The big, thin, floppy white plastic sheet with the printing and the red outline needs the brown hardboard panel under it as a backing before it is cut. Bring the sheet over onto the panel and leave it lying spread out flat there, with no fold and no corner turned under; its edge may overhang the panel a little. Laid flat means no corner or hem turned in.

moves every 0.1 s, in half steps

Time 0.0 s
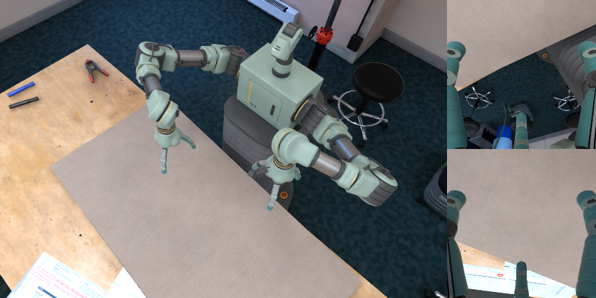C560 R464750392500600500573500431142t500418647i571541647m429541647e446702459 L552733353500600500427500569142t500582647i571459647m429459647e615699339

R501498504 L501498504
R500492503 L501492504
R500480503e502484496 L500480503e496482498
R500462503e502466496 L500460503e496464498
R501444504e502450496 L500442503e496448501
R501438504e502446496 L501438504e496444501
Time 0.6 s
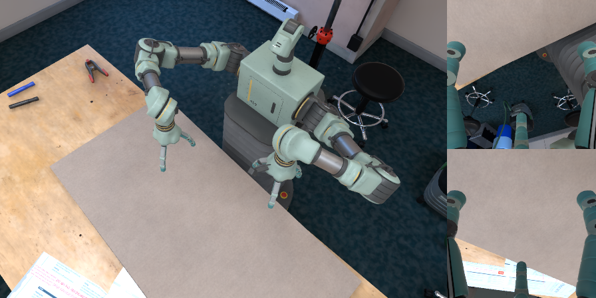C560 R464746392500600500573500431142t500418647i571541647m429541647e446696459 L551728353500600500427500569142t500582647i571459647m429459647e615693339

R501438504e502446496 L501438504e496444501
R502442503e502448496 L501444504e494446499
R501446502e502450496 L500446503e496448498
R500450503e499452496 L500450503e496450498
R500456503e498456497 L500456503e496456495
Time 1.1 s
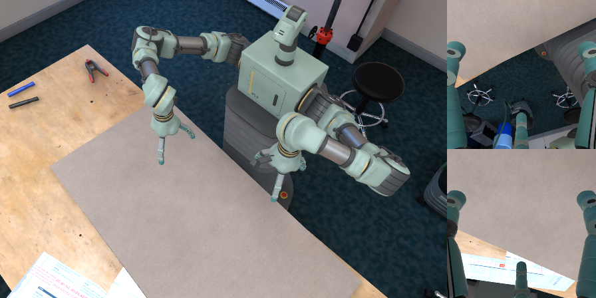C560 R464732392500600500573500431142t500418647i571541647m429541647e446684459 L551715353500600500427500569142t500582647i571459647m429459647e615681339

R501472504e496470495 L501470504e496470495
hold
hold
R500498503
L500496503
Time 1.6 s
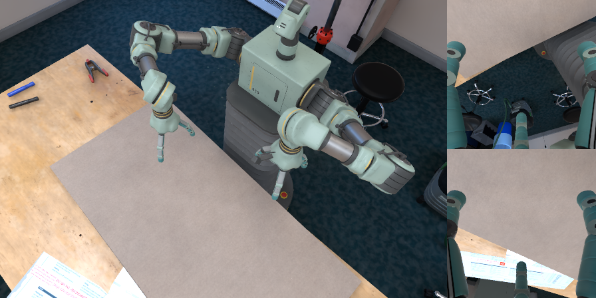C560 R464729392500600500573500431142t500418647i571541647m429541647e445681459 L552711353500600500427500569142t500582647i571459647m429459647e615678339

hold
Rt500501500i499500500m501500500 Lt500499500i499501500m501501500
R491500514495494504500t500509500i492496500m508496500 L503520490498496507500t500491500i492505500m508505500
R476508531486482508500t500512500i490494500m510494500 L507558470496490518500t500488500i490506500m510506500
R462516546481472512500t500511500i491494500m509494500 L510592450495482526500t500489500i490505500m510505500
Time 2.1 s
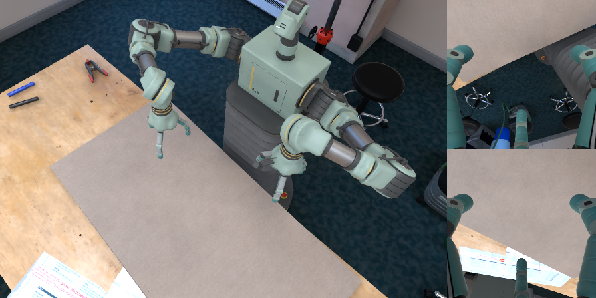C560 R462730393498600497575500434131t500426647i564537647m436537647e444681462 L552715351496600499426498567131t500574647i564463647m436463647e618681337

R458518554478468514500t500508499i491495499m509495499 L511606442494480532500t500492500i490505500m510505500
R458518554478466514500t500506500i491495500m509495500 L511608442493480533500t500494500i490506500m510505500
R457520555478466514500t500505500i491495500m509495500 L511608442493480533500t500495500i492505500m508505500
R456520554478466514500t500506500i490494500m510494500 L509608443493480533500t500495500i497502500m503502500
R454520555477468515500t500507500i490494500m510494500 L508610441493478533500t500493500i498501500m502502500
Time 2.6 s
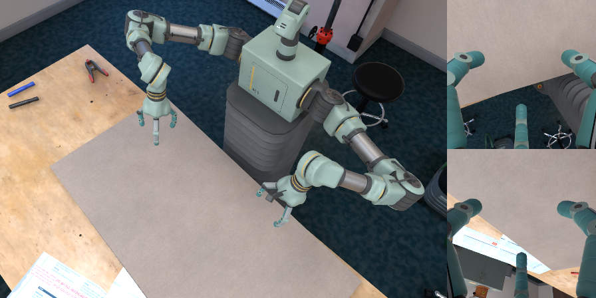C560 R451735405490597477591500458100t500438647i549528647m451528647e436688483 L553742336470595492419479554105t500562647i552470647m448470647e636703337

R456520554477468515500t500508500i490494500m510494500 L510610440491478532500t500497501i490506500m510506500
R456520554478468514500t500508500i490494500m510494500 L510608440491480532500t500500499i499501500m501501500
R456520554478466514500t500508500i490494500m510494500 L509584456494484525500t500499500i497502500m503502500
R456520554478466514500t500508500i490494500m510494500 L506548475i504498500m496498500
R454520555477466515500t500508500i489494500m511494500 L502514493498496507500t500498500
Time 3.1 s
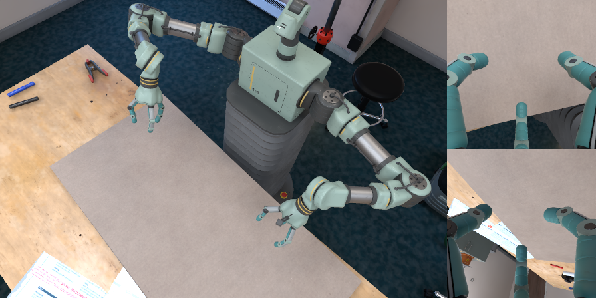C560 R442739415487591460598504479072t500449647i535520647m465520647e433698506 L554760325456588484417467545097t500559647i548473647m452473647e650715344

R454520555478468514500t500511500i495497500m505497500
R454522555478468514500t500512500i495497500m505497500
R454520552477468513500t500512500i497498500m503498500
R454520552475466514500t500502500i495497499m505497499
R454520552477466515500t500510497i484491494m516491494 L501498502
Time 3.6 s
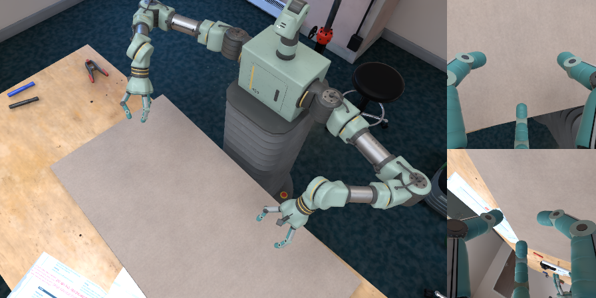C560 R431745427492580440599515506048t500464647i526515646m474515646e437709529 L554761325455587483417466545099t500558647i550471647m450471647e651715344

R464516542482474513500t500503499i497498499m503498499
Rt500511498i491495497m509495497
R494500509t500500502i508505503m492505503
Rt500499501
hold
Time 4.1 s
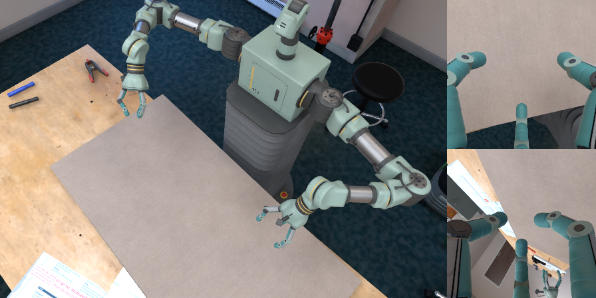C560 R427746431494576435597520513042t500470646i525514646m475514646e441712538 L554761325455588483417466545099t500558647i550471647m450471647e650715344

hold
hold
hold
R504496505 L502494503
L502494503
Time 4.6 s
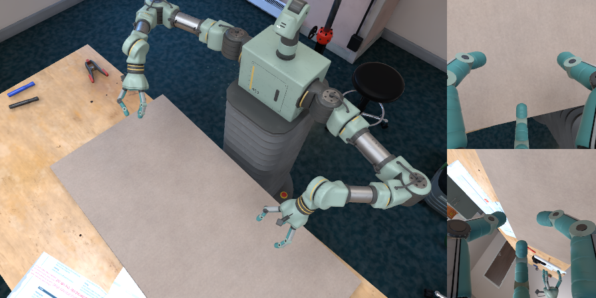C560 R427746431493576435597520513046t500469646i527516647m473516647e441712538 L554761325455587483417466545099t500558647i550471647m450471647e650715344

hold
R504496502
hold
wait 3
Re496512495 Le498500497
Re495522494 Le498500497
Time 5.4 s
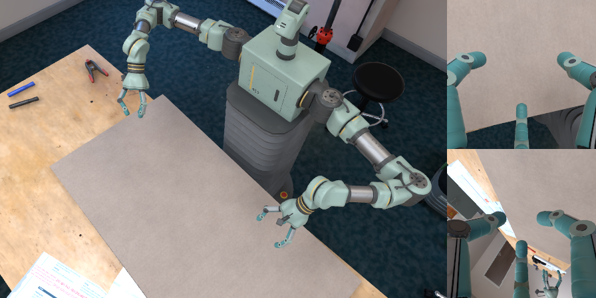C560 R428746431493576435597520513046t500469646i527516647m473516647e441712538 L554760325455588483417466545099t500558647i550471647m450471647e651715344

R501498502
hold
hold
hold
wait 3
Re491602469
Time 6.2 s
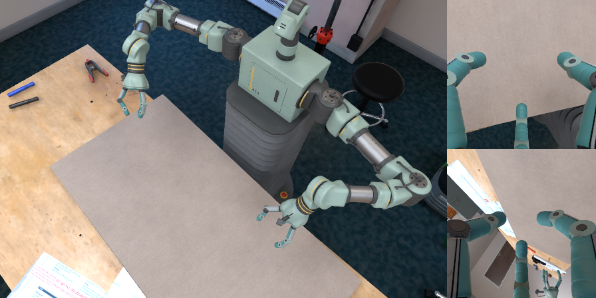C560 R428746431493576435597520513046t500469646i527516647m473516647e441715538 L554760325455587483417466545099t500558647i550471647m450471647e651715344

Re490616460
Re492632453
Re499630458
Re503622458
Re506608458
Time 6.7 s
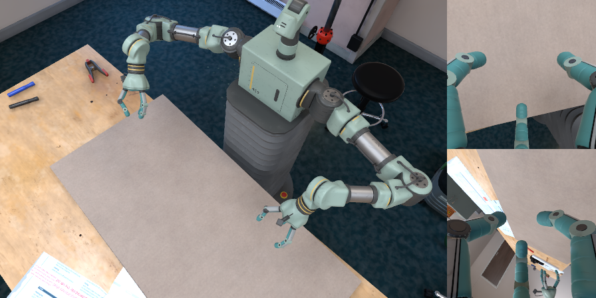C560 R428745430494576435597520515046t500469646i527516647m473516647e439732531 L554760325455587483417466545099t500558647i550471647m450471647e651714344

Re505586456
Re502566453
Re502560450
Re503554448
R503498500500500500500
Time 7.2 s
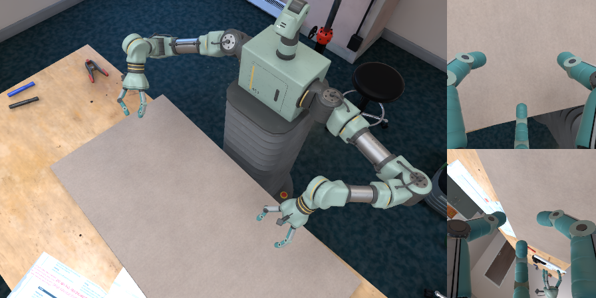C560 R428746431494576435597520513046t500469646i527516647m473516647e441748521 L554760325455588483417466545099t500558647i550471647m450471647e651714344

hold
hold
hold
R491524522497496515500 L508508507505494514500
R481554542495492529500e543548560 L514518509509488526500
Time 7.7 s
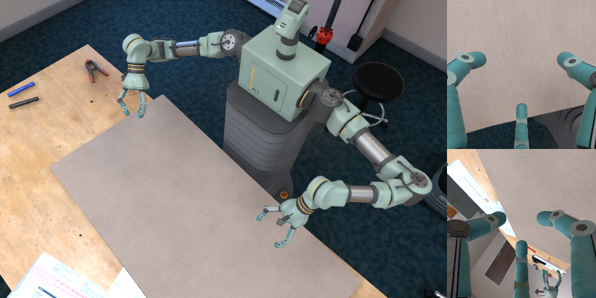C560 R427747431492575434597521513046t500469646i527516647m473516647e442750521 L554761325453587483418464544099t500558647i550471647m450471647e652714345

R475574559493490540500e566566580 L521524511514484535500
R476578564493488543500 L522524513516484538500
R476578564493488543500 L521524511516482538500
R474580562493488543500 L520528510516482538500
R472582562493490543500 L519528508515482539500
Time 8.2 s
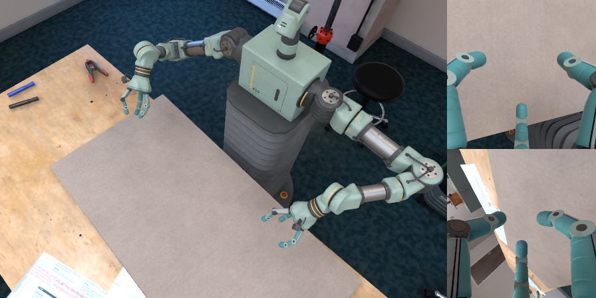C560 R421764444476566429584551520046t500469646i527516647m473516647e459766538 L558766327433573485426439528100t500558647i550471647m450471647e665715355

R472582562493490543500 L520528510515482539500
R472582562494490542500 L520526510515482539500
R473580563493490540500 L520524513515482536500
R473576561493490540500e598556516 L518524511514484535500
R475574557492492539500 L517522512514486535500
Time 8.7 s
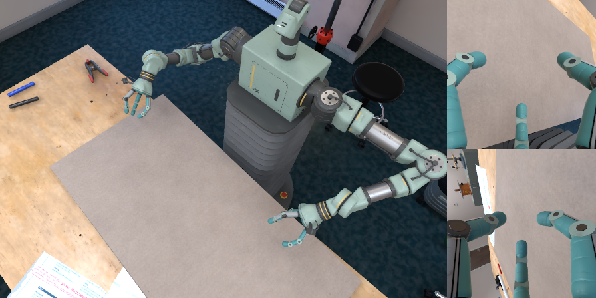C560 R414781457464552423561576522046t500469646i527516647m473516647e482780546 L561772329417554482444418511100t500558647i550471647m450471647e671715362

R485556547496494531500e557532499 L520520507509486526500e515512519
R499532536497498520500e550516507 L522514506e519528525
R511510527500502510500e526506505 L519510508502498509500e521542531
R519504521499502506500e534504509 L518506511e521542531
R520502520499502506500 L518510514502502506500
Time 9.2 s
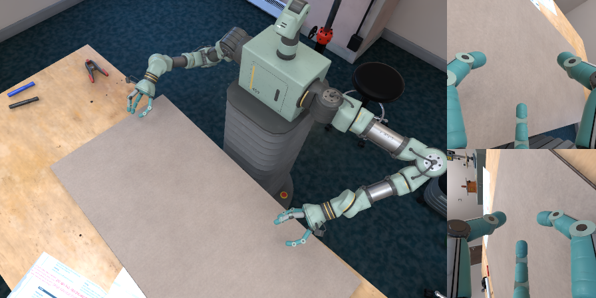C560 R414789465458545421549584522046t500469646i527516647m473516647e494785548 L565776331413545479454411504100t500558647i550471647m450471647e675720368

R520504520499502506500 L520508513
R517502519 L518508514501500504500
R517502519501502504500 L518508511
R517502519501502504500 L518508511502500503500
R521504524499504506500 L524512512502498503500e515530536
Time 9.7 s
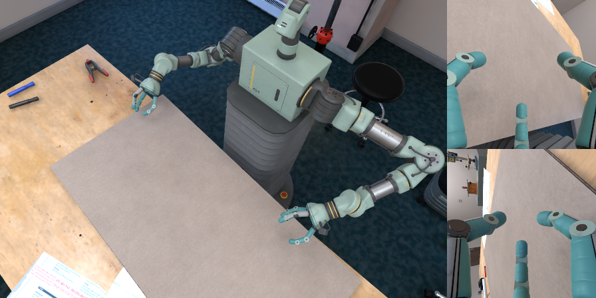C560 R418790469455543422546586521046t500469646i527516647m473516647e501785550 L569778333411542480457410503100t500558647i550471647m450471647e679727375

R538508544498506511500 L545524523503498508500e527558575
R562514568498508517500 L569538535503498510500
R580518585499510521500 L587546545504498515500
R585518591498510524500 L593550550505498516500
R585520591498510524500 L592552548505496516500
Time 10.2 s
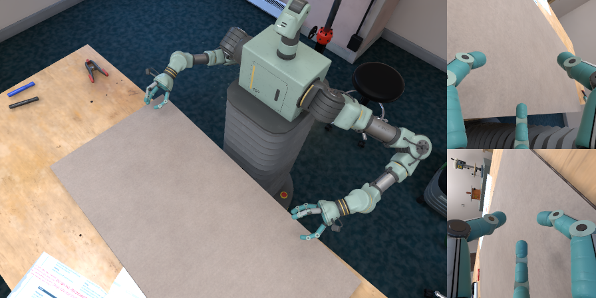C560 R430793483446536424536591518046t500469646i527516647m473516647e526785554 L584786340409535479464407500100t500558647i550471647m450471647e685744399

R581520589500510523500e649478495 L588552546507496515500
R579522588499510521500e641478481 L587552545507496515500
R579522588499510521500 L584548541505498514500
R579522588498510524500 L557534529
R576520583500510523500 L529516515501500504500
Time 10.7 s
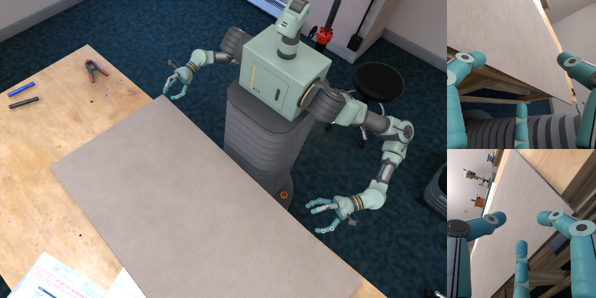C560 R449798503435526429521597515046t500469646i527516647m473516647e557780550 L603797349406526478475403495100t500558647i550471647m450471647e683755422

R552512558499506516500
hold
R503502508500500503500 L496498498
hold
hold
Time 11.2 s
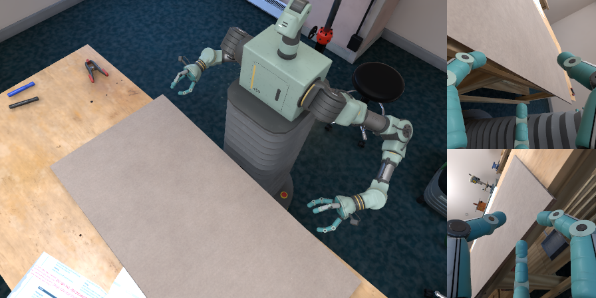C560 R455799510431521431515598514046t500469646i527516647m473516647e565779546 L604798350406525478475403495100t500558647i550471647m450471647e683755422

hold
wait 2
R496500498 L497498500
R493502498 L493498498
R493502498
L496498498
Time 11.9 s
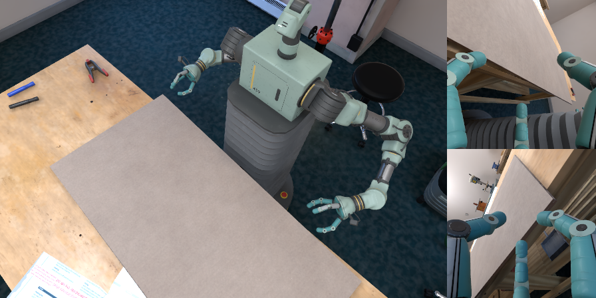C560 R455799510431520431515598514046t500469646i527516647m473516647e565779546 L603798349406525478475403495100t500558647i550471647m450471647e683756422

hold
hold
hold
R500524493495502506500
R501548484488504511500
R500568477485506514500
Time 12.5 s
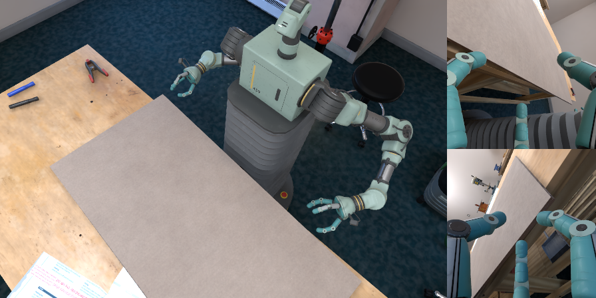C560 R455802509430518431513598513046t500469646i527516647m473516647e565782541 L603798349406525478475403495100t500558647i550471647m450471647e683756422

R498568474484506515500
R485554467487504512500
R470538460490502510500
R460520460
R459510463
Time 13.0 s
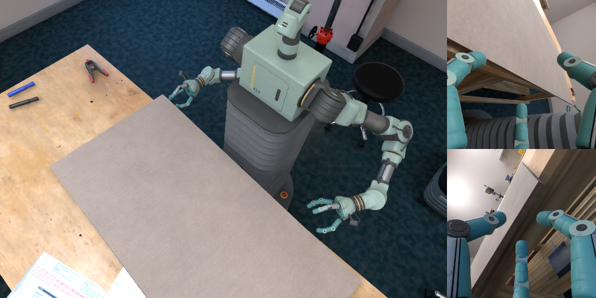C560 R451814501427503432503600502046t500469646i527516647m473516647e560792529 L603798349406525478475403495100t500558647i550471647m450471647e683756422

R461504465
R462502466500500500500
R462500466
R463500468e471518485
R473498478e480512487
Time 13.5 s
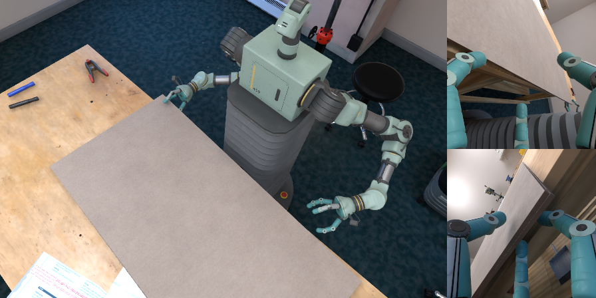C560 R444814494427503432502600502046t500469646i527516647m473516647e553796527 L603798349406525478475403495100t500558647i550471647m450471647e683756422

hold
hold
hold
hold
R497500500t500503501i496498500m502498501
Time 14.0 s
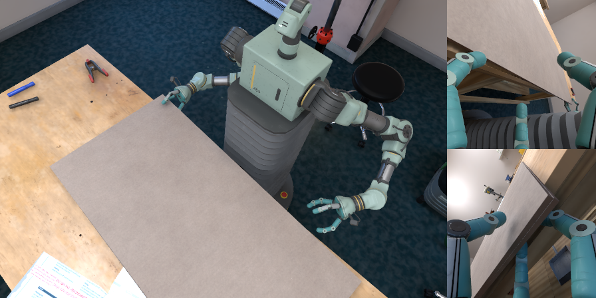C560 R442814493427503432503600502046t500469646i527516647m473516646e552796526 L604798349406525478475403495100t500558647i550471647m450471647e683756422

R500500503t500504501i496497500m503498501
Rt500505500i496497500m503498500
Rt500506500i495497500m505497500
Rt500506500i495497500m505497500
Rt500506500i495497500
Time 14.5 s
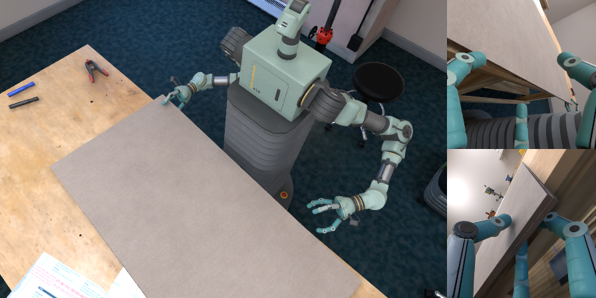C560 R442814493427503432503600502031t500478647i520511647m479512647e552796526 L603798349406525478475403495100t500558647i550471647m450471647e683756422

Rt500506500i495497500m505497500
Rt500504500i495497500m505497500
Rt500500499i495497500m505497500
Ri495497500m505497500
R500502503t500500499i495497500m505497500
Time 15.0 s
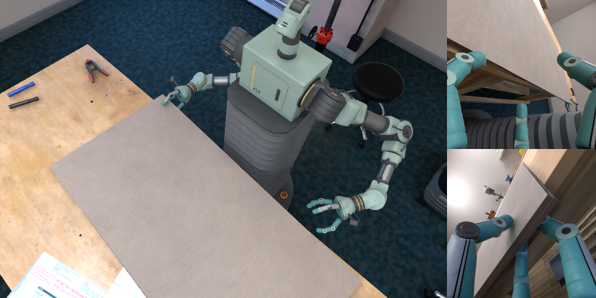C560 R442814493427503432502600502019t500479647i513507647m485509647e552796526 L603798349406525478475403495100t500558647i550471647m450471647e683756422

Ri495497500m505497500
Ri495497500m505497500
Rt500501500i495497500m505497500 L498498501
Ri495497500m505497500
Ri496498499m505497499
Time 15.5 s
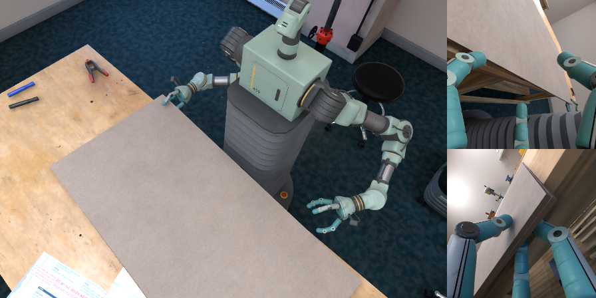C560 R442814493427503432502600502010t500478647i506503648m492505647e553796526 L603798349406525478475403495100t500558647i550471647m450471647e683756422

Rt500503499m502499499
Rt500509496i490494493m510495493
Rt500518491i480489484m520489485
Rt500526486i471484474m528484475
Rt500525486i471484474m528485476
Ri472484474m527485476
Ri473484474m526485476
Rm525485476
Ri474484475
Ri475485475m524486477
Ri476485475m523486477
hold
R501500504i477485476m522486478
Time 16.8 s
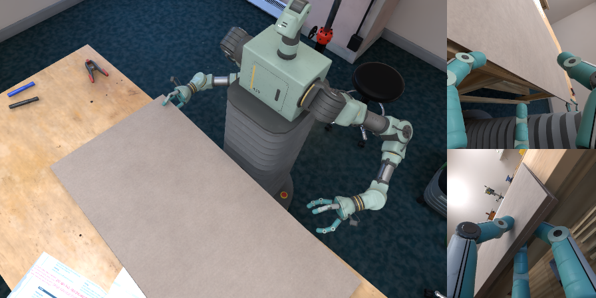C560 R442814493427503432502600502003t500482646i505502644m494502643e552796526 L603798349406526478475403495100t500558647i550471647m450471647e683756422

Rm521486478
Ri478484477
Ri479484477m520486479
Rm519486479
Ri480484478m519486480
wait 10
R502492506
R502484506502500499500
R501478504i480484479
R501470504t500522488
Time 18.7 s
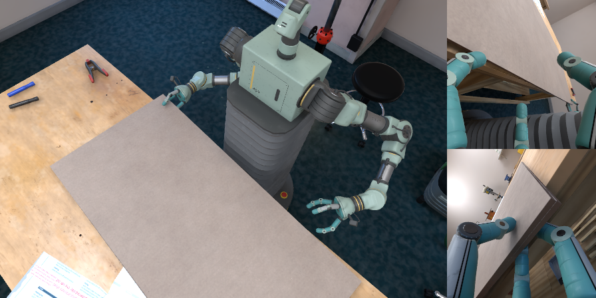C560 R442813493427505432503600503004t500484645i504505643m494505642e553796527 L603798349406526478475403495100t500558647i550471647m450471647e683756422

R501458504500500500500t500521488
R500444503502500499500
R500432503503500500500
R497424500501498502500t500514491i481476478m520477479
R486418495501498502500
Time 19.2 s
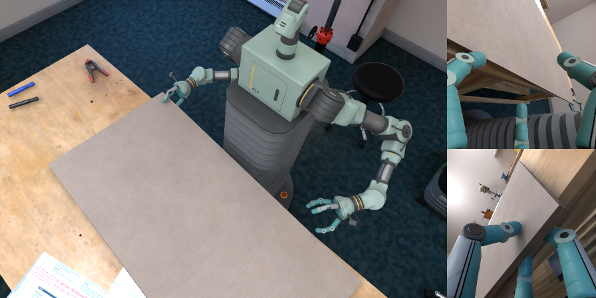C560 R442806493427509432506600506007t500492641i503512644m493512643e555793531 L603798349406526478475403495100t500558647i550471647m450471647e683756422

R473412491504496502500
R462408486504496502500e451492548
R458408484504496502500e444494548
R457410483503496500500e437494546
R461412485503496500500e435492544
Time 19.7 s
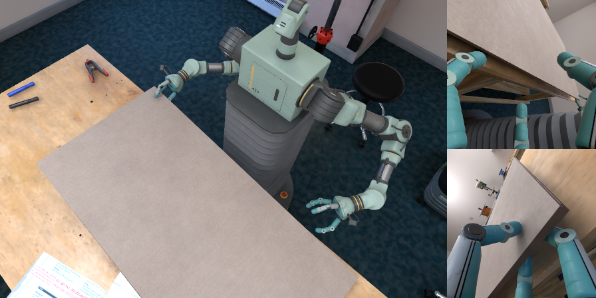C560 R433793490429514431509599511007t500492641i504512644m494513643e545791541 L602798349406526478475403495100t500558647i550471647m450471647e683756422

R474428489
Rt500512493
R500464500
hold
R503468500499500506500
Ri480474477
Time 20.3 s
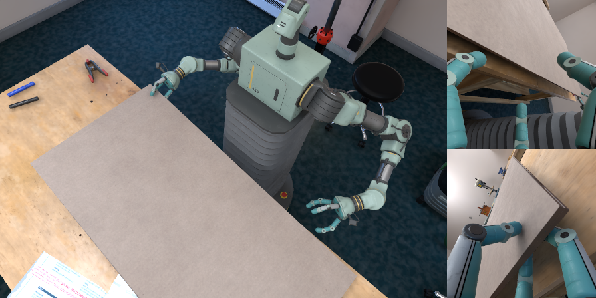C560 R431789489430515430509599512007t500492641i504512644m494513643e540791544 L603798349406526478475403495100t500558647i550471647m450471647e683756422

hold
hold
hold
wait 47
R488456494504498499500
R475444487511498494500
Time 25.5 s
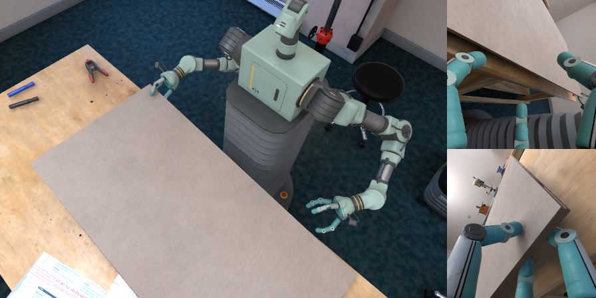C560 R429788488431518430511598515008t500493641i504513644m494514643e539790545 L603798349406526478475403495100t500558647i550471647m450471647e683756422

R464432482516496491500
R461434482516496488500
R461436482516498488500
R462438483516498488500
R462440483514498489500t500511493
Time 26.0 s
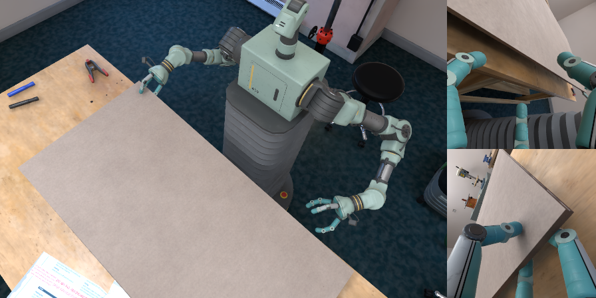C560 R420780484434531431518595526008t500493641i504513644m494514643e519787552 L602798349406526478475403495100t500558647i550471647m450471647e683756422

R461442482513498490500
R459444479511498492500
R459444479510496493500
R459446479511496494500
R459446479511496494500
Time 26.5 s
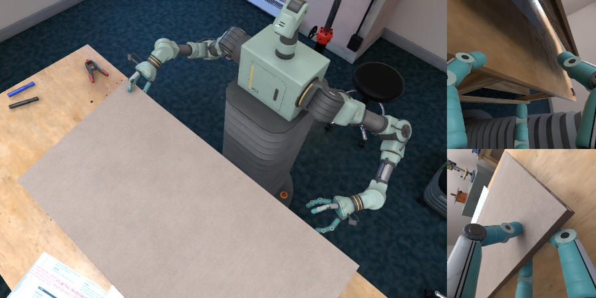C560 R409771479439542433524591535008t500493641i504513644m494513643e497780556 L602798349406526478475403495100t500558647i550471647m450471647e683756422

R459444479509496496500
R459444479509496496500
R459444479510496497500
R461446479510496497500
R475456487
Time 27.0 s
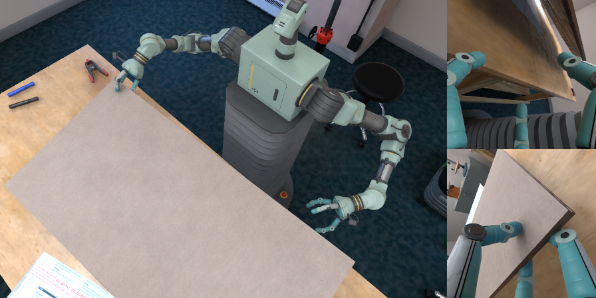C560 R399764473443548433526587541008t500493641i504513644m493513643e479769555 L602798349406526478475403495100t500558647i550471647m450471647e683756422

R491466494
hold
R508476504503500500500
hold
hold
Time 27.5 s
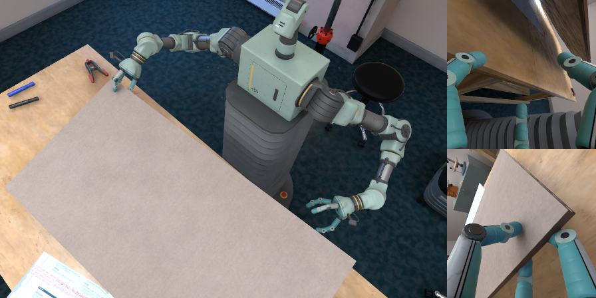C560 R398763473444549434527587542008t500493641i504513644m493513643e476767555 L602798349406526478475403495100t500558647i550471647m450471647e683756422

hold
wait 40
R486464491504498502500
R466448478506496501500
R452434466506494501500
R449432463506494501500
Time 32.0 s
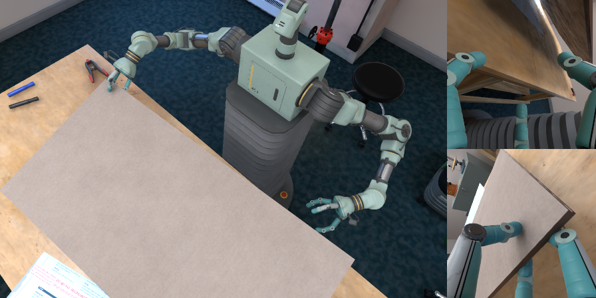C560 R392760469445551433526586544008t500493641i504513644m493513643e468761553 L602798349406526478475403495100t500558647i550471647m450471647e683756422

R451430462506494501500
R451430462507494502500
R454428462507494502500
R454428462507494502500e436418468
R454428462506494501500e440426460 L507500500
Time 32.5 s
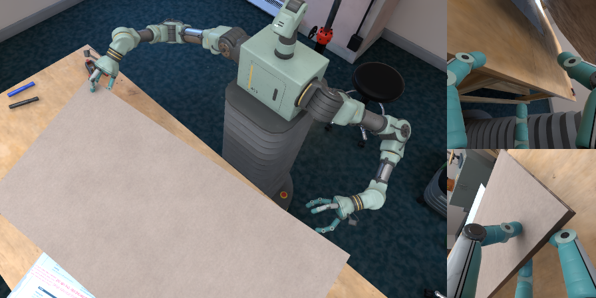C560 R379751461449554433525584548008t500493641i504513644m494513643e454746548 L602798349406526478475403495100t500558647i550471647m450471647e683756422

R452428464504496502500
R458430464504496502500
R463430465505496504500
R468432464505494504500
R469432463
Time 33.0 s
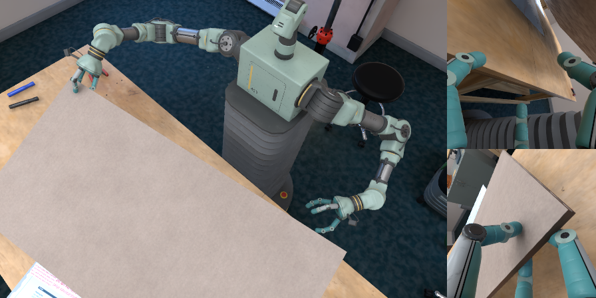C560 R368742452452557433524582552008t500493641i504513644m493513643e443737536 L602798349406526478475403495100t500558647i550471647m450471647e683756422

R470432460502494503500
R470432460502494503500
R471432459505494504500
R473432458
R473432458502496503500
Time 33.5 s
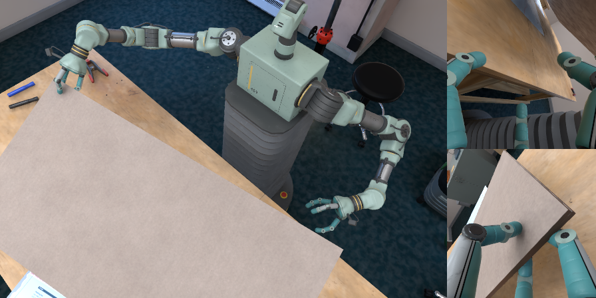C560 R358733444454558433522580555008t500493641i504513644m493513643e436732520 L602798349406526478475403495100t500558647i550471647m450471647e683756422

R477434457502494503500
R499444456
R523456455
R542466453
R552474446
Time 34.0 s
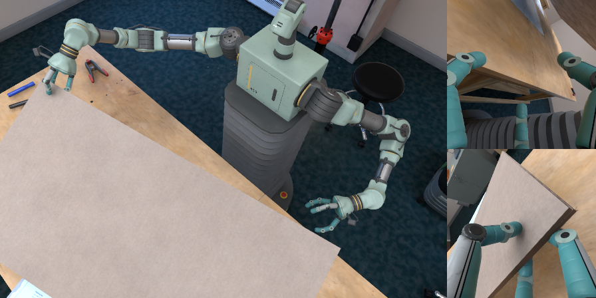C560 R354728438454559434520580557007t500493641i505513644m494513643e433728511 L602798349406526478475403495100t500558647i550471647m450471647e683756422

R547474449
R537476459
hold
R519476488 L504500499
R518476494
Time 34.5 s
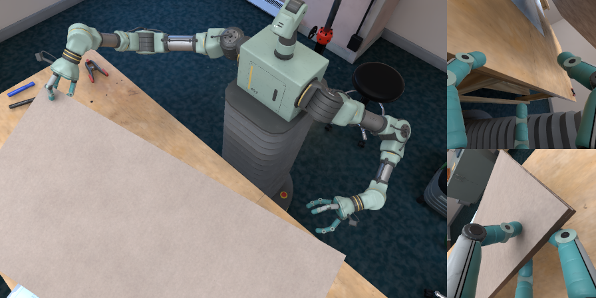C560 R358728431454559433520580557007t500493641i504513644m494513643e433729509 L602798349406526478475403495100t500558647i550471647m450471647e683756422

hold
L508500501
hold
hold
hold
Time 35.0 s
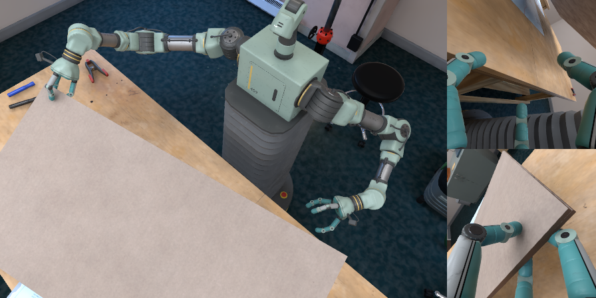C560 R358728431454559433520580557007t500493641i504513644m494513643e433729509 L602798349406526478475403495100t500558647i550471647m450471647e683756422

hold
hold
hold
hold
hold
hold
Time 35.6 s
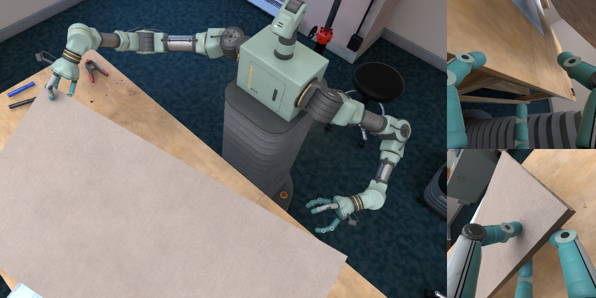C560 R358728432455559433520580557007t500493641i504513644m494513643e433729509 L602798349406526478475403495100t500558647i550471647m450471647e683756422

hold
hold
hold
hold
hold
hold
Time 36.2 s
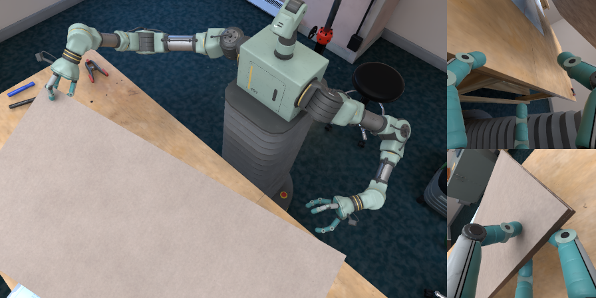C560 R358728432454559433520580557007t500493641i504513644m494513643e433729509 L602798349406526478475403495100t500558647i550471647m450471647e683756422

hold
hold
hold
hold
hold
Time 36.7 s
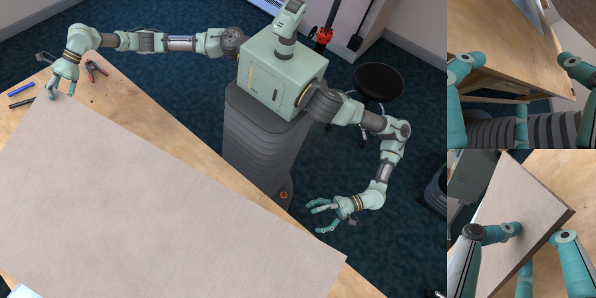C560 R358728432455559433520580557007t500493641i504513644m494513643e433729509 L602798349406526478475403495100t500558647i550471647m450471647e683756422

hold
hold
hold
hold
hold
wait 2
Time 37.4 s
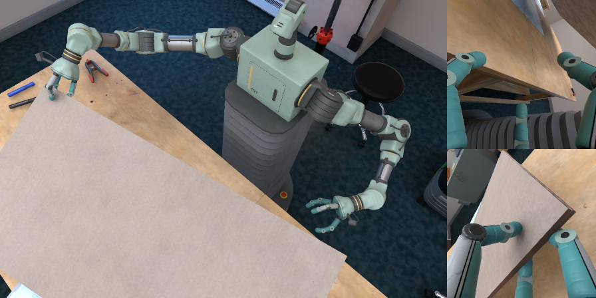C560 R358728432455559433520580557007t500493641i504513644m494513643e433729509 L602798349406526478475403495100t500558647i550471647m450471647e683756422

hold
hold
hold
hold
hold
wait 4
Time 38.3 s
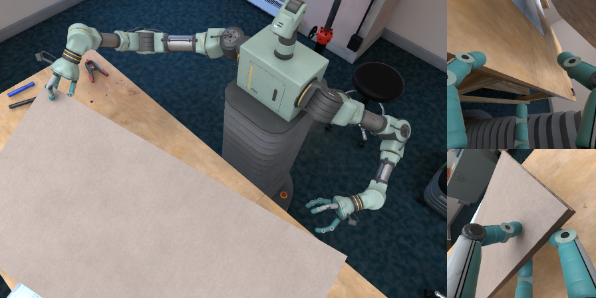C560 R358728432455559433520580557007t500493641i504513644m494513643e433729509 L602798349406526478475403495100t500558647i550471647m450471647e683756422

hold
hold
hold
hold
hold
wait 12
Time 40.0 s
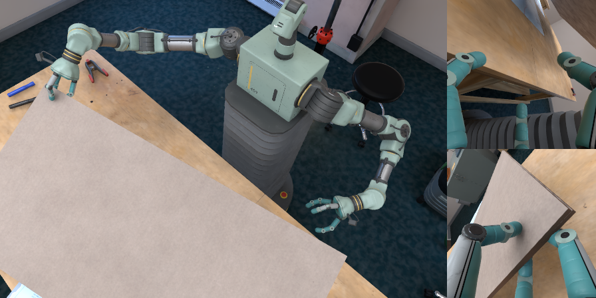C560 R358728432455559433520580557007t500493641i504513644m494513643e433729509 L602798349406526478475403495100t500558647i550471647m450471647e683756422

L510494497511490494500
L512490493520482487500
L516486491527474482500
L516486491527472479500
L516484491528472481500
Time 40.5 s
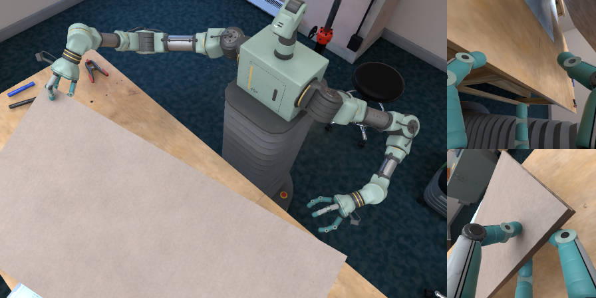C560 R358728432455559433520580557007t500493641i504513644m494513643e433729509 L604796348413539471467408478100t500558647i550471647m450471647e687745421

L514484489528472481500
L514484489527472482500
L508486487524474482500
L476492475512480486500
L441500459498486491500
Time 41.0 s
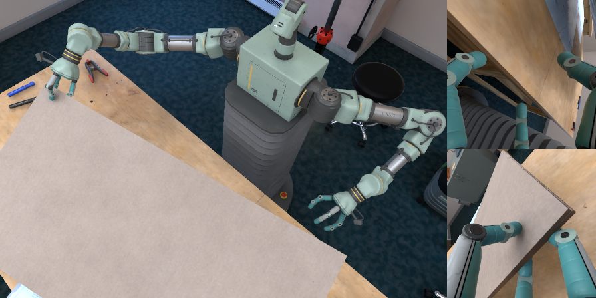C560 R358728432454559433520580557007t500493641i504513644m494513643e433729509 L604794344426557463461420455100t500558647i550471647m450471647e691721406

L416504449486490495500
L409506443482492496500
L410506445481492495500
L410506445482494493500
L412506447482494493500
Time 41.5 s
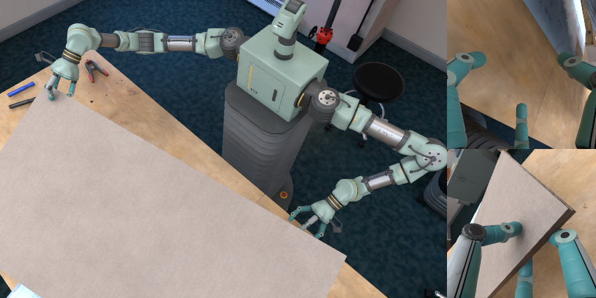C560 R358728431454559433520580557007t500493641i504513644m494513643e433729509 L583795332431555453460417461100t500558647i550471647m450471647e677716370

L410506448482494496500
L408506465484498502500
L404506483486506508500
L402506497490512513500
L401508502491514514500e407548437
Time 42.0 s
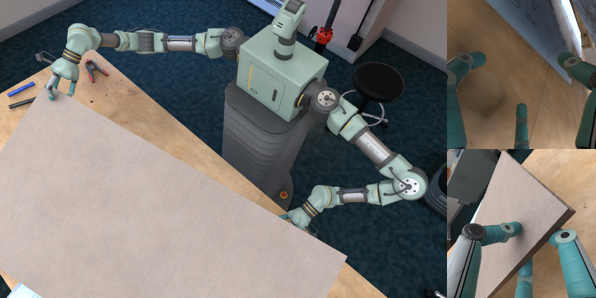C560 R358728431455559433520580557007t500493641i504513644m494513643e433729510 L560797325430548448461413471100t500558647i550471647m450471647e658724349

L400506503489514516500e408550445
L401508505491514514500e405550451
L400506503489514516500e406546456
L406504501491512514500e409542463
L437504503493510510500e433530475
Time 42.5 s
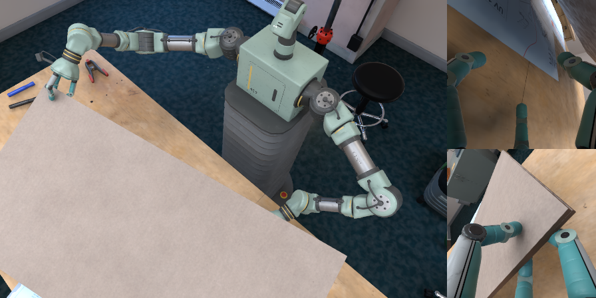C560 R358728431455559433520580557007t500493641i504513644m494513643e433728510 L536798326420537453468407482100t500558647i550471647m450471647e639734340

L473500501
hold
hold
hold
hold
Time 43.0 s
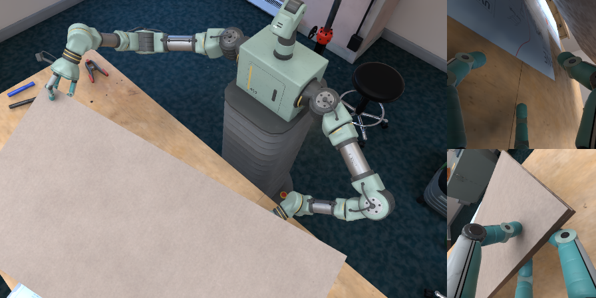C560 R358728432454559433520580557007t500493641i504513644m494513643e433729510 L532798327418534454470406484100t500558647i550471647m450471647e636735338

hold
L509498498
L512496499
L514496499
hold
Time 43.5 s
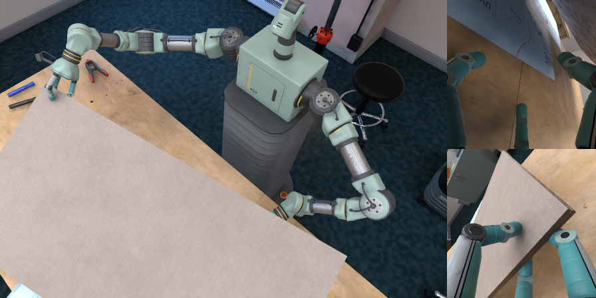C560 R358728431455559433520580557007t500493641i504513644m494513643e433729510 L533798326418534454470406484100t500558647i550471647m450471647e636735339

hold
hold
L507498500
hold
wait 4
Le502512503
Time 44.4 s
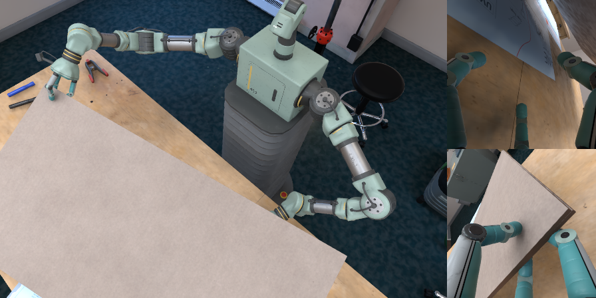C560 R358728431455559433520580557007t500493641i504513644m494513643e433729510 L533798326418534454470406484100t500558647i550471647m450471647e636735339

Le511524512
Le519534518
Le520534520
Le517534519
Le516536521
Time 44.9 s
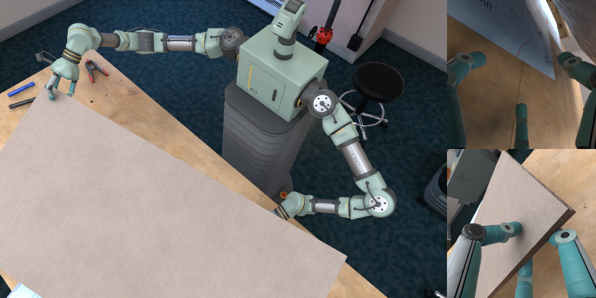C560 R358728432455559433520580557007t500493641i504513644m494513643e433729510 L533798326418534454470406484100t500558647i550471647m450471647e641741343

Le515534519
Le513534520
Le511536522
Le511538524
Le511540524
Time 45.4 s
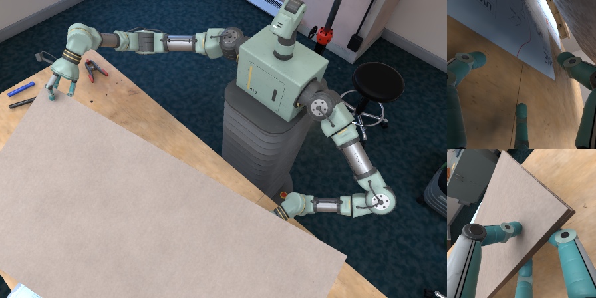C560 R358728431455559433520580557007t500493641i504513644m494513643e433729510 L533798326418534454470406484100t500558647i550471647m450471647e646747348

Le509540526
Le508542527
Le506542528
Le506544531
Le504546532
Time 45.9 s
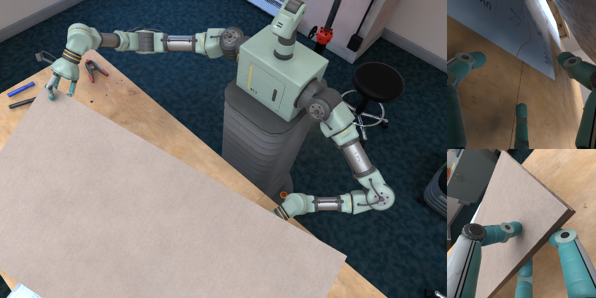C560 R358728431455559433520580557007t500493641i504513644m494513643e433729510 L533798326418534455470406484100t500558647i550471647m450471647e650755354

Le503546533
Le500546533
Le498546534
Le497548535
Le493548538
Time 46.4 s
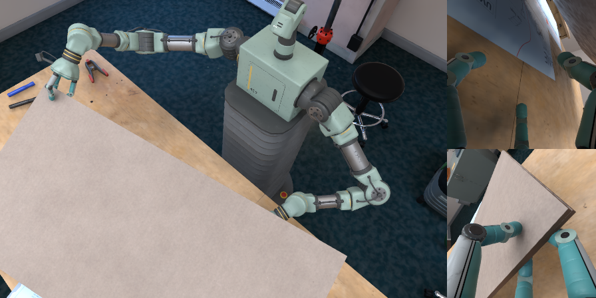C560 R358728431455559433520580557007t500493641i504513644m494513643e433729510 L533798326418534454470406484100t500558647i550471647m450471647e651765363

Le492546536
hold
hold
hold
hold
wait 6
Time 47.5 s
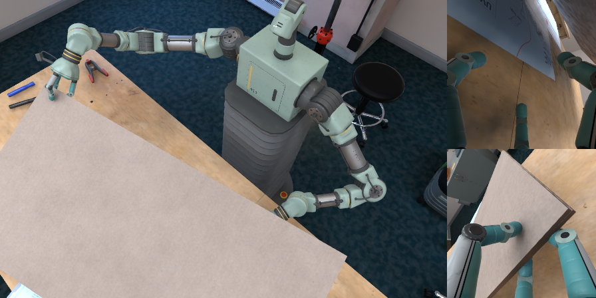C560 R358728431455559433520580557007t500493641i504513644m494513643e433729510 L533798326418534454470406484100t500558647i550471647m450471647e651770368

hold
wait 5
L475498481501496502500e456524485
L442500464502494499500e421536472
L415502451502492499500
L408502449502494499500
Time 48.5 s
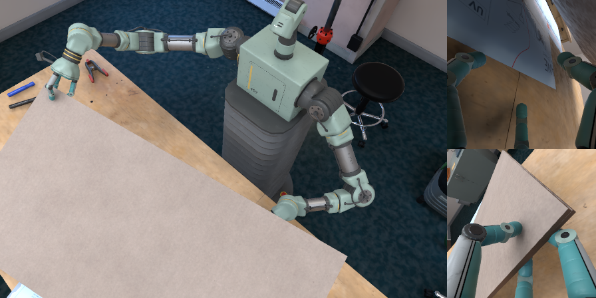C560 R358728432454559433520580557007t500493641i504513644m494513643e433728510 L524799321419535452470406483100t500558647i550471647m450471647e642775365

L408502449502494499500
L411500449502492499500
L411500449502492499500
L411500449500492500500
L411500449500492500500e377512483
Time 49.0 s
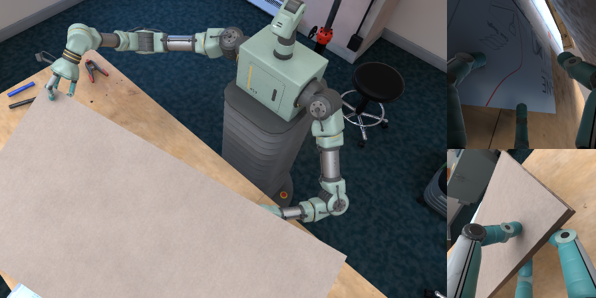C560 R358728431455559433520580557007t500493641i504513644m494513643e433728510 L500800308423536448470407480100t500558647i550471647m450471647e618779358

L411500449502492499500e375508487
L411500449502492499500
L416500453502492499500
L443498468
hold
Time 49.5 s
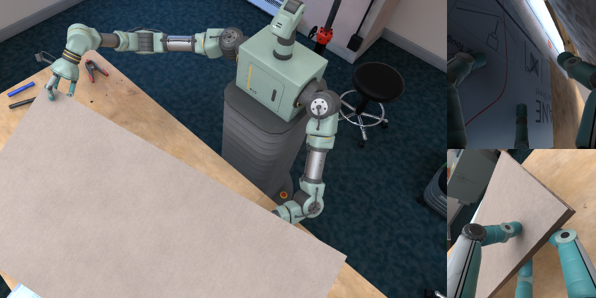C560 R358728431455559433520580557007t500493641i504513644m494513643e433729510 L482801299426537444470407478100t500558647i550471647m450471647e594779356

hold
hold
hold
hold
hold
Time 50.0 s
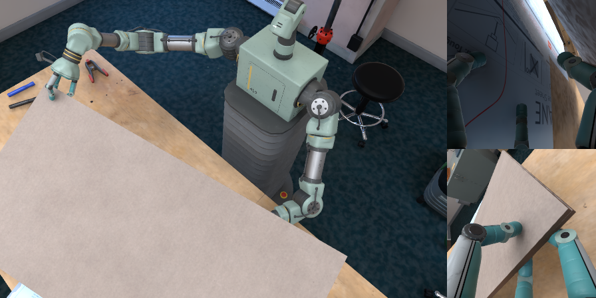C560 R358728432455559433520580557007t500493641i504513644m494513643e433729510 L482801299426538444470407478100t500558647i550471647m450471647e593779355

hold
L506494501
hold
hold
hold
hold
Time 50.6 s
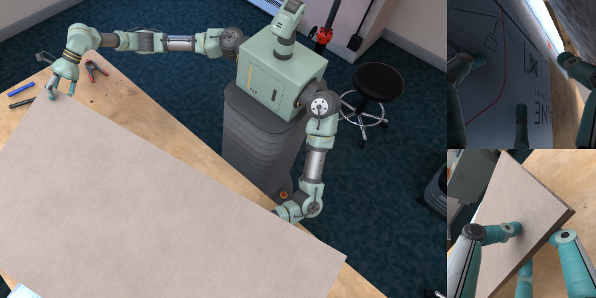C560 R358728431455559433520580557007t500493641i504513644m494513643e433729510 L481801299426538444470407478100t500558647i550471647m450471647e593779355

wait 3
L508504501
L508514501
L508522501
L507524500
L507522500
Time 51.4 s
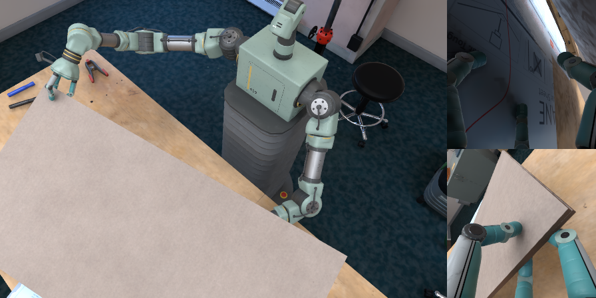C560 R358728432455559433520580557007t500493641i504513644m494513643e433729510 L481804299426537444470407478099t500558647i550473647m450473647e593780356

L508526501i500498500
L516524508m500495500
L522520516502502499500i500493500
L530516523i500490500m500489500
L539514531502504499500i499487500m499487499
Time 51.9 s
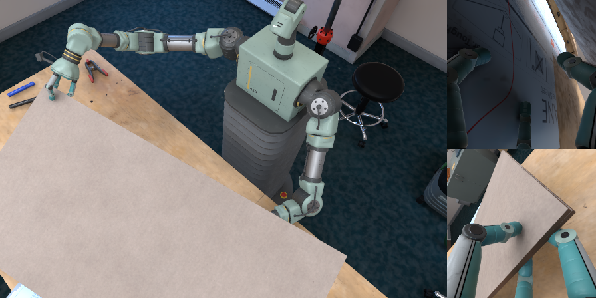C560 R358728432455559433520580557007t500493641i504513644m494513643e433729510 L482806300425536444471407478095t500558647i551479647m451480647e595781357

L550514542i499486499m499485499
L560516552502504499500i499484499m498484499
L565516559i499483499m498483499e553522527
L567518562503504498500i499483499m498482498e556522530
L566518563502504496500i499482499m498481498
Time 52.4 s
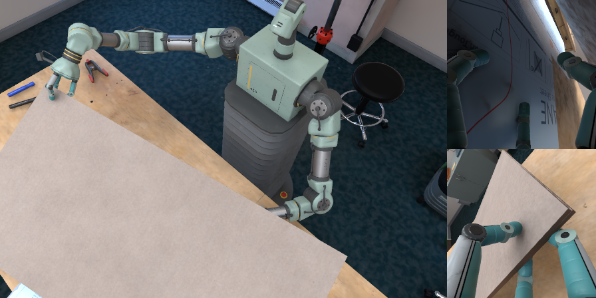C560 R358728432455559433520580557007t500493641i504513644m494513643e433729510 L492805310424536446471407480096t500558647i550476646m451477647e607785361

L566520563502506496500i499482499m498481498
L566522563i499481499m498480498
L568522564503504498500i499481498m497479498
L568522564505504496500i499481498m497479498
L568524564505504496500i499480498m496478498
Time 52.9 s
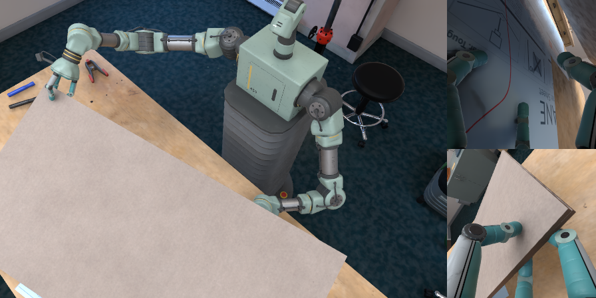C560 R358728432455559433520580557007t500493641i504513644m494513643e433729510 L504805323422535449470406481097t500558647i551474647m451475646e621786367

L568524564505504496500e555508536
L568524566505504496500i499480498m496477497
L568526566504504495500i499479498
L567526565504504495500m495477497
L567526565505506496500m495476497
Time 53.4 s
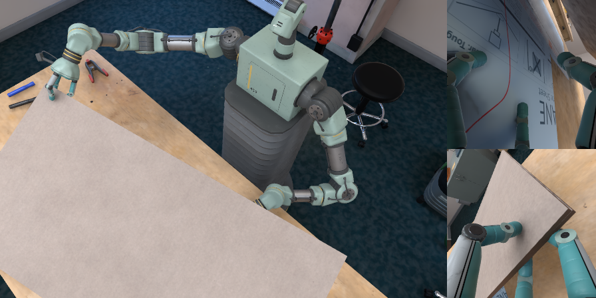C560 R358728432455559433520580557007t500493641i504513644m494513643e433729510 L514804334420535451470406482098t500558647i551473647m451474647e634786373

L567526562i498479497
L551526547i498478497m494475496
L533526527m494475496
Lm494474496
Li499478497
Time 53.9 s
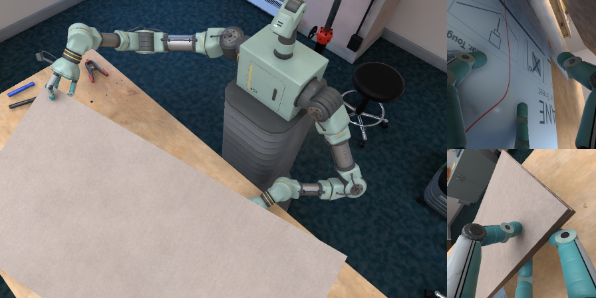C560 R358728432455559433520580557007t500493641i504513644m494513643e433729509 L522804343419535453470406483098t500558647i550472647m451473647e642785378

Li499477497m494474495
L516528508504500495500
Lm493474495
Lm493473495
Li500478497
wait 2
Lm493472495
Li501477497
hold
Lm492472494
Li501478496m492472494
hold
Li502478496m492472494
hold
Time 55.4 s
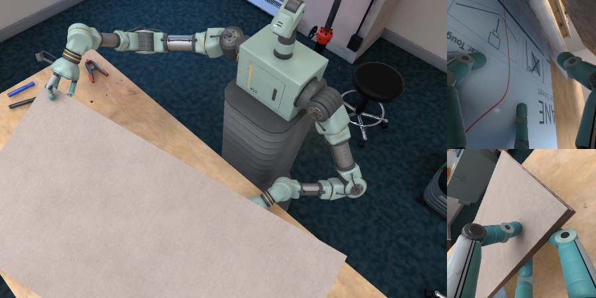C560 R358728432455559433520580557007t500493641i504513644m494513643e433729509 L522804343419534453470406483099t500558647i550471646m450471647e642785378

Lm492471494
hold
Lm491471493
Li503478496
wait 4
Lm490471494
Li503478497
Lm490470493
Li504478497
hold
L519532508
L539532515505502494500m489471493
L561532524505506494500
L579532528e560472520
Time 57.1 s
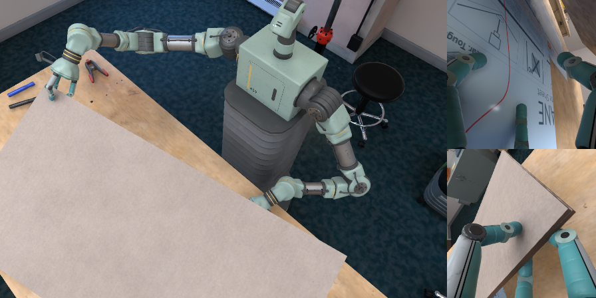C560 R358728432455559433520580557007t500493641i504513644m494513643e433729509 L525804344418534454470406483099t500558647i549471647m450471646e645783378

L585532529502508493500i505478496m490471493e564466522
L586532527502508493500i506478496e564464524
L588532526502508493500
L587530525502506493500i507477496
L585530526502506493500i508477496
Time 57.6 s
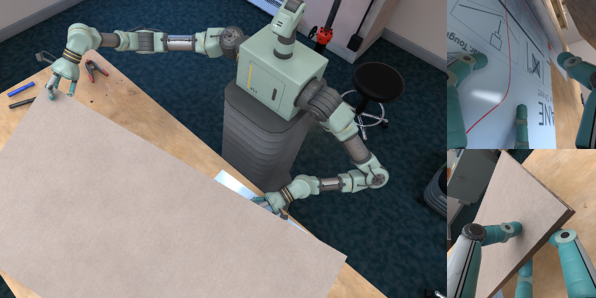C560 R358728432455559433520580557007t500493641i504513644m494513643e433729509 L541804350415534459469406485099t500558647i548472647m448471646e660774383

L585530526502506493500m492471494
L585530526502506493500i509477495
L584530524501506492500m493471494
L584530524500506493500i509476495
L585530523i510476495
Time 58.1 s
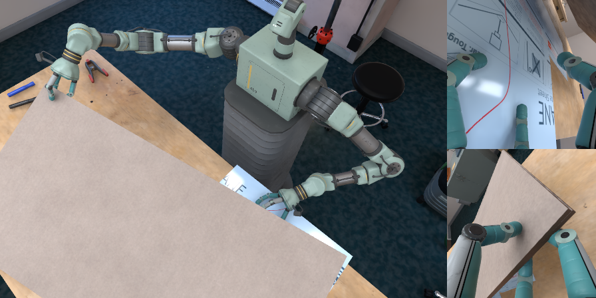C560 R358728432455559433520580557007t500493641i504513644m494513643e433729509 L554804355413535464468406487099t500558647i549472647m449471647e672764390

L585530523501504494500m494471494
L585530523502504493500
L581530521502506493500i510476495
L564530514
hold
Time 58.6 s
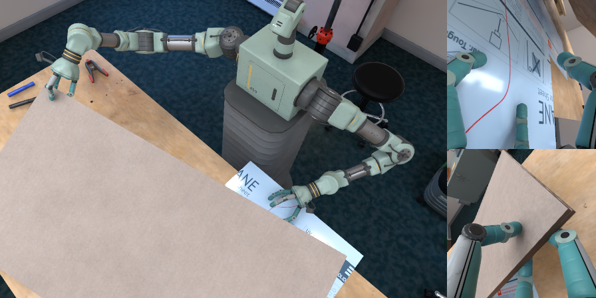C560 R358728432455559433520580557007t500493641i504513644m494513643e433729509 L566804359412535468467406487099t500558647i550472646m449472647e680756400

L530530503
Li509475495
Li510474495
Lm494470493
hold
Li510473495
hold
Lm493469493
L523526500501498494500t500495500i499489499m502488499
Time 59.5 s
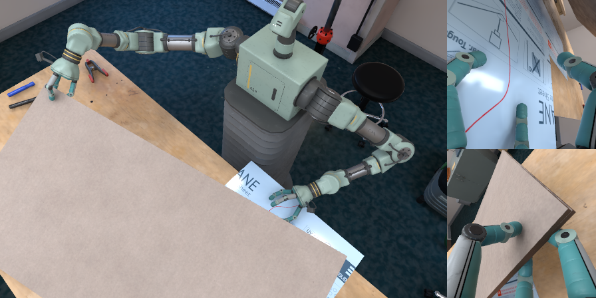C560 R358728432455559433520580557007t500493641i504513644m494513643e433729509 L567804359412535468467406488099t500558647i550472647m450472647e681756401

L524514499499502496500t500488500i491501500m510501500
L526498498499508498500i490503500m511504500
L525476496498512501500t500492500i488502500m512502500
L523464497499512506500t500491500i489503500m512503500
L542470503497514510500t500489500i490506500m510506500
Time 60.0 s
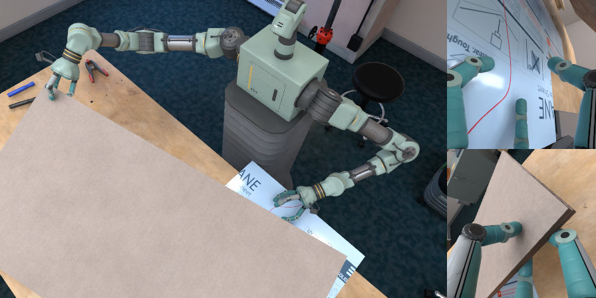C560 R358728431454559433520580557007t500493641i504513644m494513643e433728509 L570802359410535473466406490073t500544647i539477647m461477647e683751400

L566486505497514512500t500489500i490506500m510506500
L586496507497516512500t500496499i493504499m506504499
L593498507497516515500t500487496i482510494m517510494e513488550
L593500507497516515500t500497499i496502499m503502499
L593500507498514517500t500490498i490506497m511506497e503500538
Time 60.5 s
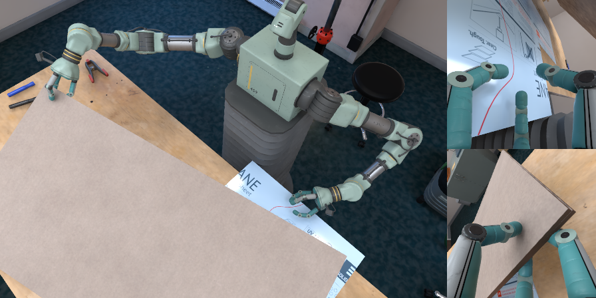C560 R358728432455559433520580557007t500493641i504513644m494513643e433729509 L586800361405526483474403496037t500529644i522487644m477487644e686747412

L592500505498516517500t500504502i506497503m494497503e497514540
L587502509498514517500i506497502e490530543
L571518514496508518500t500506502e480552546
L553536520497502520500m497498501e468570550
L538546524498498524500e458580550
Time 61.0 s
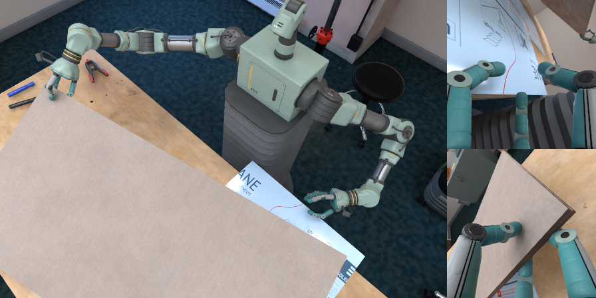C560 R358728431455559433520580557007t500493641i504513644m494513643e433729509 L601801363402515490485401499048t500532647i528484646m472484647e684755422

L532550526498496524500e453578544
L532550526498494524500e455568534
L533546523499494521500e460558523
L525532516e472538513
hold
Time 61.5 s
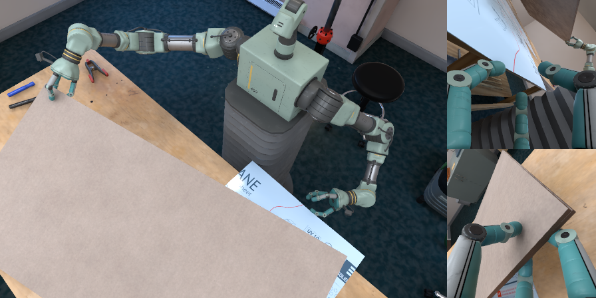C560 R358728432455559433520580557007t500493641i504513644m494513643e433729509 L607812368401498486502400501049t500533647i529484646m472484647e674769430

L508502501500500503500
L507500500
hold
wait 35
L484504505500498503500
L460506513500494503500
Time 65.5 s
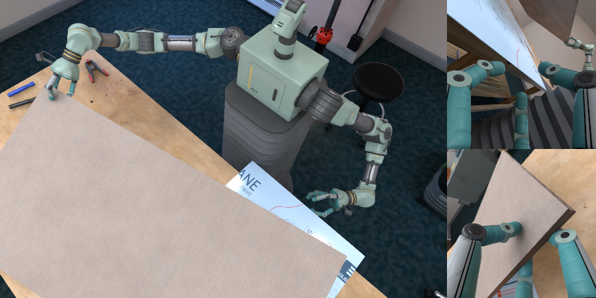C560 R358728431455559433520580557007t500493641i504513644m494513643e433728509 L607812368401497486503400501049t500533647i529484646m472484647e674770430

L443508518500492503500
L441506518500492503500
L446506511500494503500
L452502504
L458500497500496500500
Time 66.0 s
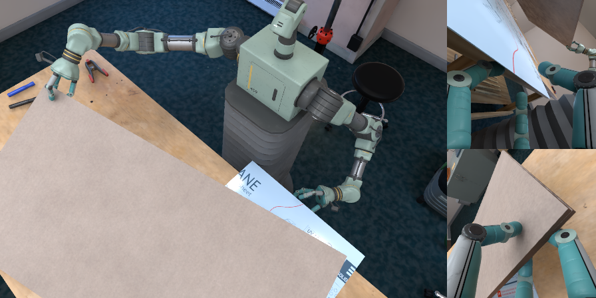C560 R358728431455559433520580557007t500493641i504513644m494513643e433728509 L593814371402495480505400501049t500533647i529484646m472484647e668775437

L458500494
L460500493500496500500
L460500493
L459498496
L462498496500498503500
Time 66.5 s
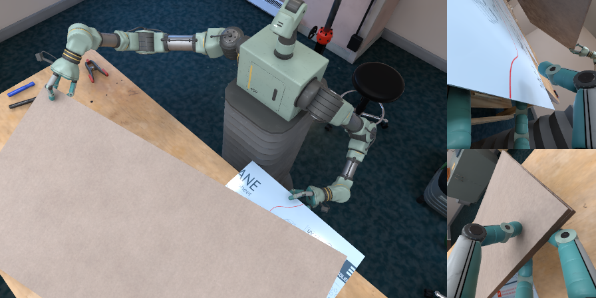C560 R358728431455559433520580557007t500493641i504513644m494513643e433728509 L582814370402495478504400501049t500533647i529484646m472484647e664779437

L475498497
L492500499500498500500
L503500500
hold
hold
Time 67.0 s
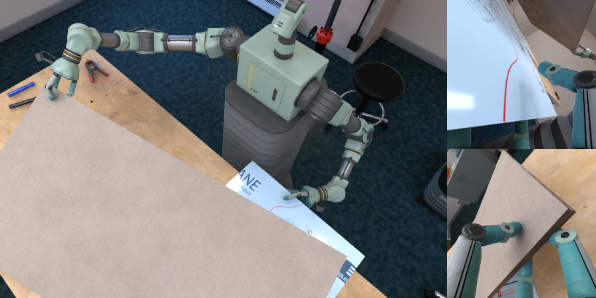C560 R358728431455559433520580557007t500493641i504513644m494513643e433728509 L578814370403495477504400502049t500533647i529484646m472484647e662781438

hold
hold
L507500500
L507502500
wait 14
Lt500498500i499500500m502501500
Lt500495500i496502500m505503500
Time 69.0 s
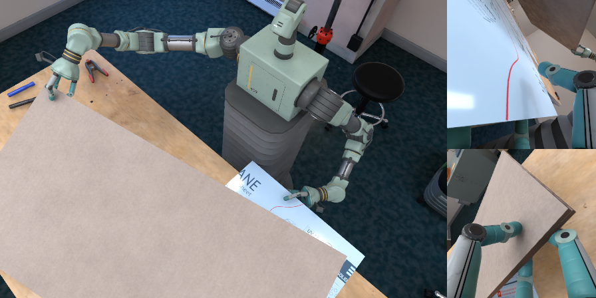C560 R358728431455559433520580557007t500493641i504513644m494513643e433728509 L579814370403495477504400501049t500533647i529484646m472484647e662781438

Lt500495500
Lt500495500i496502500m505503500
Lt500495500i496502500m505503500
Lt500495500i496502500m505503500
Lt500495500i496502500m505503500
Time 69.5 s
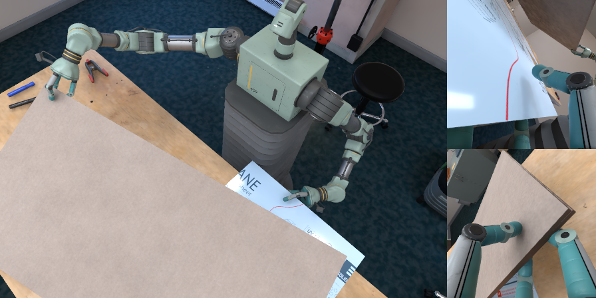C560 R358728431455559433520580557007t500493641i504513644m494513643e433728509 L579814370403495477504400501034t500524647i523487646m479488647e662781438

Lt500495500i496502500m505503500
Lt500495500i496502500m505503500
Lt500495500i496502500m505503500
Lt500495500i496502500m505503500
Lt500495500i496502500m505503500
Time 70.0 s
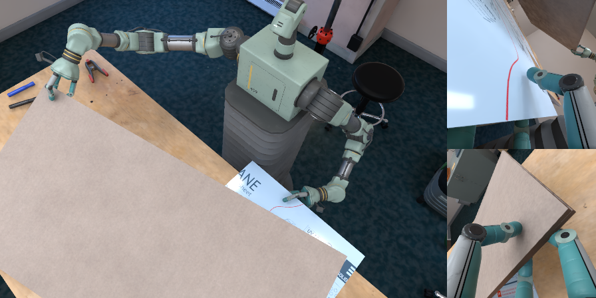C560 R358728431455559433520580557007t500493641i504513644m494513643e433728509 L579814370403495477504400501019t500517647i517490646m486492647e662781438

Lt500495500i496503500m505503500
Lt500495500i496503500m505503500
Lt500495500i496503500m505503499
Lt500495500i496502500m505503499
Lt500494499i496502500m506504499
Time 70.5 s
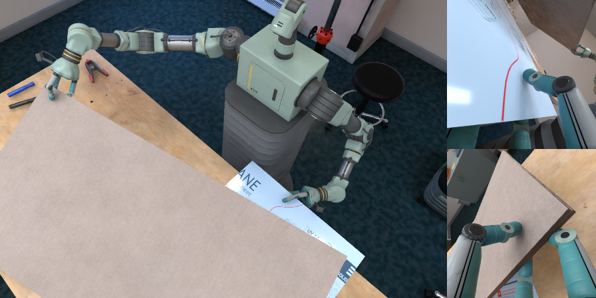C560 R358728432455559433520580557007t500493641i504513644m494513643e433728509 L579814370403495477505400502006t500510648i511494647m492494648e662781438

Lt500498499i496502500
Li496503500m503503499
Li496503500
Li495503500m501502498
Li495503499
Li494504499
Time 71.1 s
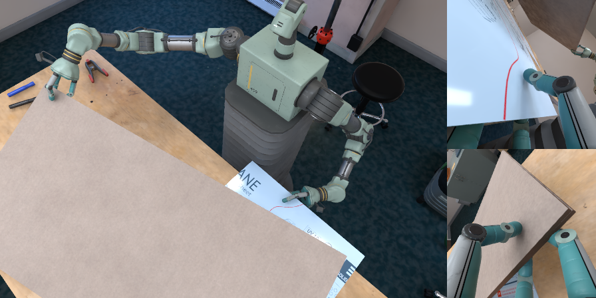C560 R358728431455559433520580557007t500493641i504513644m494513643e433728509 L579814370403495477504400502003t500512648i507496648m493495648e662781438

Li493504499
Lt500490496i489507493m511507494
Lt500481489i478513482m523513484
Lt500472482i469519470m532519472
Li470519470m531519472
hold
Li470518471
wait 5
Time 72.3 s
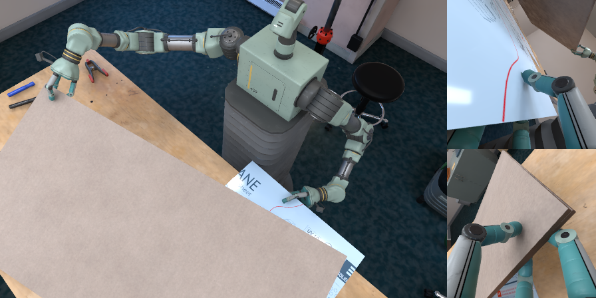C560 R358728431455559433520580557007t500493641i504513644m494513643e433728509 L578814370403495477504400501000t500509647i504497647m495496647e662781438

L515484496500502497500
L522470493502502493500
L527458489503504490500
L529456488503502488500
L530454487503504488500
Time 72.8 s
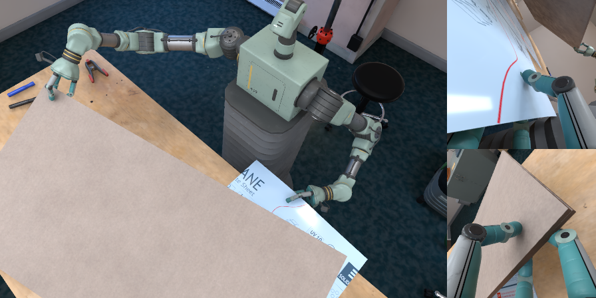C560 R358728431455559433520580557007t500493641i504513644m494513643e433728509 L582808368402503480497400500000t500509647i504497647m495496647e668776436

L532454489502504489500
L536446485503502490500
L543436480503502490500
L547428476503502490500e549432475
L549426475501502492500e541438481
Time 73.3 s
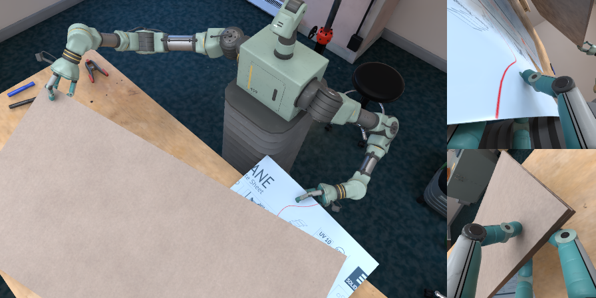C560 R358728431455559433520580557007t500493641i504513644m494513643e433728509 L588797364402512482489401498000t500510647i504497647m495496647e678763432

L551426474501500492500e528454494
L551426474500500490500e515470503
L551426474500500490500e509480506
L549426475501502492500e507486502
L543422477501502492500e505490496
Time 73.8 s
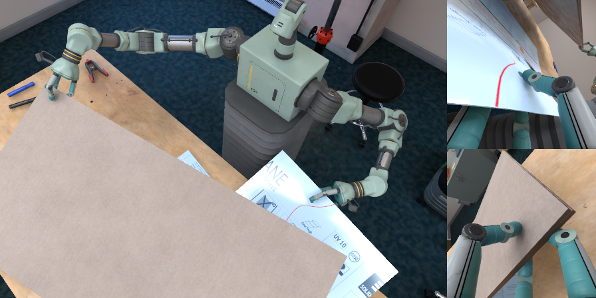C560 R358728431455559433520580557007t500493641i504513644m494513643e433728509 L599779358404521483480402497000t500510647i504497647m495496647e683755432

L540414480501504492500e504494489
L537410482500504490500e504496482
L535408483500506490500e503500475
L534408482500506490500e503502465
L534406482501506492500e502504453
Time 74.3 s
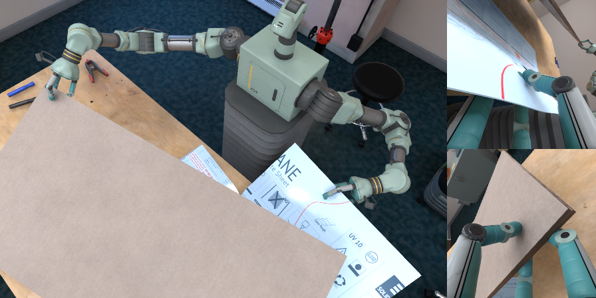C560 R358728431455559433520580557007t500493641i504513644m494513643e433728509 L604762355405529487472404497000t500510647i504497647m494496647e684753429

L534408482501504492500e502504446
L535408483501504492500e500504437
L535408483500506490500e500500427
L535406483500506490500e498496418
L528404487501504492500e496494415
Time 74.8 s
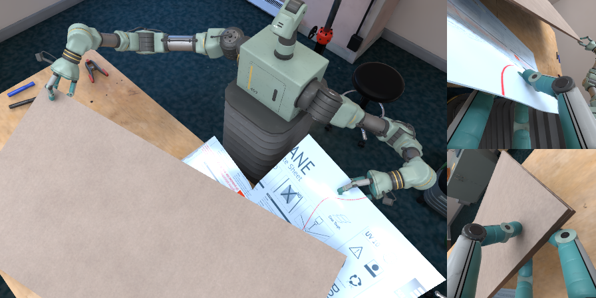C560 R358728431455559433520580557007t500493641i504513644m494513643e433729509 L610740350408538491462407497000t500510647i504497647m494496647e684753416

L521400494501504492500e493490408
L516398498500502493500e493480408
L514396502500502493500e492468403
L514396502500502493500e493460408
L514396502500502493500
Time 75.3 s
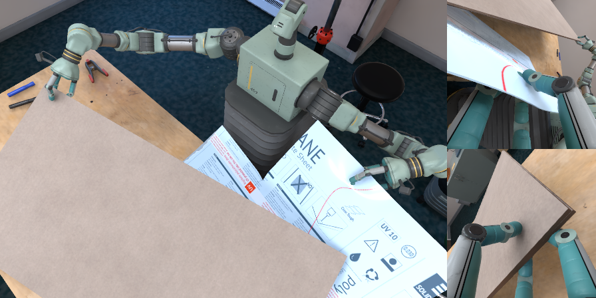C560 R358728431455559433520580557007t500493641i504513644m494513643e433729509 L612720350410544493456410497000t500510647i504497647m494497647e683748396

L514396502500504493500
L514396499500504493500e487428410
L514396502501504494500e479424406
L513396500501502494500e470424405
L505398504500500500500e466426413
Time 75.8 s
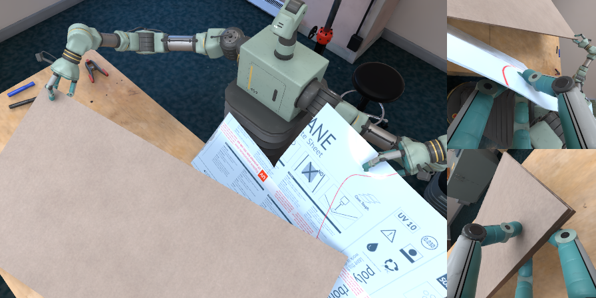C560 R358728431455559433520580557007t500493641i504513644m494513643e433729509 L613695350414550495450413497000t500510647i504496647m494497647e680733378

L498398507498500504500
L493400510497498510500
L490400510497498510500
L490400510498498511500
L492400509498498511500
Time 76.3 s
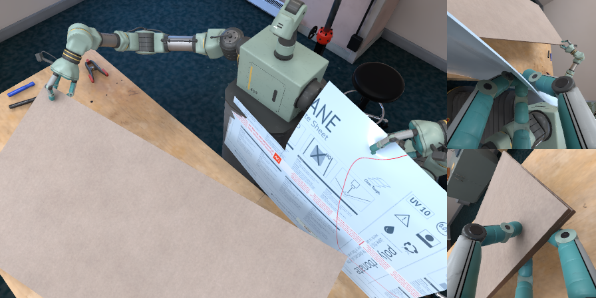C560 R358728431455559433520580557007t500493641i504513644m494513643e433729509 L608673352411546494455411496000t500510647i503496647m494497647e672717363

L492400509498498511500
L492404509498498511500
L498432507
L505464504
hold
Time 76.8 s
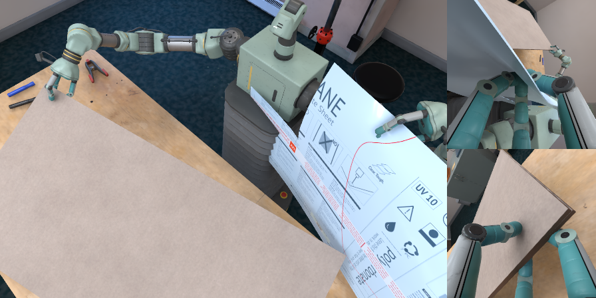C560 R358728431455559433520580557007t500492641i504513644m494513643e433729509 L605658354409542492458409496000t500510647i503496647m494496647e664704356

hold
hold
hold
hold
L516498501
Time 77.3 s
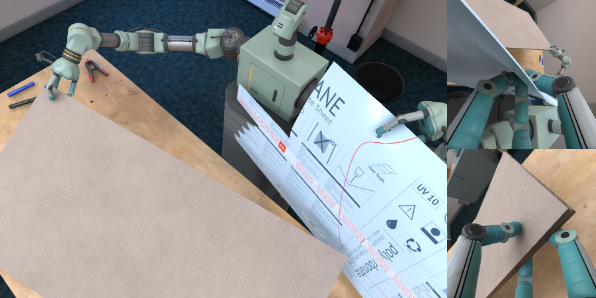C560 R358728432455559433520580557007t500493641i504513644m494513643e433729510 L605658354409541492459409496000t500510647i503496647m494496647e664704356

L517498499
hold
hold
hold
hold
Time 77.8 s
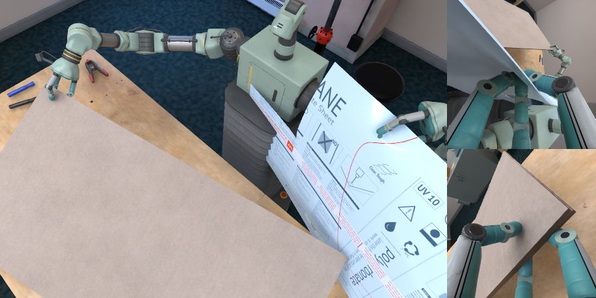C560 R358728431455559433520580557007t500493641i504513644m494513643e433729509 L606658354409541492459409496000t500510647i503496647m494496647e665704356

hold
hold
hold
hold
hold
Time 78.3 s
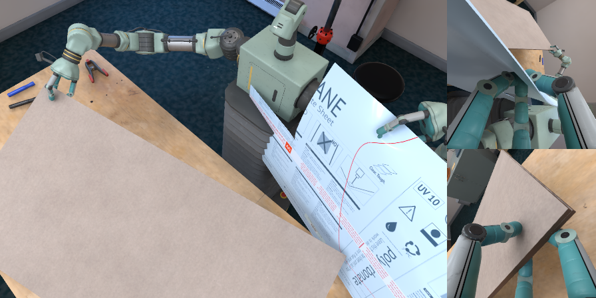C560 R358728431454559433520580557007t500493641i504513644m494513643e433729509 L606658354409541492459409496000t500510647i503496647m494496647e665704356

hold
hold
hold
hold
hold
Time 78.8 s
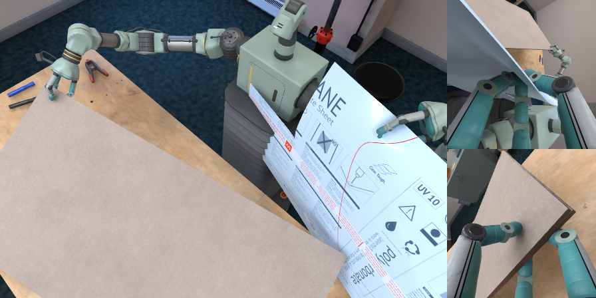C560 R358728431454559433520580557007t500493641i504513644m494513643e433729510 L606658354409541492459409496000t500510647i503496647m494496647e665704356

hold
hold
hold
hold
hold
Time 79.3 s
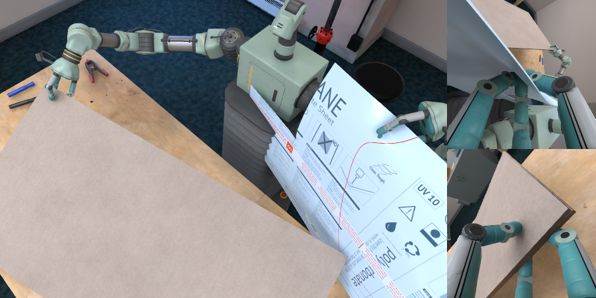C560 R358728431455559433520580557007t500493641i504513644m494513643e433729509 L606658354409541492459409496000t500510647i503496647m494496647e665704356

hold
hold
hold
hold
hold
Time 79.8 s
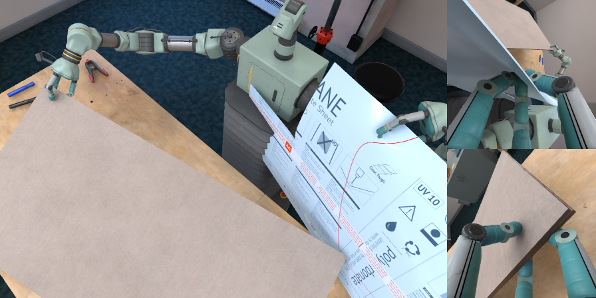C560 R358728431455559433520580557007t500493641i504513644m494513643e433729509 L606658354409541492459409496000t500510647i503496647m494496647e665704356

hold
hold
hold
hold
hold
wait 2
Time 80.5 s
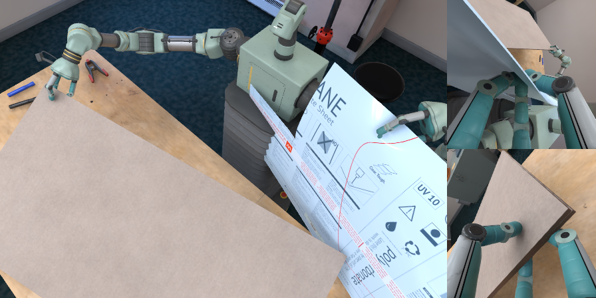C560 R358728431454559433520580557007t500493641i504513644m494513643e433729510 L606658354409541492459409496000t500510647i503496647m494496647e665704356

hold
hold
R518482507
R517490522497500502500
R514496535495500504500
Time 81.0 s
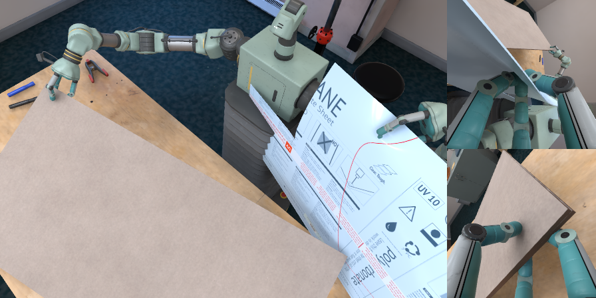C560 R358729432455559433520580557008t500492641i504513644m494513643e433730511 L606659353409541492459409496000t500510647i503496647m494496647e665704356

R510494543
R508494550495500504500m520475478
R504492555495502504500 L511494504
R500492563494504505500 L508494507
R503496563494504505500m522475477e514514535
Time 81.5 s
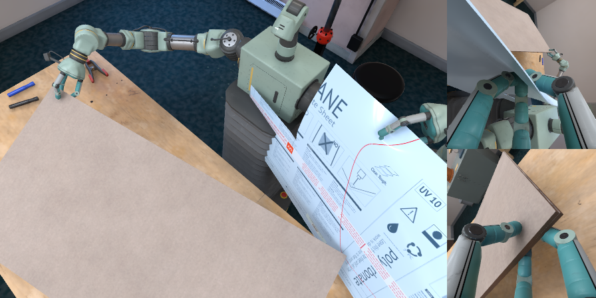C560 R359735439454556431519582554008t500492641i502513644m492512644e436734520 L607659353409541493459409496000t500510647i503496647m494496647e665704356

R522506566494504505500
R547514562494506505500
R566520560494506505500
R570518560492508506500e549522588 L514496502498498504500
R572520558491506504500e551532574
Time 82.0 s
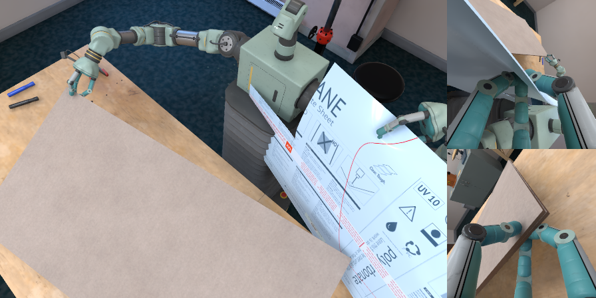C560 R366743450451553431520584550007t500492642i502513644m492512644e445740537 L606658353409541493459409496000t500510647i503496647m494496647e665704356

R572520556492506503500e554540564
R571524554492506503500 L510498500498500501500
R571528554492506503500
R571528554492508506500
R574526554492508506500
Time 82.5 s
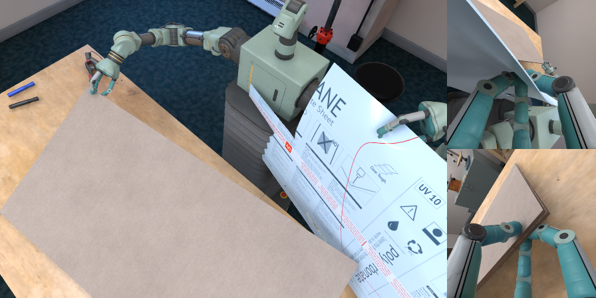C560 R381755462447548430521587544007t500492642i502513643m492512644e459753549 L606658354409541492459409496000t500510647i503496647m494496647e665704356

R574526554494508505500
R574526557492506503500
R573526553492508503500
R572524548494508505500
R572524546494508505500
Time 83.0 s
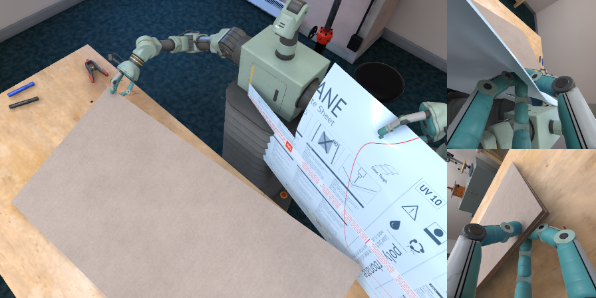C560 R397765471442543431521590538007t500492642i502513643m492512644e479769555 L607659354409541492459409496000t500510647i503496647m494496647e665704356

R573524543494506505500
R574526542494508505500 L508496501
R576526540494508505500
R576528540494508505500
R577528539494506505500
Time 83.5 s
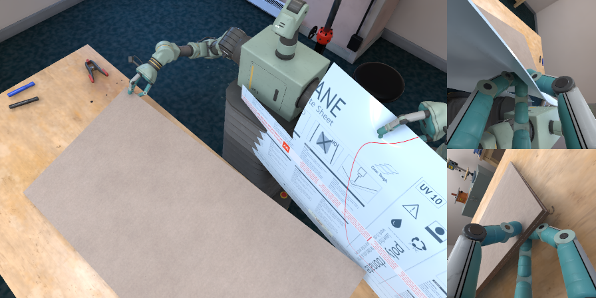C560 R412775479437539432521592533007t500492641i502513643m492512644e502780557 L606658354409541492459409496000t500510647i503496647m494496647e665704356

R576528537494506505500i482474477
R576528537494506505500
R575530539492506503500
R575530539492506503500e616508487
R567530535491506504500e607508479
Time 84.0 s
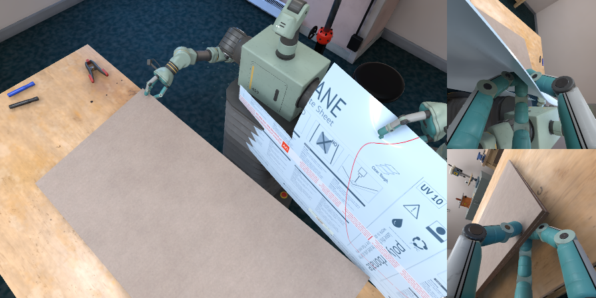C560 R427785486434534433520594528007t500492641i502513643m492512644e527784556 L607658353409541492459409496000t500510647i503495647m494496647e665704356

R556530528489504508500
R545532523487504510500
R541536521487504510500
R540536520487504510500
R541536521486502511500
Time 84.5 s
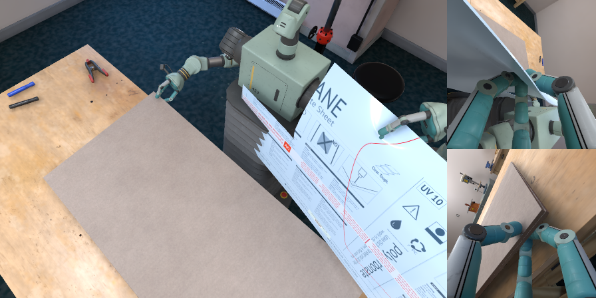C560 R436795490430526433516597520008t500492641i502513643m492512644e545784551 L607658353409541492459409496000t500510647i503495647m494496647e665704356

R543534520486502511500
R541534521484504509500
R532520516488504507500
hold
hold
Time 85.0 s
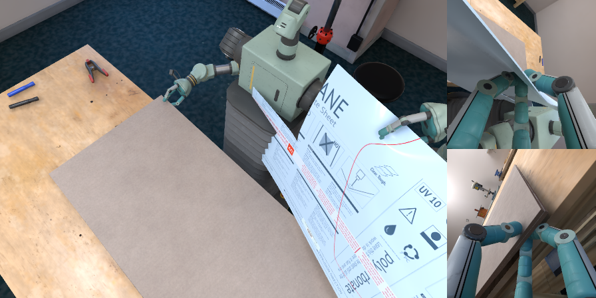C560 R443804493427515433509599512008t500492641i502513643m492513644e555787542 L607659353409541492459409496000t500510647i504496647m494496647e665704356

R505486506
hold
hold
hold
hold
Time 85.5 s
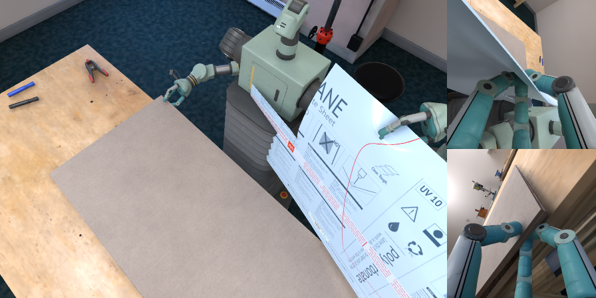C560 R443804493427515433509599511008t500492641i502513643m492513644e555787542 L607659353409541492459409496000t500510647i503495647m494496647e665704356

hold
hold
hold
hold
hold
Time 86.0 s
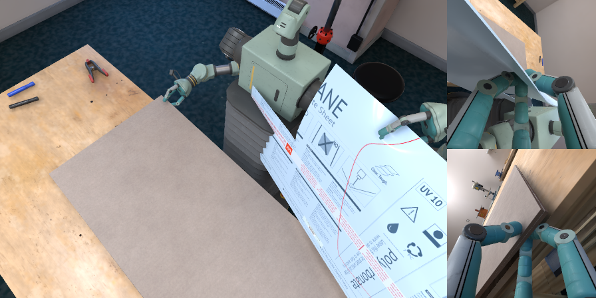C560 R443804493427515433509599511008t500492641i502513643m492513644e555787542 L607659353409541492459409496000t500510647i504496647m494496647e665704356

hold
hold
hold
hold
R505496506496498501500
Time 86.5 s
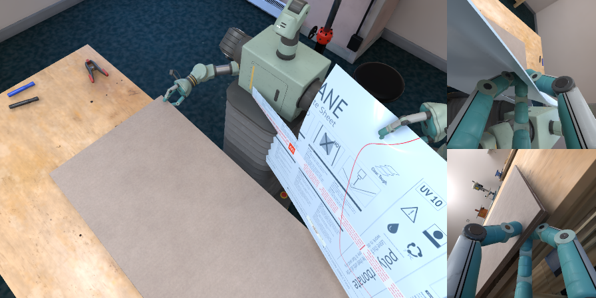C560 R443804493427515433509599511008t500492641i502513643m492513644e555787542 L607659353409541492459409496000t500510647i504496647m494496647e665704356

R504506505492498503500
R504514505491500504500
R502514503491500504500
R502512503491500504500
R502512503491498504500
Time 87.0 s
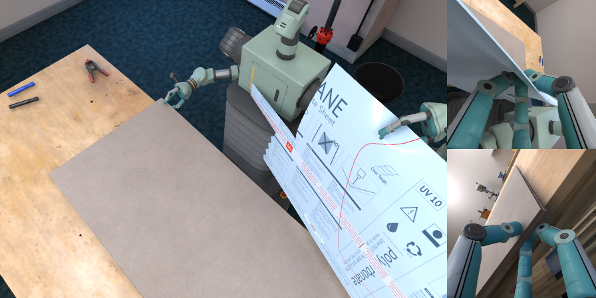C560 R443810493427510433507599508008t500492641i502513643m492513644e555790536 L607659353409541492459409496000t500510647i503496647m494496647e665704356

R502508503491498504500
R504504502
R504506502494500502500
R504508502494500502500t500513492i482475478m522477478
R504512502i482477479m521478479
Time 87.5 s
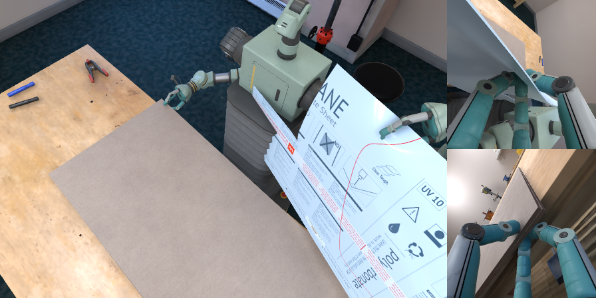C560 R443812493426505433503600504006t500489642i503509643m492509643e554793532 L608659353409541492460409496000t500510647i504496647m494496647e665704356

R502514503494498499500t500515491m521479480
Ri483480480m521481480
R502512503t500517490i483481481m520482481
R504510502499500498500
Ri483482482m520483482
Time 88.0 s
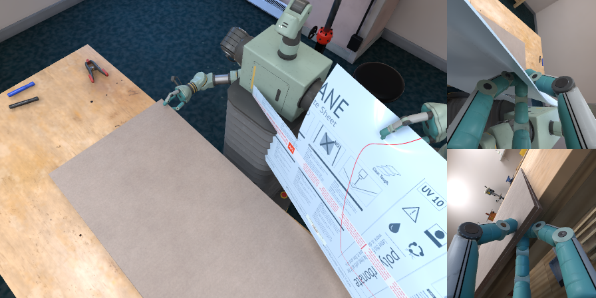C560 R442813493427502432501600502005t500486643i503507642m492507643e553794531 L608659353409541492459409496000t500510647i504496647m494496647e665704356

Rt500519489
hold
hold
hold
hold
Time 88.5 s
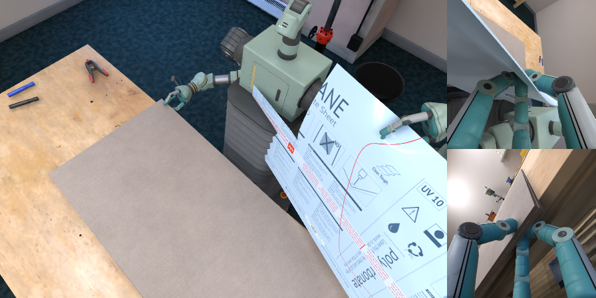C560 R442813493426502433500600502005t500486643i503507642m492506643e553794530 L608659353409541492459409496000t500510647i504496647m494496647e665704356

Rt500518490i486484485m517485485 L480486490500498503500
Rt500508496i498493494m504493495 L460476477498496504500
Rt500499500i508500500m492500500 L445468467498496504500
Rt500498500i509501500m491501500 L441468465496496505500
Rt500498500i509501501m490501501 L442466464498494507500
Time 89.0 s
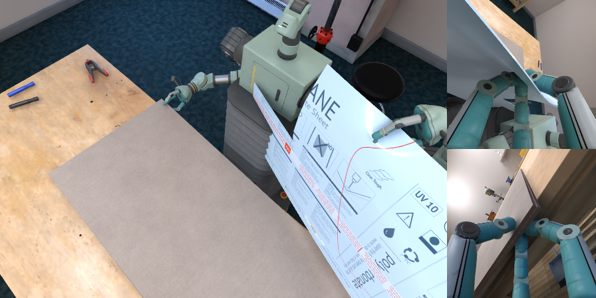C560 R443813493426502433501600502012t500483644i508507641m487507643e553794530 L600655348409539490461408496000t500510647i503495647m494496647e662700354

Rt500498500i506502501m494502501 L442468464498494507500
Rt500490501i513507503m490506502 L435476461499492508500
R505502504t500487502i513506504m491506503 L427488457497492510500
R517502515t500487502i512505504 L420494455497492510500
R530500530t500497501 L418496455496492511500
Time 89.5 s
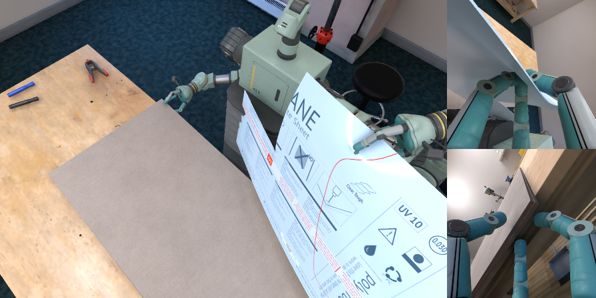C560 R444814493426503432502600502041t500470646i524513646m475513646e554794531 L585651338408535484465406494000t500510647i503496647m494496647e657697351

R541500541 L418496455496492511500
R542498546m500501500 L418496455496492511500
R538494554 L418494455497492512500
R532488559 L418496455497492512500e482490489
R526484563 L418496455497492512500e479486489
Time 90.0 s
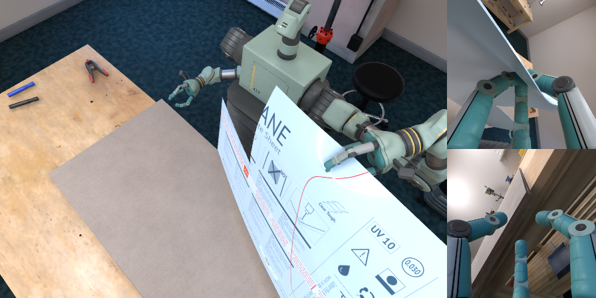C560 R452814503426503432502600502043t500471646i526514647m474514646e561789534 L566651326407528479472404494000t500510647i503496647m494496647e653696348

R524482565i499500500 L418496455496492511500e477482490
R524482565 L420496455496492511500e473480488
R524484562m501500500 L420498455496492511500
R515488543 L422500454496492511500
R508494524 L421504452494492509500
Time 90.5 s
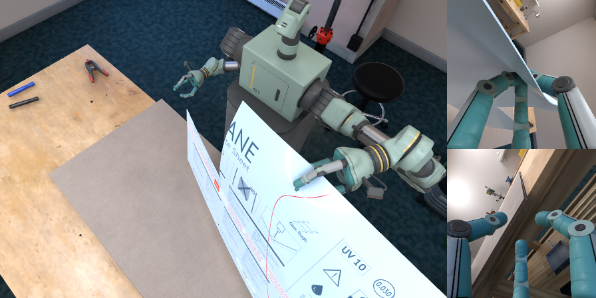C560 R457810516427503432502600502042t500471646i525514647m475514646e564784540 L546652314406522472479402494000t500510647i503496647m494496647e646692345

L421504452494492509500e465478487
L421504452494492509500e463476488
L422500454496494511500e456476485
L422502454496494511500e455476487
L422502454497494510500
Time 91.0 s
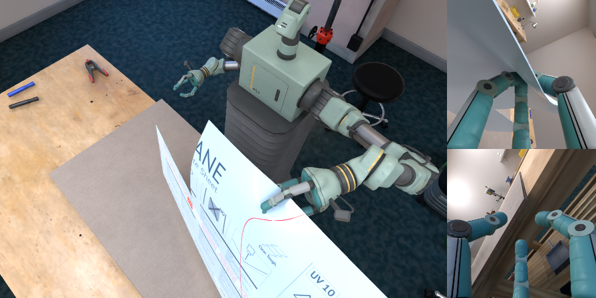C560 R457810517427503432502600502042t500471646i525514647m475514646e564783540 L528654302407516468485401495000t500510647i503496647m494496647e637687342

L422502454496492511500
L422502454494492509500e442476486
L425502457494492509500e442476489
L448498472
hold
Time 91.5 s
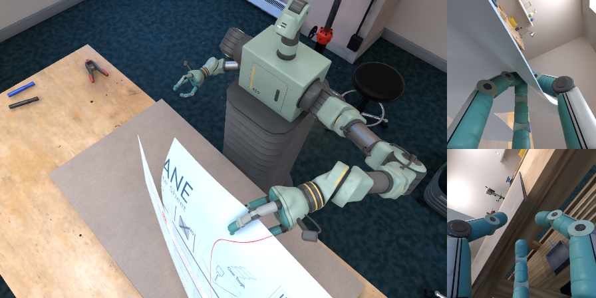C560 R457810517427503432502600502042t500471646i525514647m475514646e564784540 L513655292408511463490401496000t500510647i503495647m494496647e625681339

hold
hold
L504494505
hold
hold
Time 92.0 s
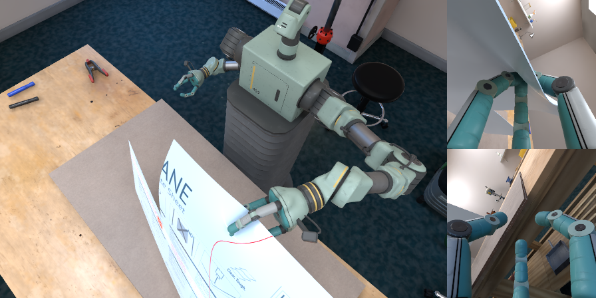C560 R458810517427503432502600502042t500471646i525514647m475514646e564784540 L513655292408510463490401496000t500510647i503496647m494496647e624681339

L496496505
L495494506
L493492508
L492492509
L493492508
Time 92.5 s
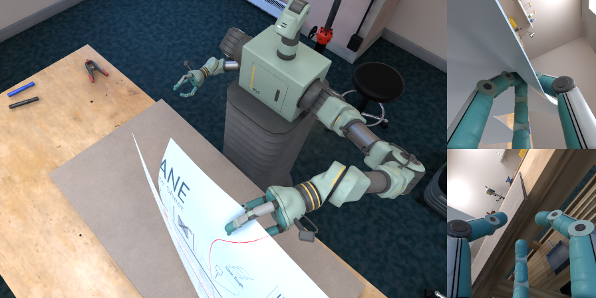C560 R458810517427503432502600502042t500471646i525514647m475514646e564784540 L512655293408511463490401496000t500510647i503495647m494496647e624681339

hold
hold
hold
hold
hold
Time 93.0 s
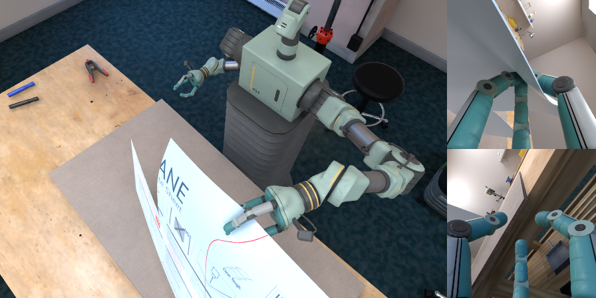C560 R457810517427503432502600502042t500471646i525514647m475514646e564784540 L511654293408511463490401496000t500510647i503496647m494496647e623680339

hold
hold
hold
hold
hold
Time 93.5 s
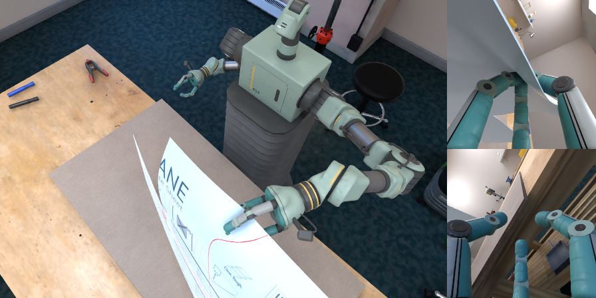C560 R457810517427503432502600502042t500471646i525514647m475514646e564784540 L511654293408511463490401496000t500510647i503495647m494496647e623680339

hold
hold
hold
hold
hold
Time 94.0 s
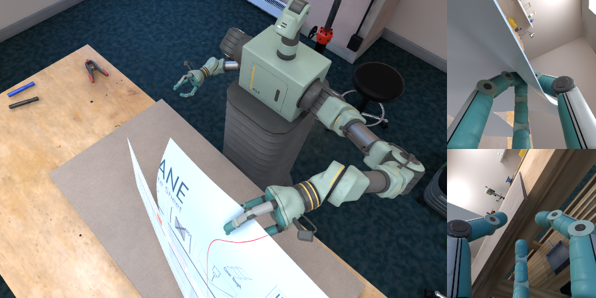C560 R457810517427503432502600502042t500471646i525514647m475514646e564784540 L511654293408511463490401496000t500510647i503496647m494496647e623680339

hold
hold
hold
hold
hold
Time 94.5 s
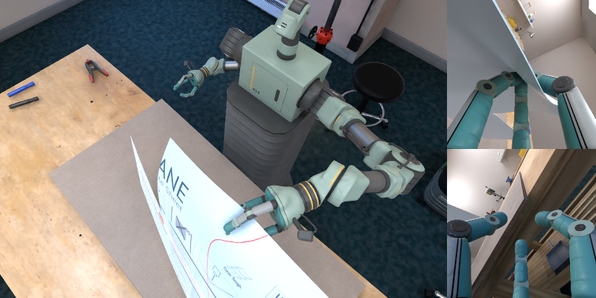C560 R457810517427503432502600502042t500471646i525514647m475514646e564784540 L511654293408511463490401496000t500510647i503495647m494496647e623680339

hold
hold
hold
hold
hold
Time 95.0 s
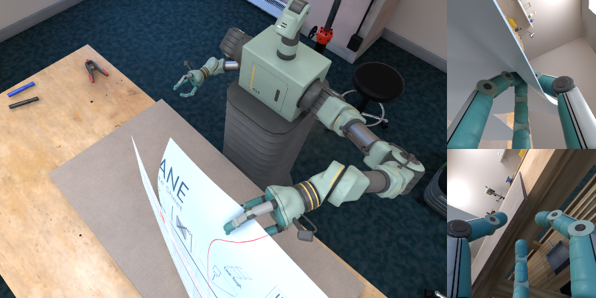C560 R457810517427503432502600502042t500471646i525514647m475514646e564784540 L511654293408511463490401496000t500510647i503495647m494496647e623680339

hold
hold
hold
hold
hold
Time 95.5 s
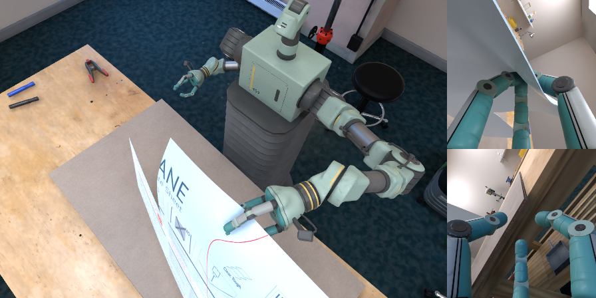C560 R457810517427503432502600502042t500471646i525514647m475514646e564784540 L511654293408511463490401496000t500510647i503496647m494496647e623680339

hold
hold
hold
hold
hold
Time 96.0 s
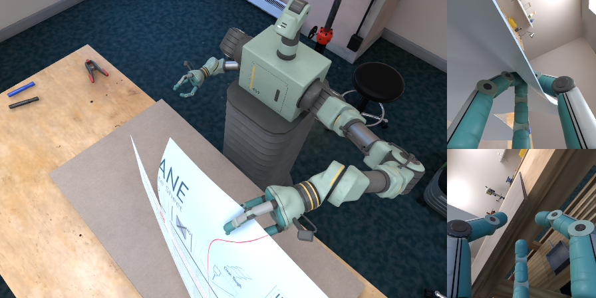C560 R457810517427503432502600502042t500471646i525514647m475514646e564784540 L511654293408511463490401496000t500510647i503495647m494496647e623680339

hold
hold
hold
hold
hold
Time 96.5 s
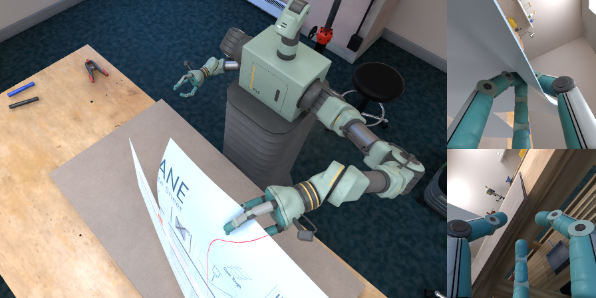C560 R457810517427503432502600502042t500471646i525514647m475514646e564784540 L511654293408511463490401496000t500510647i503496647m494496647e623680339

hold
hold
hold
hold
hold
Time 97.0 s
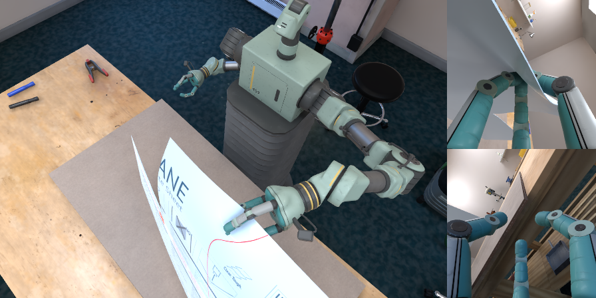C560 R457810517427503432502600502042t500471646i525514647m475514646e564784540 L511654293408511463490401496000t500510647i503495647m494496647e623680339

hold
hold
hold
hold
hold
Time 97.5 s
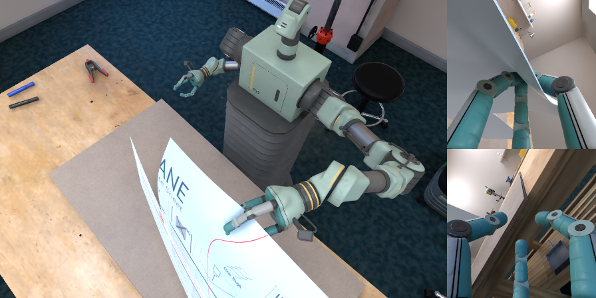C560 R457810517427503432502600502042t500471646i525514647m475514646e564784540 L511654293408511463490401496000t500510647i503495647m494496647e623680339

hold
hold
hold
hold
hold
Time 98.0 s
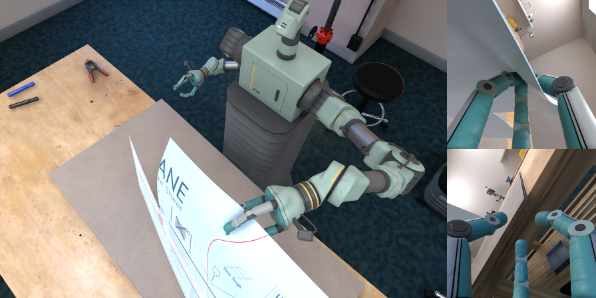C560 R457810517427503432502600502042t500471646i525514647m475514646e564784540 L511654293408511463490401496000t500510647i503495647m494496647e623680339

hold
hold
hold
hold
L494498502498492501500
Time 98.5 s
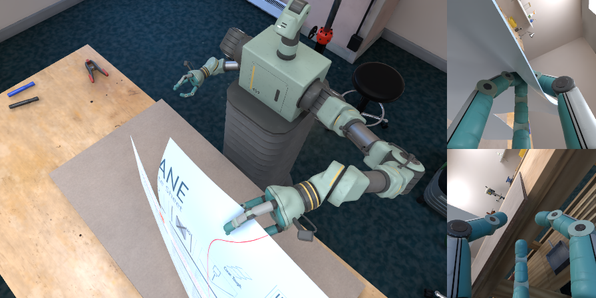C560 R457810517427503432502600502042t500471646i525514647m475514646e564784540 L511654293408511462490401496000t500510647i503495647m494496647e623680339

L487502502497484502500
L482504503498478504500
L481502505498478504500
L482504503498478504500
L482502503497478502500
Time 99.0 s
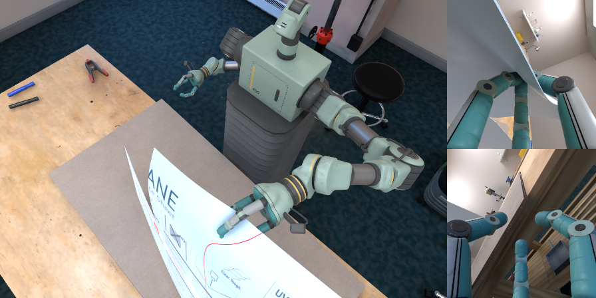C560 R457810517427503432502600502042t500471646i525514647m475514646e564784540 L508657292415510449492400495000t500510647i503495647m494496647e621677340

L481502502497476502500
L484506502497478502500
L490522503497484502500
L495542504
L501556502
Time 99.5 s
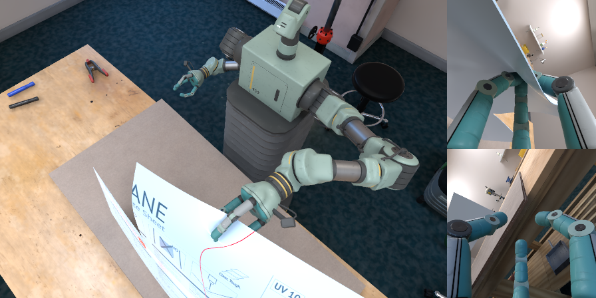C560 R457810517427503432502600502042t500471646i525514647m475514646e564784540 L505662291422509439493400495000t500510647i503495647m494496647e618676340

L504562502
L502564503
L505560506e513528490
L520552523500502500500e530516500
L539542541502504499500
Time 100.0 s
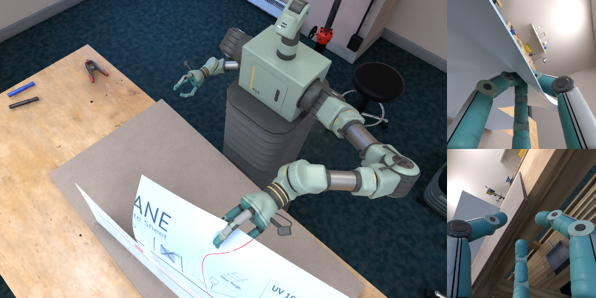C560 R457810517427503432502600502042t500471646i525514647m475514646e564783540 L507677293421509439493400494000t500510647i503495647m494496647e621682338

L553534553500506497500
L558532556500508497500
L558532556502508496500
L557536555502508496500
L556538553504506495500
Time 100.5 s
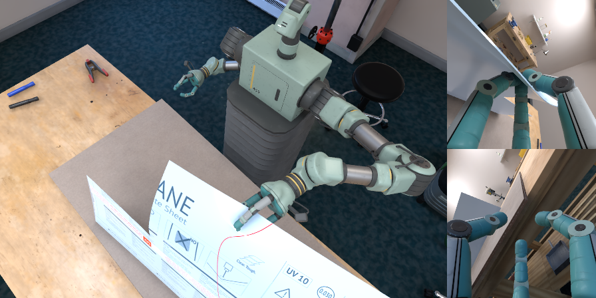C560 R458810517427503432502600502042t500471646i525514647m475514646e564783540 L520685305418512443490401493000t500510647i503496647m494496647e635687341

L556538553504506495500
L556538553504508495500
L556538553502508496500
L553546550502512493500
L550554545501514492500
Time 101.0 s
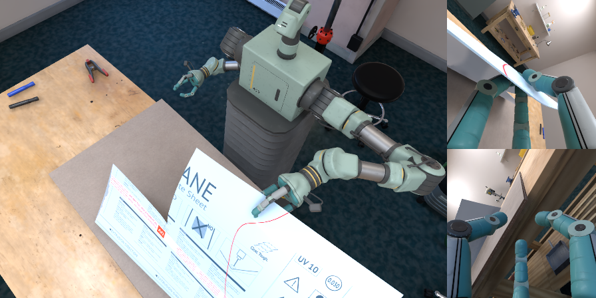C560 R458810517427503432502600502042t500471646i525514647m475514646e564783540 L532695316416517449485402491000t500510647i503496647m494496647e649696345

L546560540503518490500
L543556540501520492500
L544558542502520493500
L544560542504520492500
L544558542504520492500
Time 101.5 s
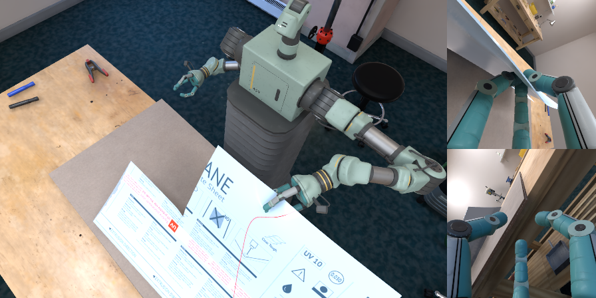C560 R458810517427503432502600502042t500471646i525514647m475514646e564783540 L541707323411524461478403491000t500510647i503496647m494496647e661710352

L543558540501520492500
L543558540501520492500
L540556540502518493500
L527536529502514496500
L513516518500508497500
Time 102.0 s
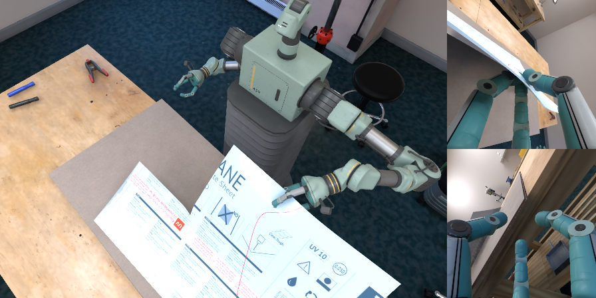C560 R458810517427503432502600502042t500471646i525514647m475514646e564783540 L550720331408530474471404492000t500510647i504497647m495496647e669725360

hold
hold
hold
hold
hold
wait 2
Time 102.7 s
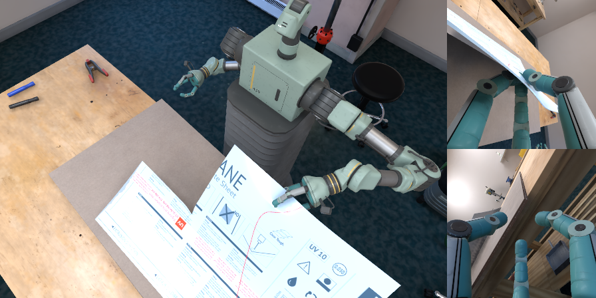C560 R458810517427503432502600502042t500471646i525514647m475514646e564783540 L550721332408531475470405492000t500510647i504497647m495496647e669725361

hold
L499500506500502500500
L507524510500504500500e512508516
L517550515500506497500e522524529
L523568520500508497500i470518472
L524572522500510497500
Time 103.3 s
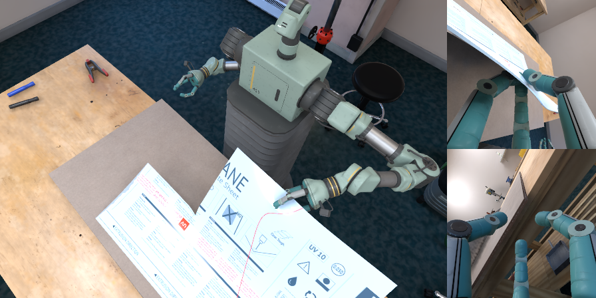C560 R458810517427503432502600502042t500471646i525514647m475514646e564784540 L553730334408532478468405493000t500510647i504497647m495496647e672728364

L524574522500510497500e519548541
L524576522502510496500e517550542
L524576522501510494500
L524576522501510494500
L523576520499510496500
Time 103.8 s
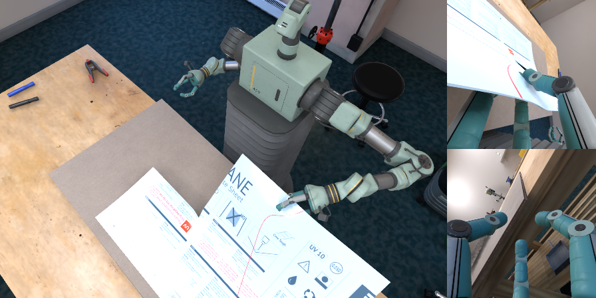C560 R458810517427503432502600502042t500471646i525514647m475514646e564784540 L559748338408536484465407494000t500511648i504497646m494497647e676738374

L523574520500508497500e513538543
L520570520500504500500e505552546
L518568517500500503500e505554549
L514564515498498504500e504550548
L514564512498498504500
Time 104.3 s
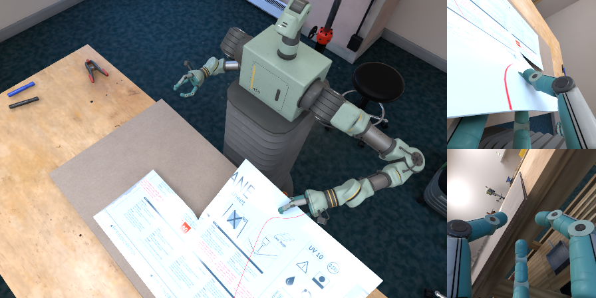C560 R458810517427503432502600502042t500471646i525514647m475514646e564784540 L564764341407535485466406495000t500511648i504497646m494497647e678748384

L514562515499498506500
L515564513499496506500
L515564513499496506500
L514564512498496504500
L516564511498496504500
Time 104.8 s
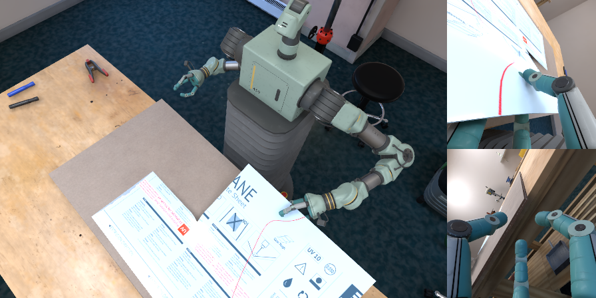C560 R458810517427503432502600502042t500471646i525514647m475514646e564784540 L567779344407531482470405494000t500511648i504497646m494497647e678758396

L513562510498496504500
L509558508498494504500
L505550506498494504500
L502546503498492504500
L501542502498492504500
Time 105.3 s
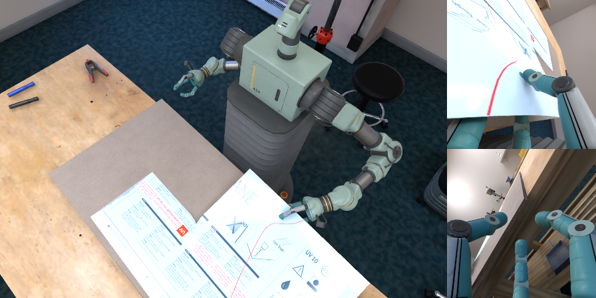C560 R458810517427503432502600502042t500471646i525514647m475514646e564784540 L569790345406528478473404494000t500510647i504497647m494497647e675768406

L500542503498492504500
L502544503500492503500
L502544503500490503500
L501540502500490503500
L500528503
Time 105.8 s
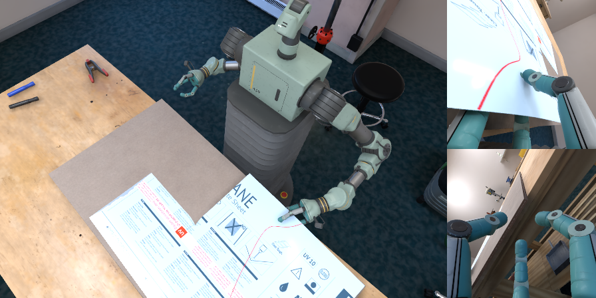C560 R458810517427503432502600502042t500471646i525514647m475514646e564784540 L570801345407524471477403493000t500510647i504497647m494497646e670775414

hold
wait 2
L499498498
hold
L499498498
L499498496
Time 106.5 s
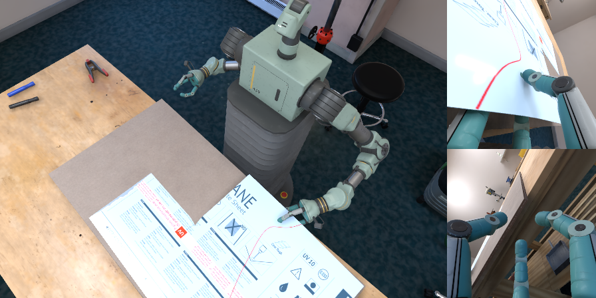C560 R458810517427503432502600502042t500471646i525514647m475514646e564784540 L570802345408524471477403493000t500510647i504497647m494497646e669777415

hold
L499498496
hold
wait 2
L495500504
L493502508
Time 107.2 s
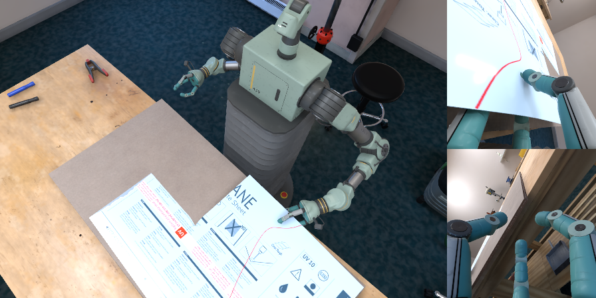C560 R458810517427503432502600502042t500471646i525514647m475514646e564784540 L570802344408524471477403493000t500510647i504497647m494497646e669777415

L490504510
L488504511
hold
hold
hold
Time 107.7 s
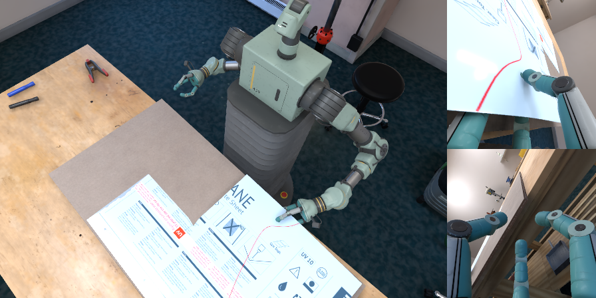C560 R458810517427503432502600502042t500471646i525514647m475514646e564784540 L569803346408524471477403493000t500510647i504497647m494497646e668777416

hold
hold
L498498501
L500498503
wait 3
L498498501
hold
hold
Lm530518473
Lt500481488i479512482m522513482
Lt500497495i498502494m504502494
Lt500508499i512494500m490494500
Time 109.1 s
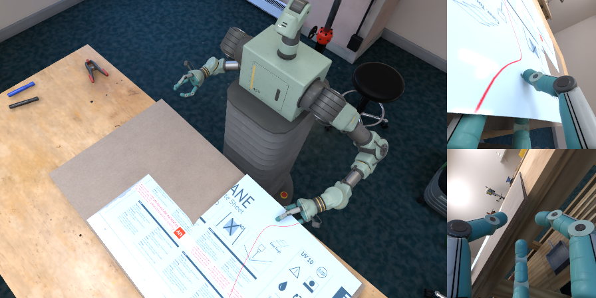C560 R458810517427503432502600502042t500471646i525514647m475514646e564784540 L568803346408524470477403493001t500512646i505496645m493496645e668777416

Lt500510500i514493501m488493501
Lt500510501i515493502m488493502
Lt500504501i512495501m494497501
Li508498500
Lt500499500
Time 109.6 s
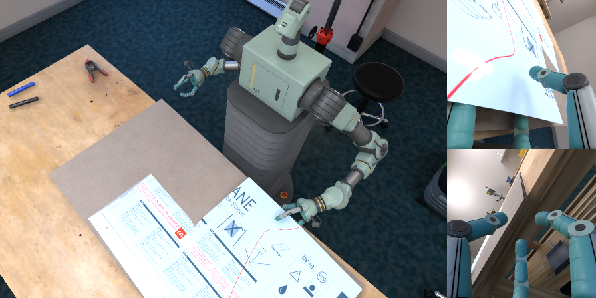C560 R458810517427503432502600502042t500471646i525514647m475514646e564784540 L568803346408524470477403493028t500521647i521487647m482490647e668777416

Lm501500500
Li501502500
Li499503500
Li498503500
Li497503500
Li497503500
Li497503500
L501498502t500503500i499501500m497499500
L509498506
L520500510i500500499
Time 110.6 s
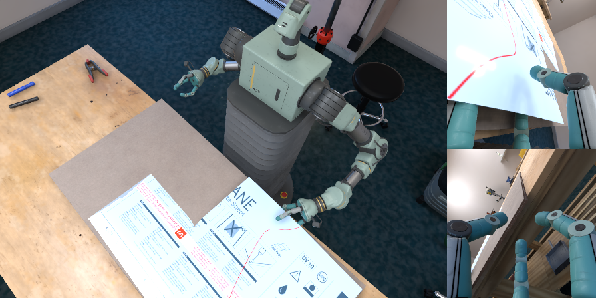C560 R458810517427503432502600502042t500471646i525514647m475514646e564784540 L569803346408524470477403493028t500522647i520489647m481489647e668777416

L528500511
L532500513
L531500511i500501499
L532502513
L534504512
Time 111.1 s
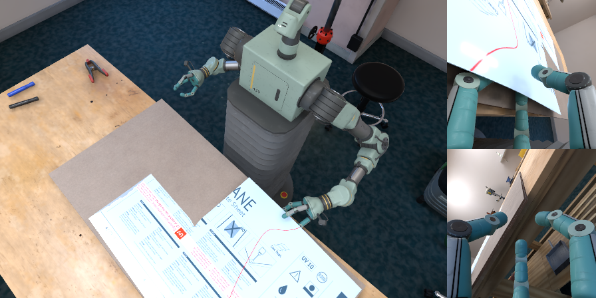C560 R458810517427503432502600502042t500471646i525514647m475514646e564784540 L576803349408525470476403493030t500523647i520488646m480489647e670775422

L535506513
L538506514
L538506514
L538508514
L541508514
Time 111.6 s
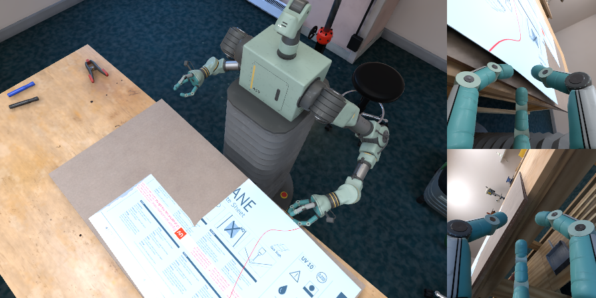C560 R458810517427503432502600502042t500471646i525514647m475514646e564784540 L584805352408525470476403493029t500523647i520491646m480489647e671774429

L552502516i500498501
L565496516
L573490517i500499501
L576486517
L573476510498504501500
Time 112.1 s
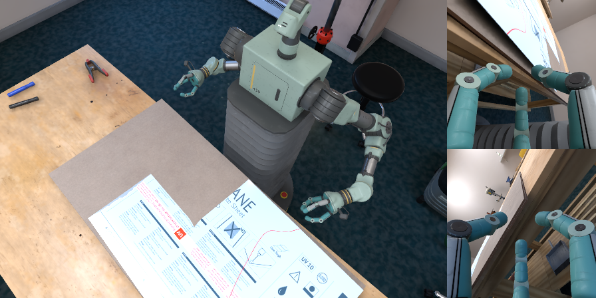C560 R458810517427503432502600502042t500471646i525514647m475514646e564784540 L599805355408525470476403493030t500523647i520489647m480489647e674768436

L566464500498510501500
L560456492500514500500
L557452489500516500500e520474477
L556452488500516500500e508492481
L553454490500514500500e499504483
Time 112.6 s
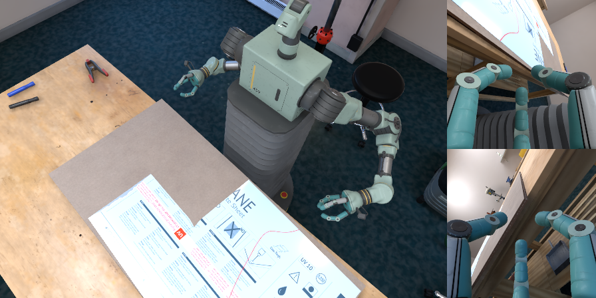C560 R458810517427503432502600502042t500471646i525514647m475514646e564784540 L613796355405524479476403496030t500523647i520489647m480489647e679762434

L535468493501510502500e499504486
L516482498e500502493
Le499502496
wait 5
L497500500
hold
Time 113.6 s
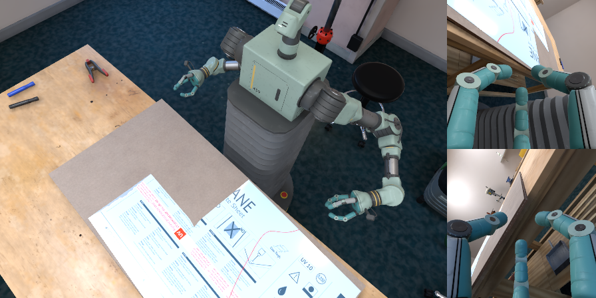C560 R458810517427503432502600502042t500471646i525514647m475514646e564784540 L618792354404524483477403496030t500523647i520489647m480489647e679762432

hold
hold
hold
hold
hold
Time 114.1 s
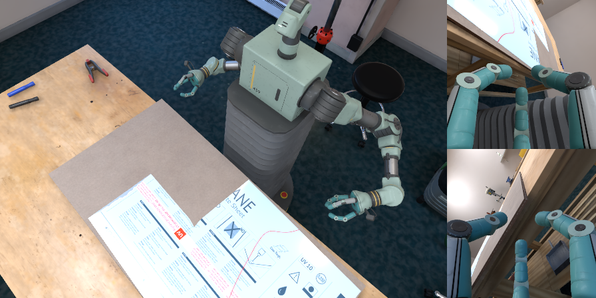C560 R458810517427503432502600502042t500471646i525514647m475514646e564784540 L618792354404524483477403496030t500523647i520489647m480489647e679762432

hold
hold
hold
hold
hold
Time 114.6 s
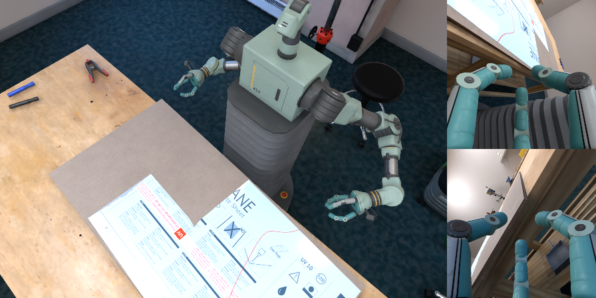C560 R458810517427503432502600502042t500471646i525514647m475514646e564784540 L618792354404524483477403496030t500523647i520489647m480489647e679762432

done
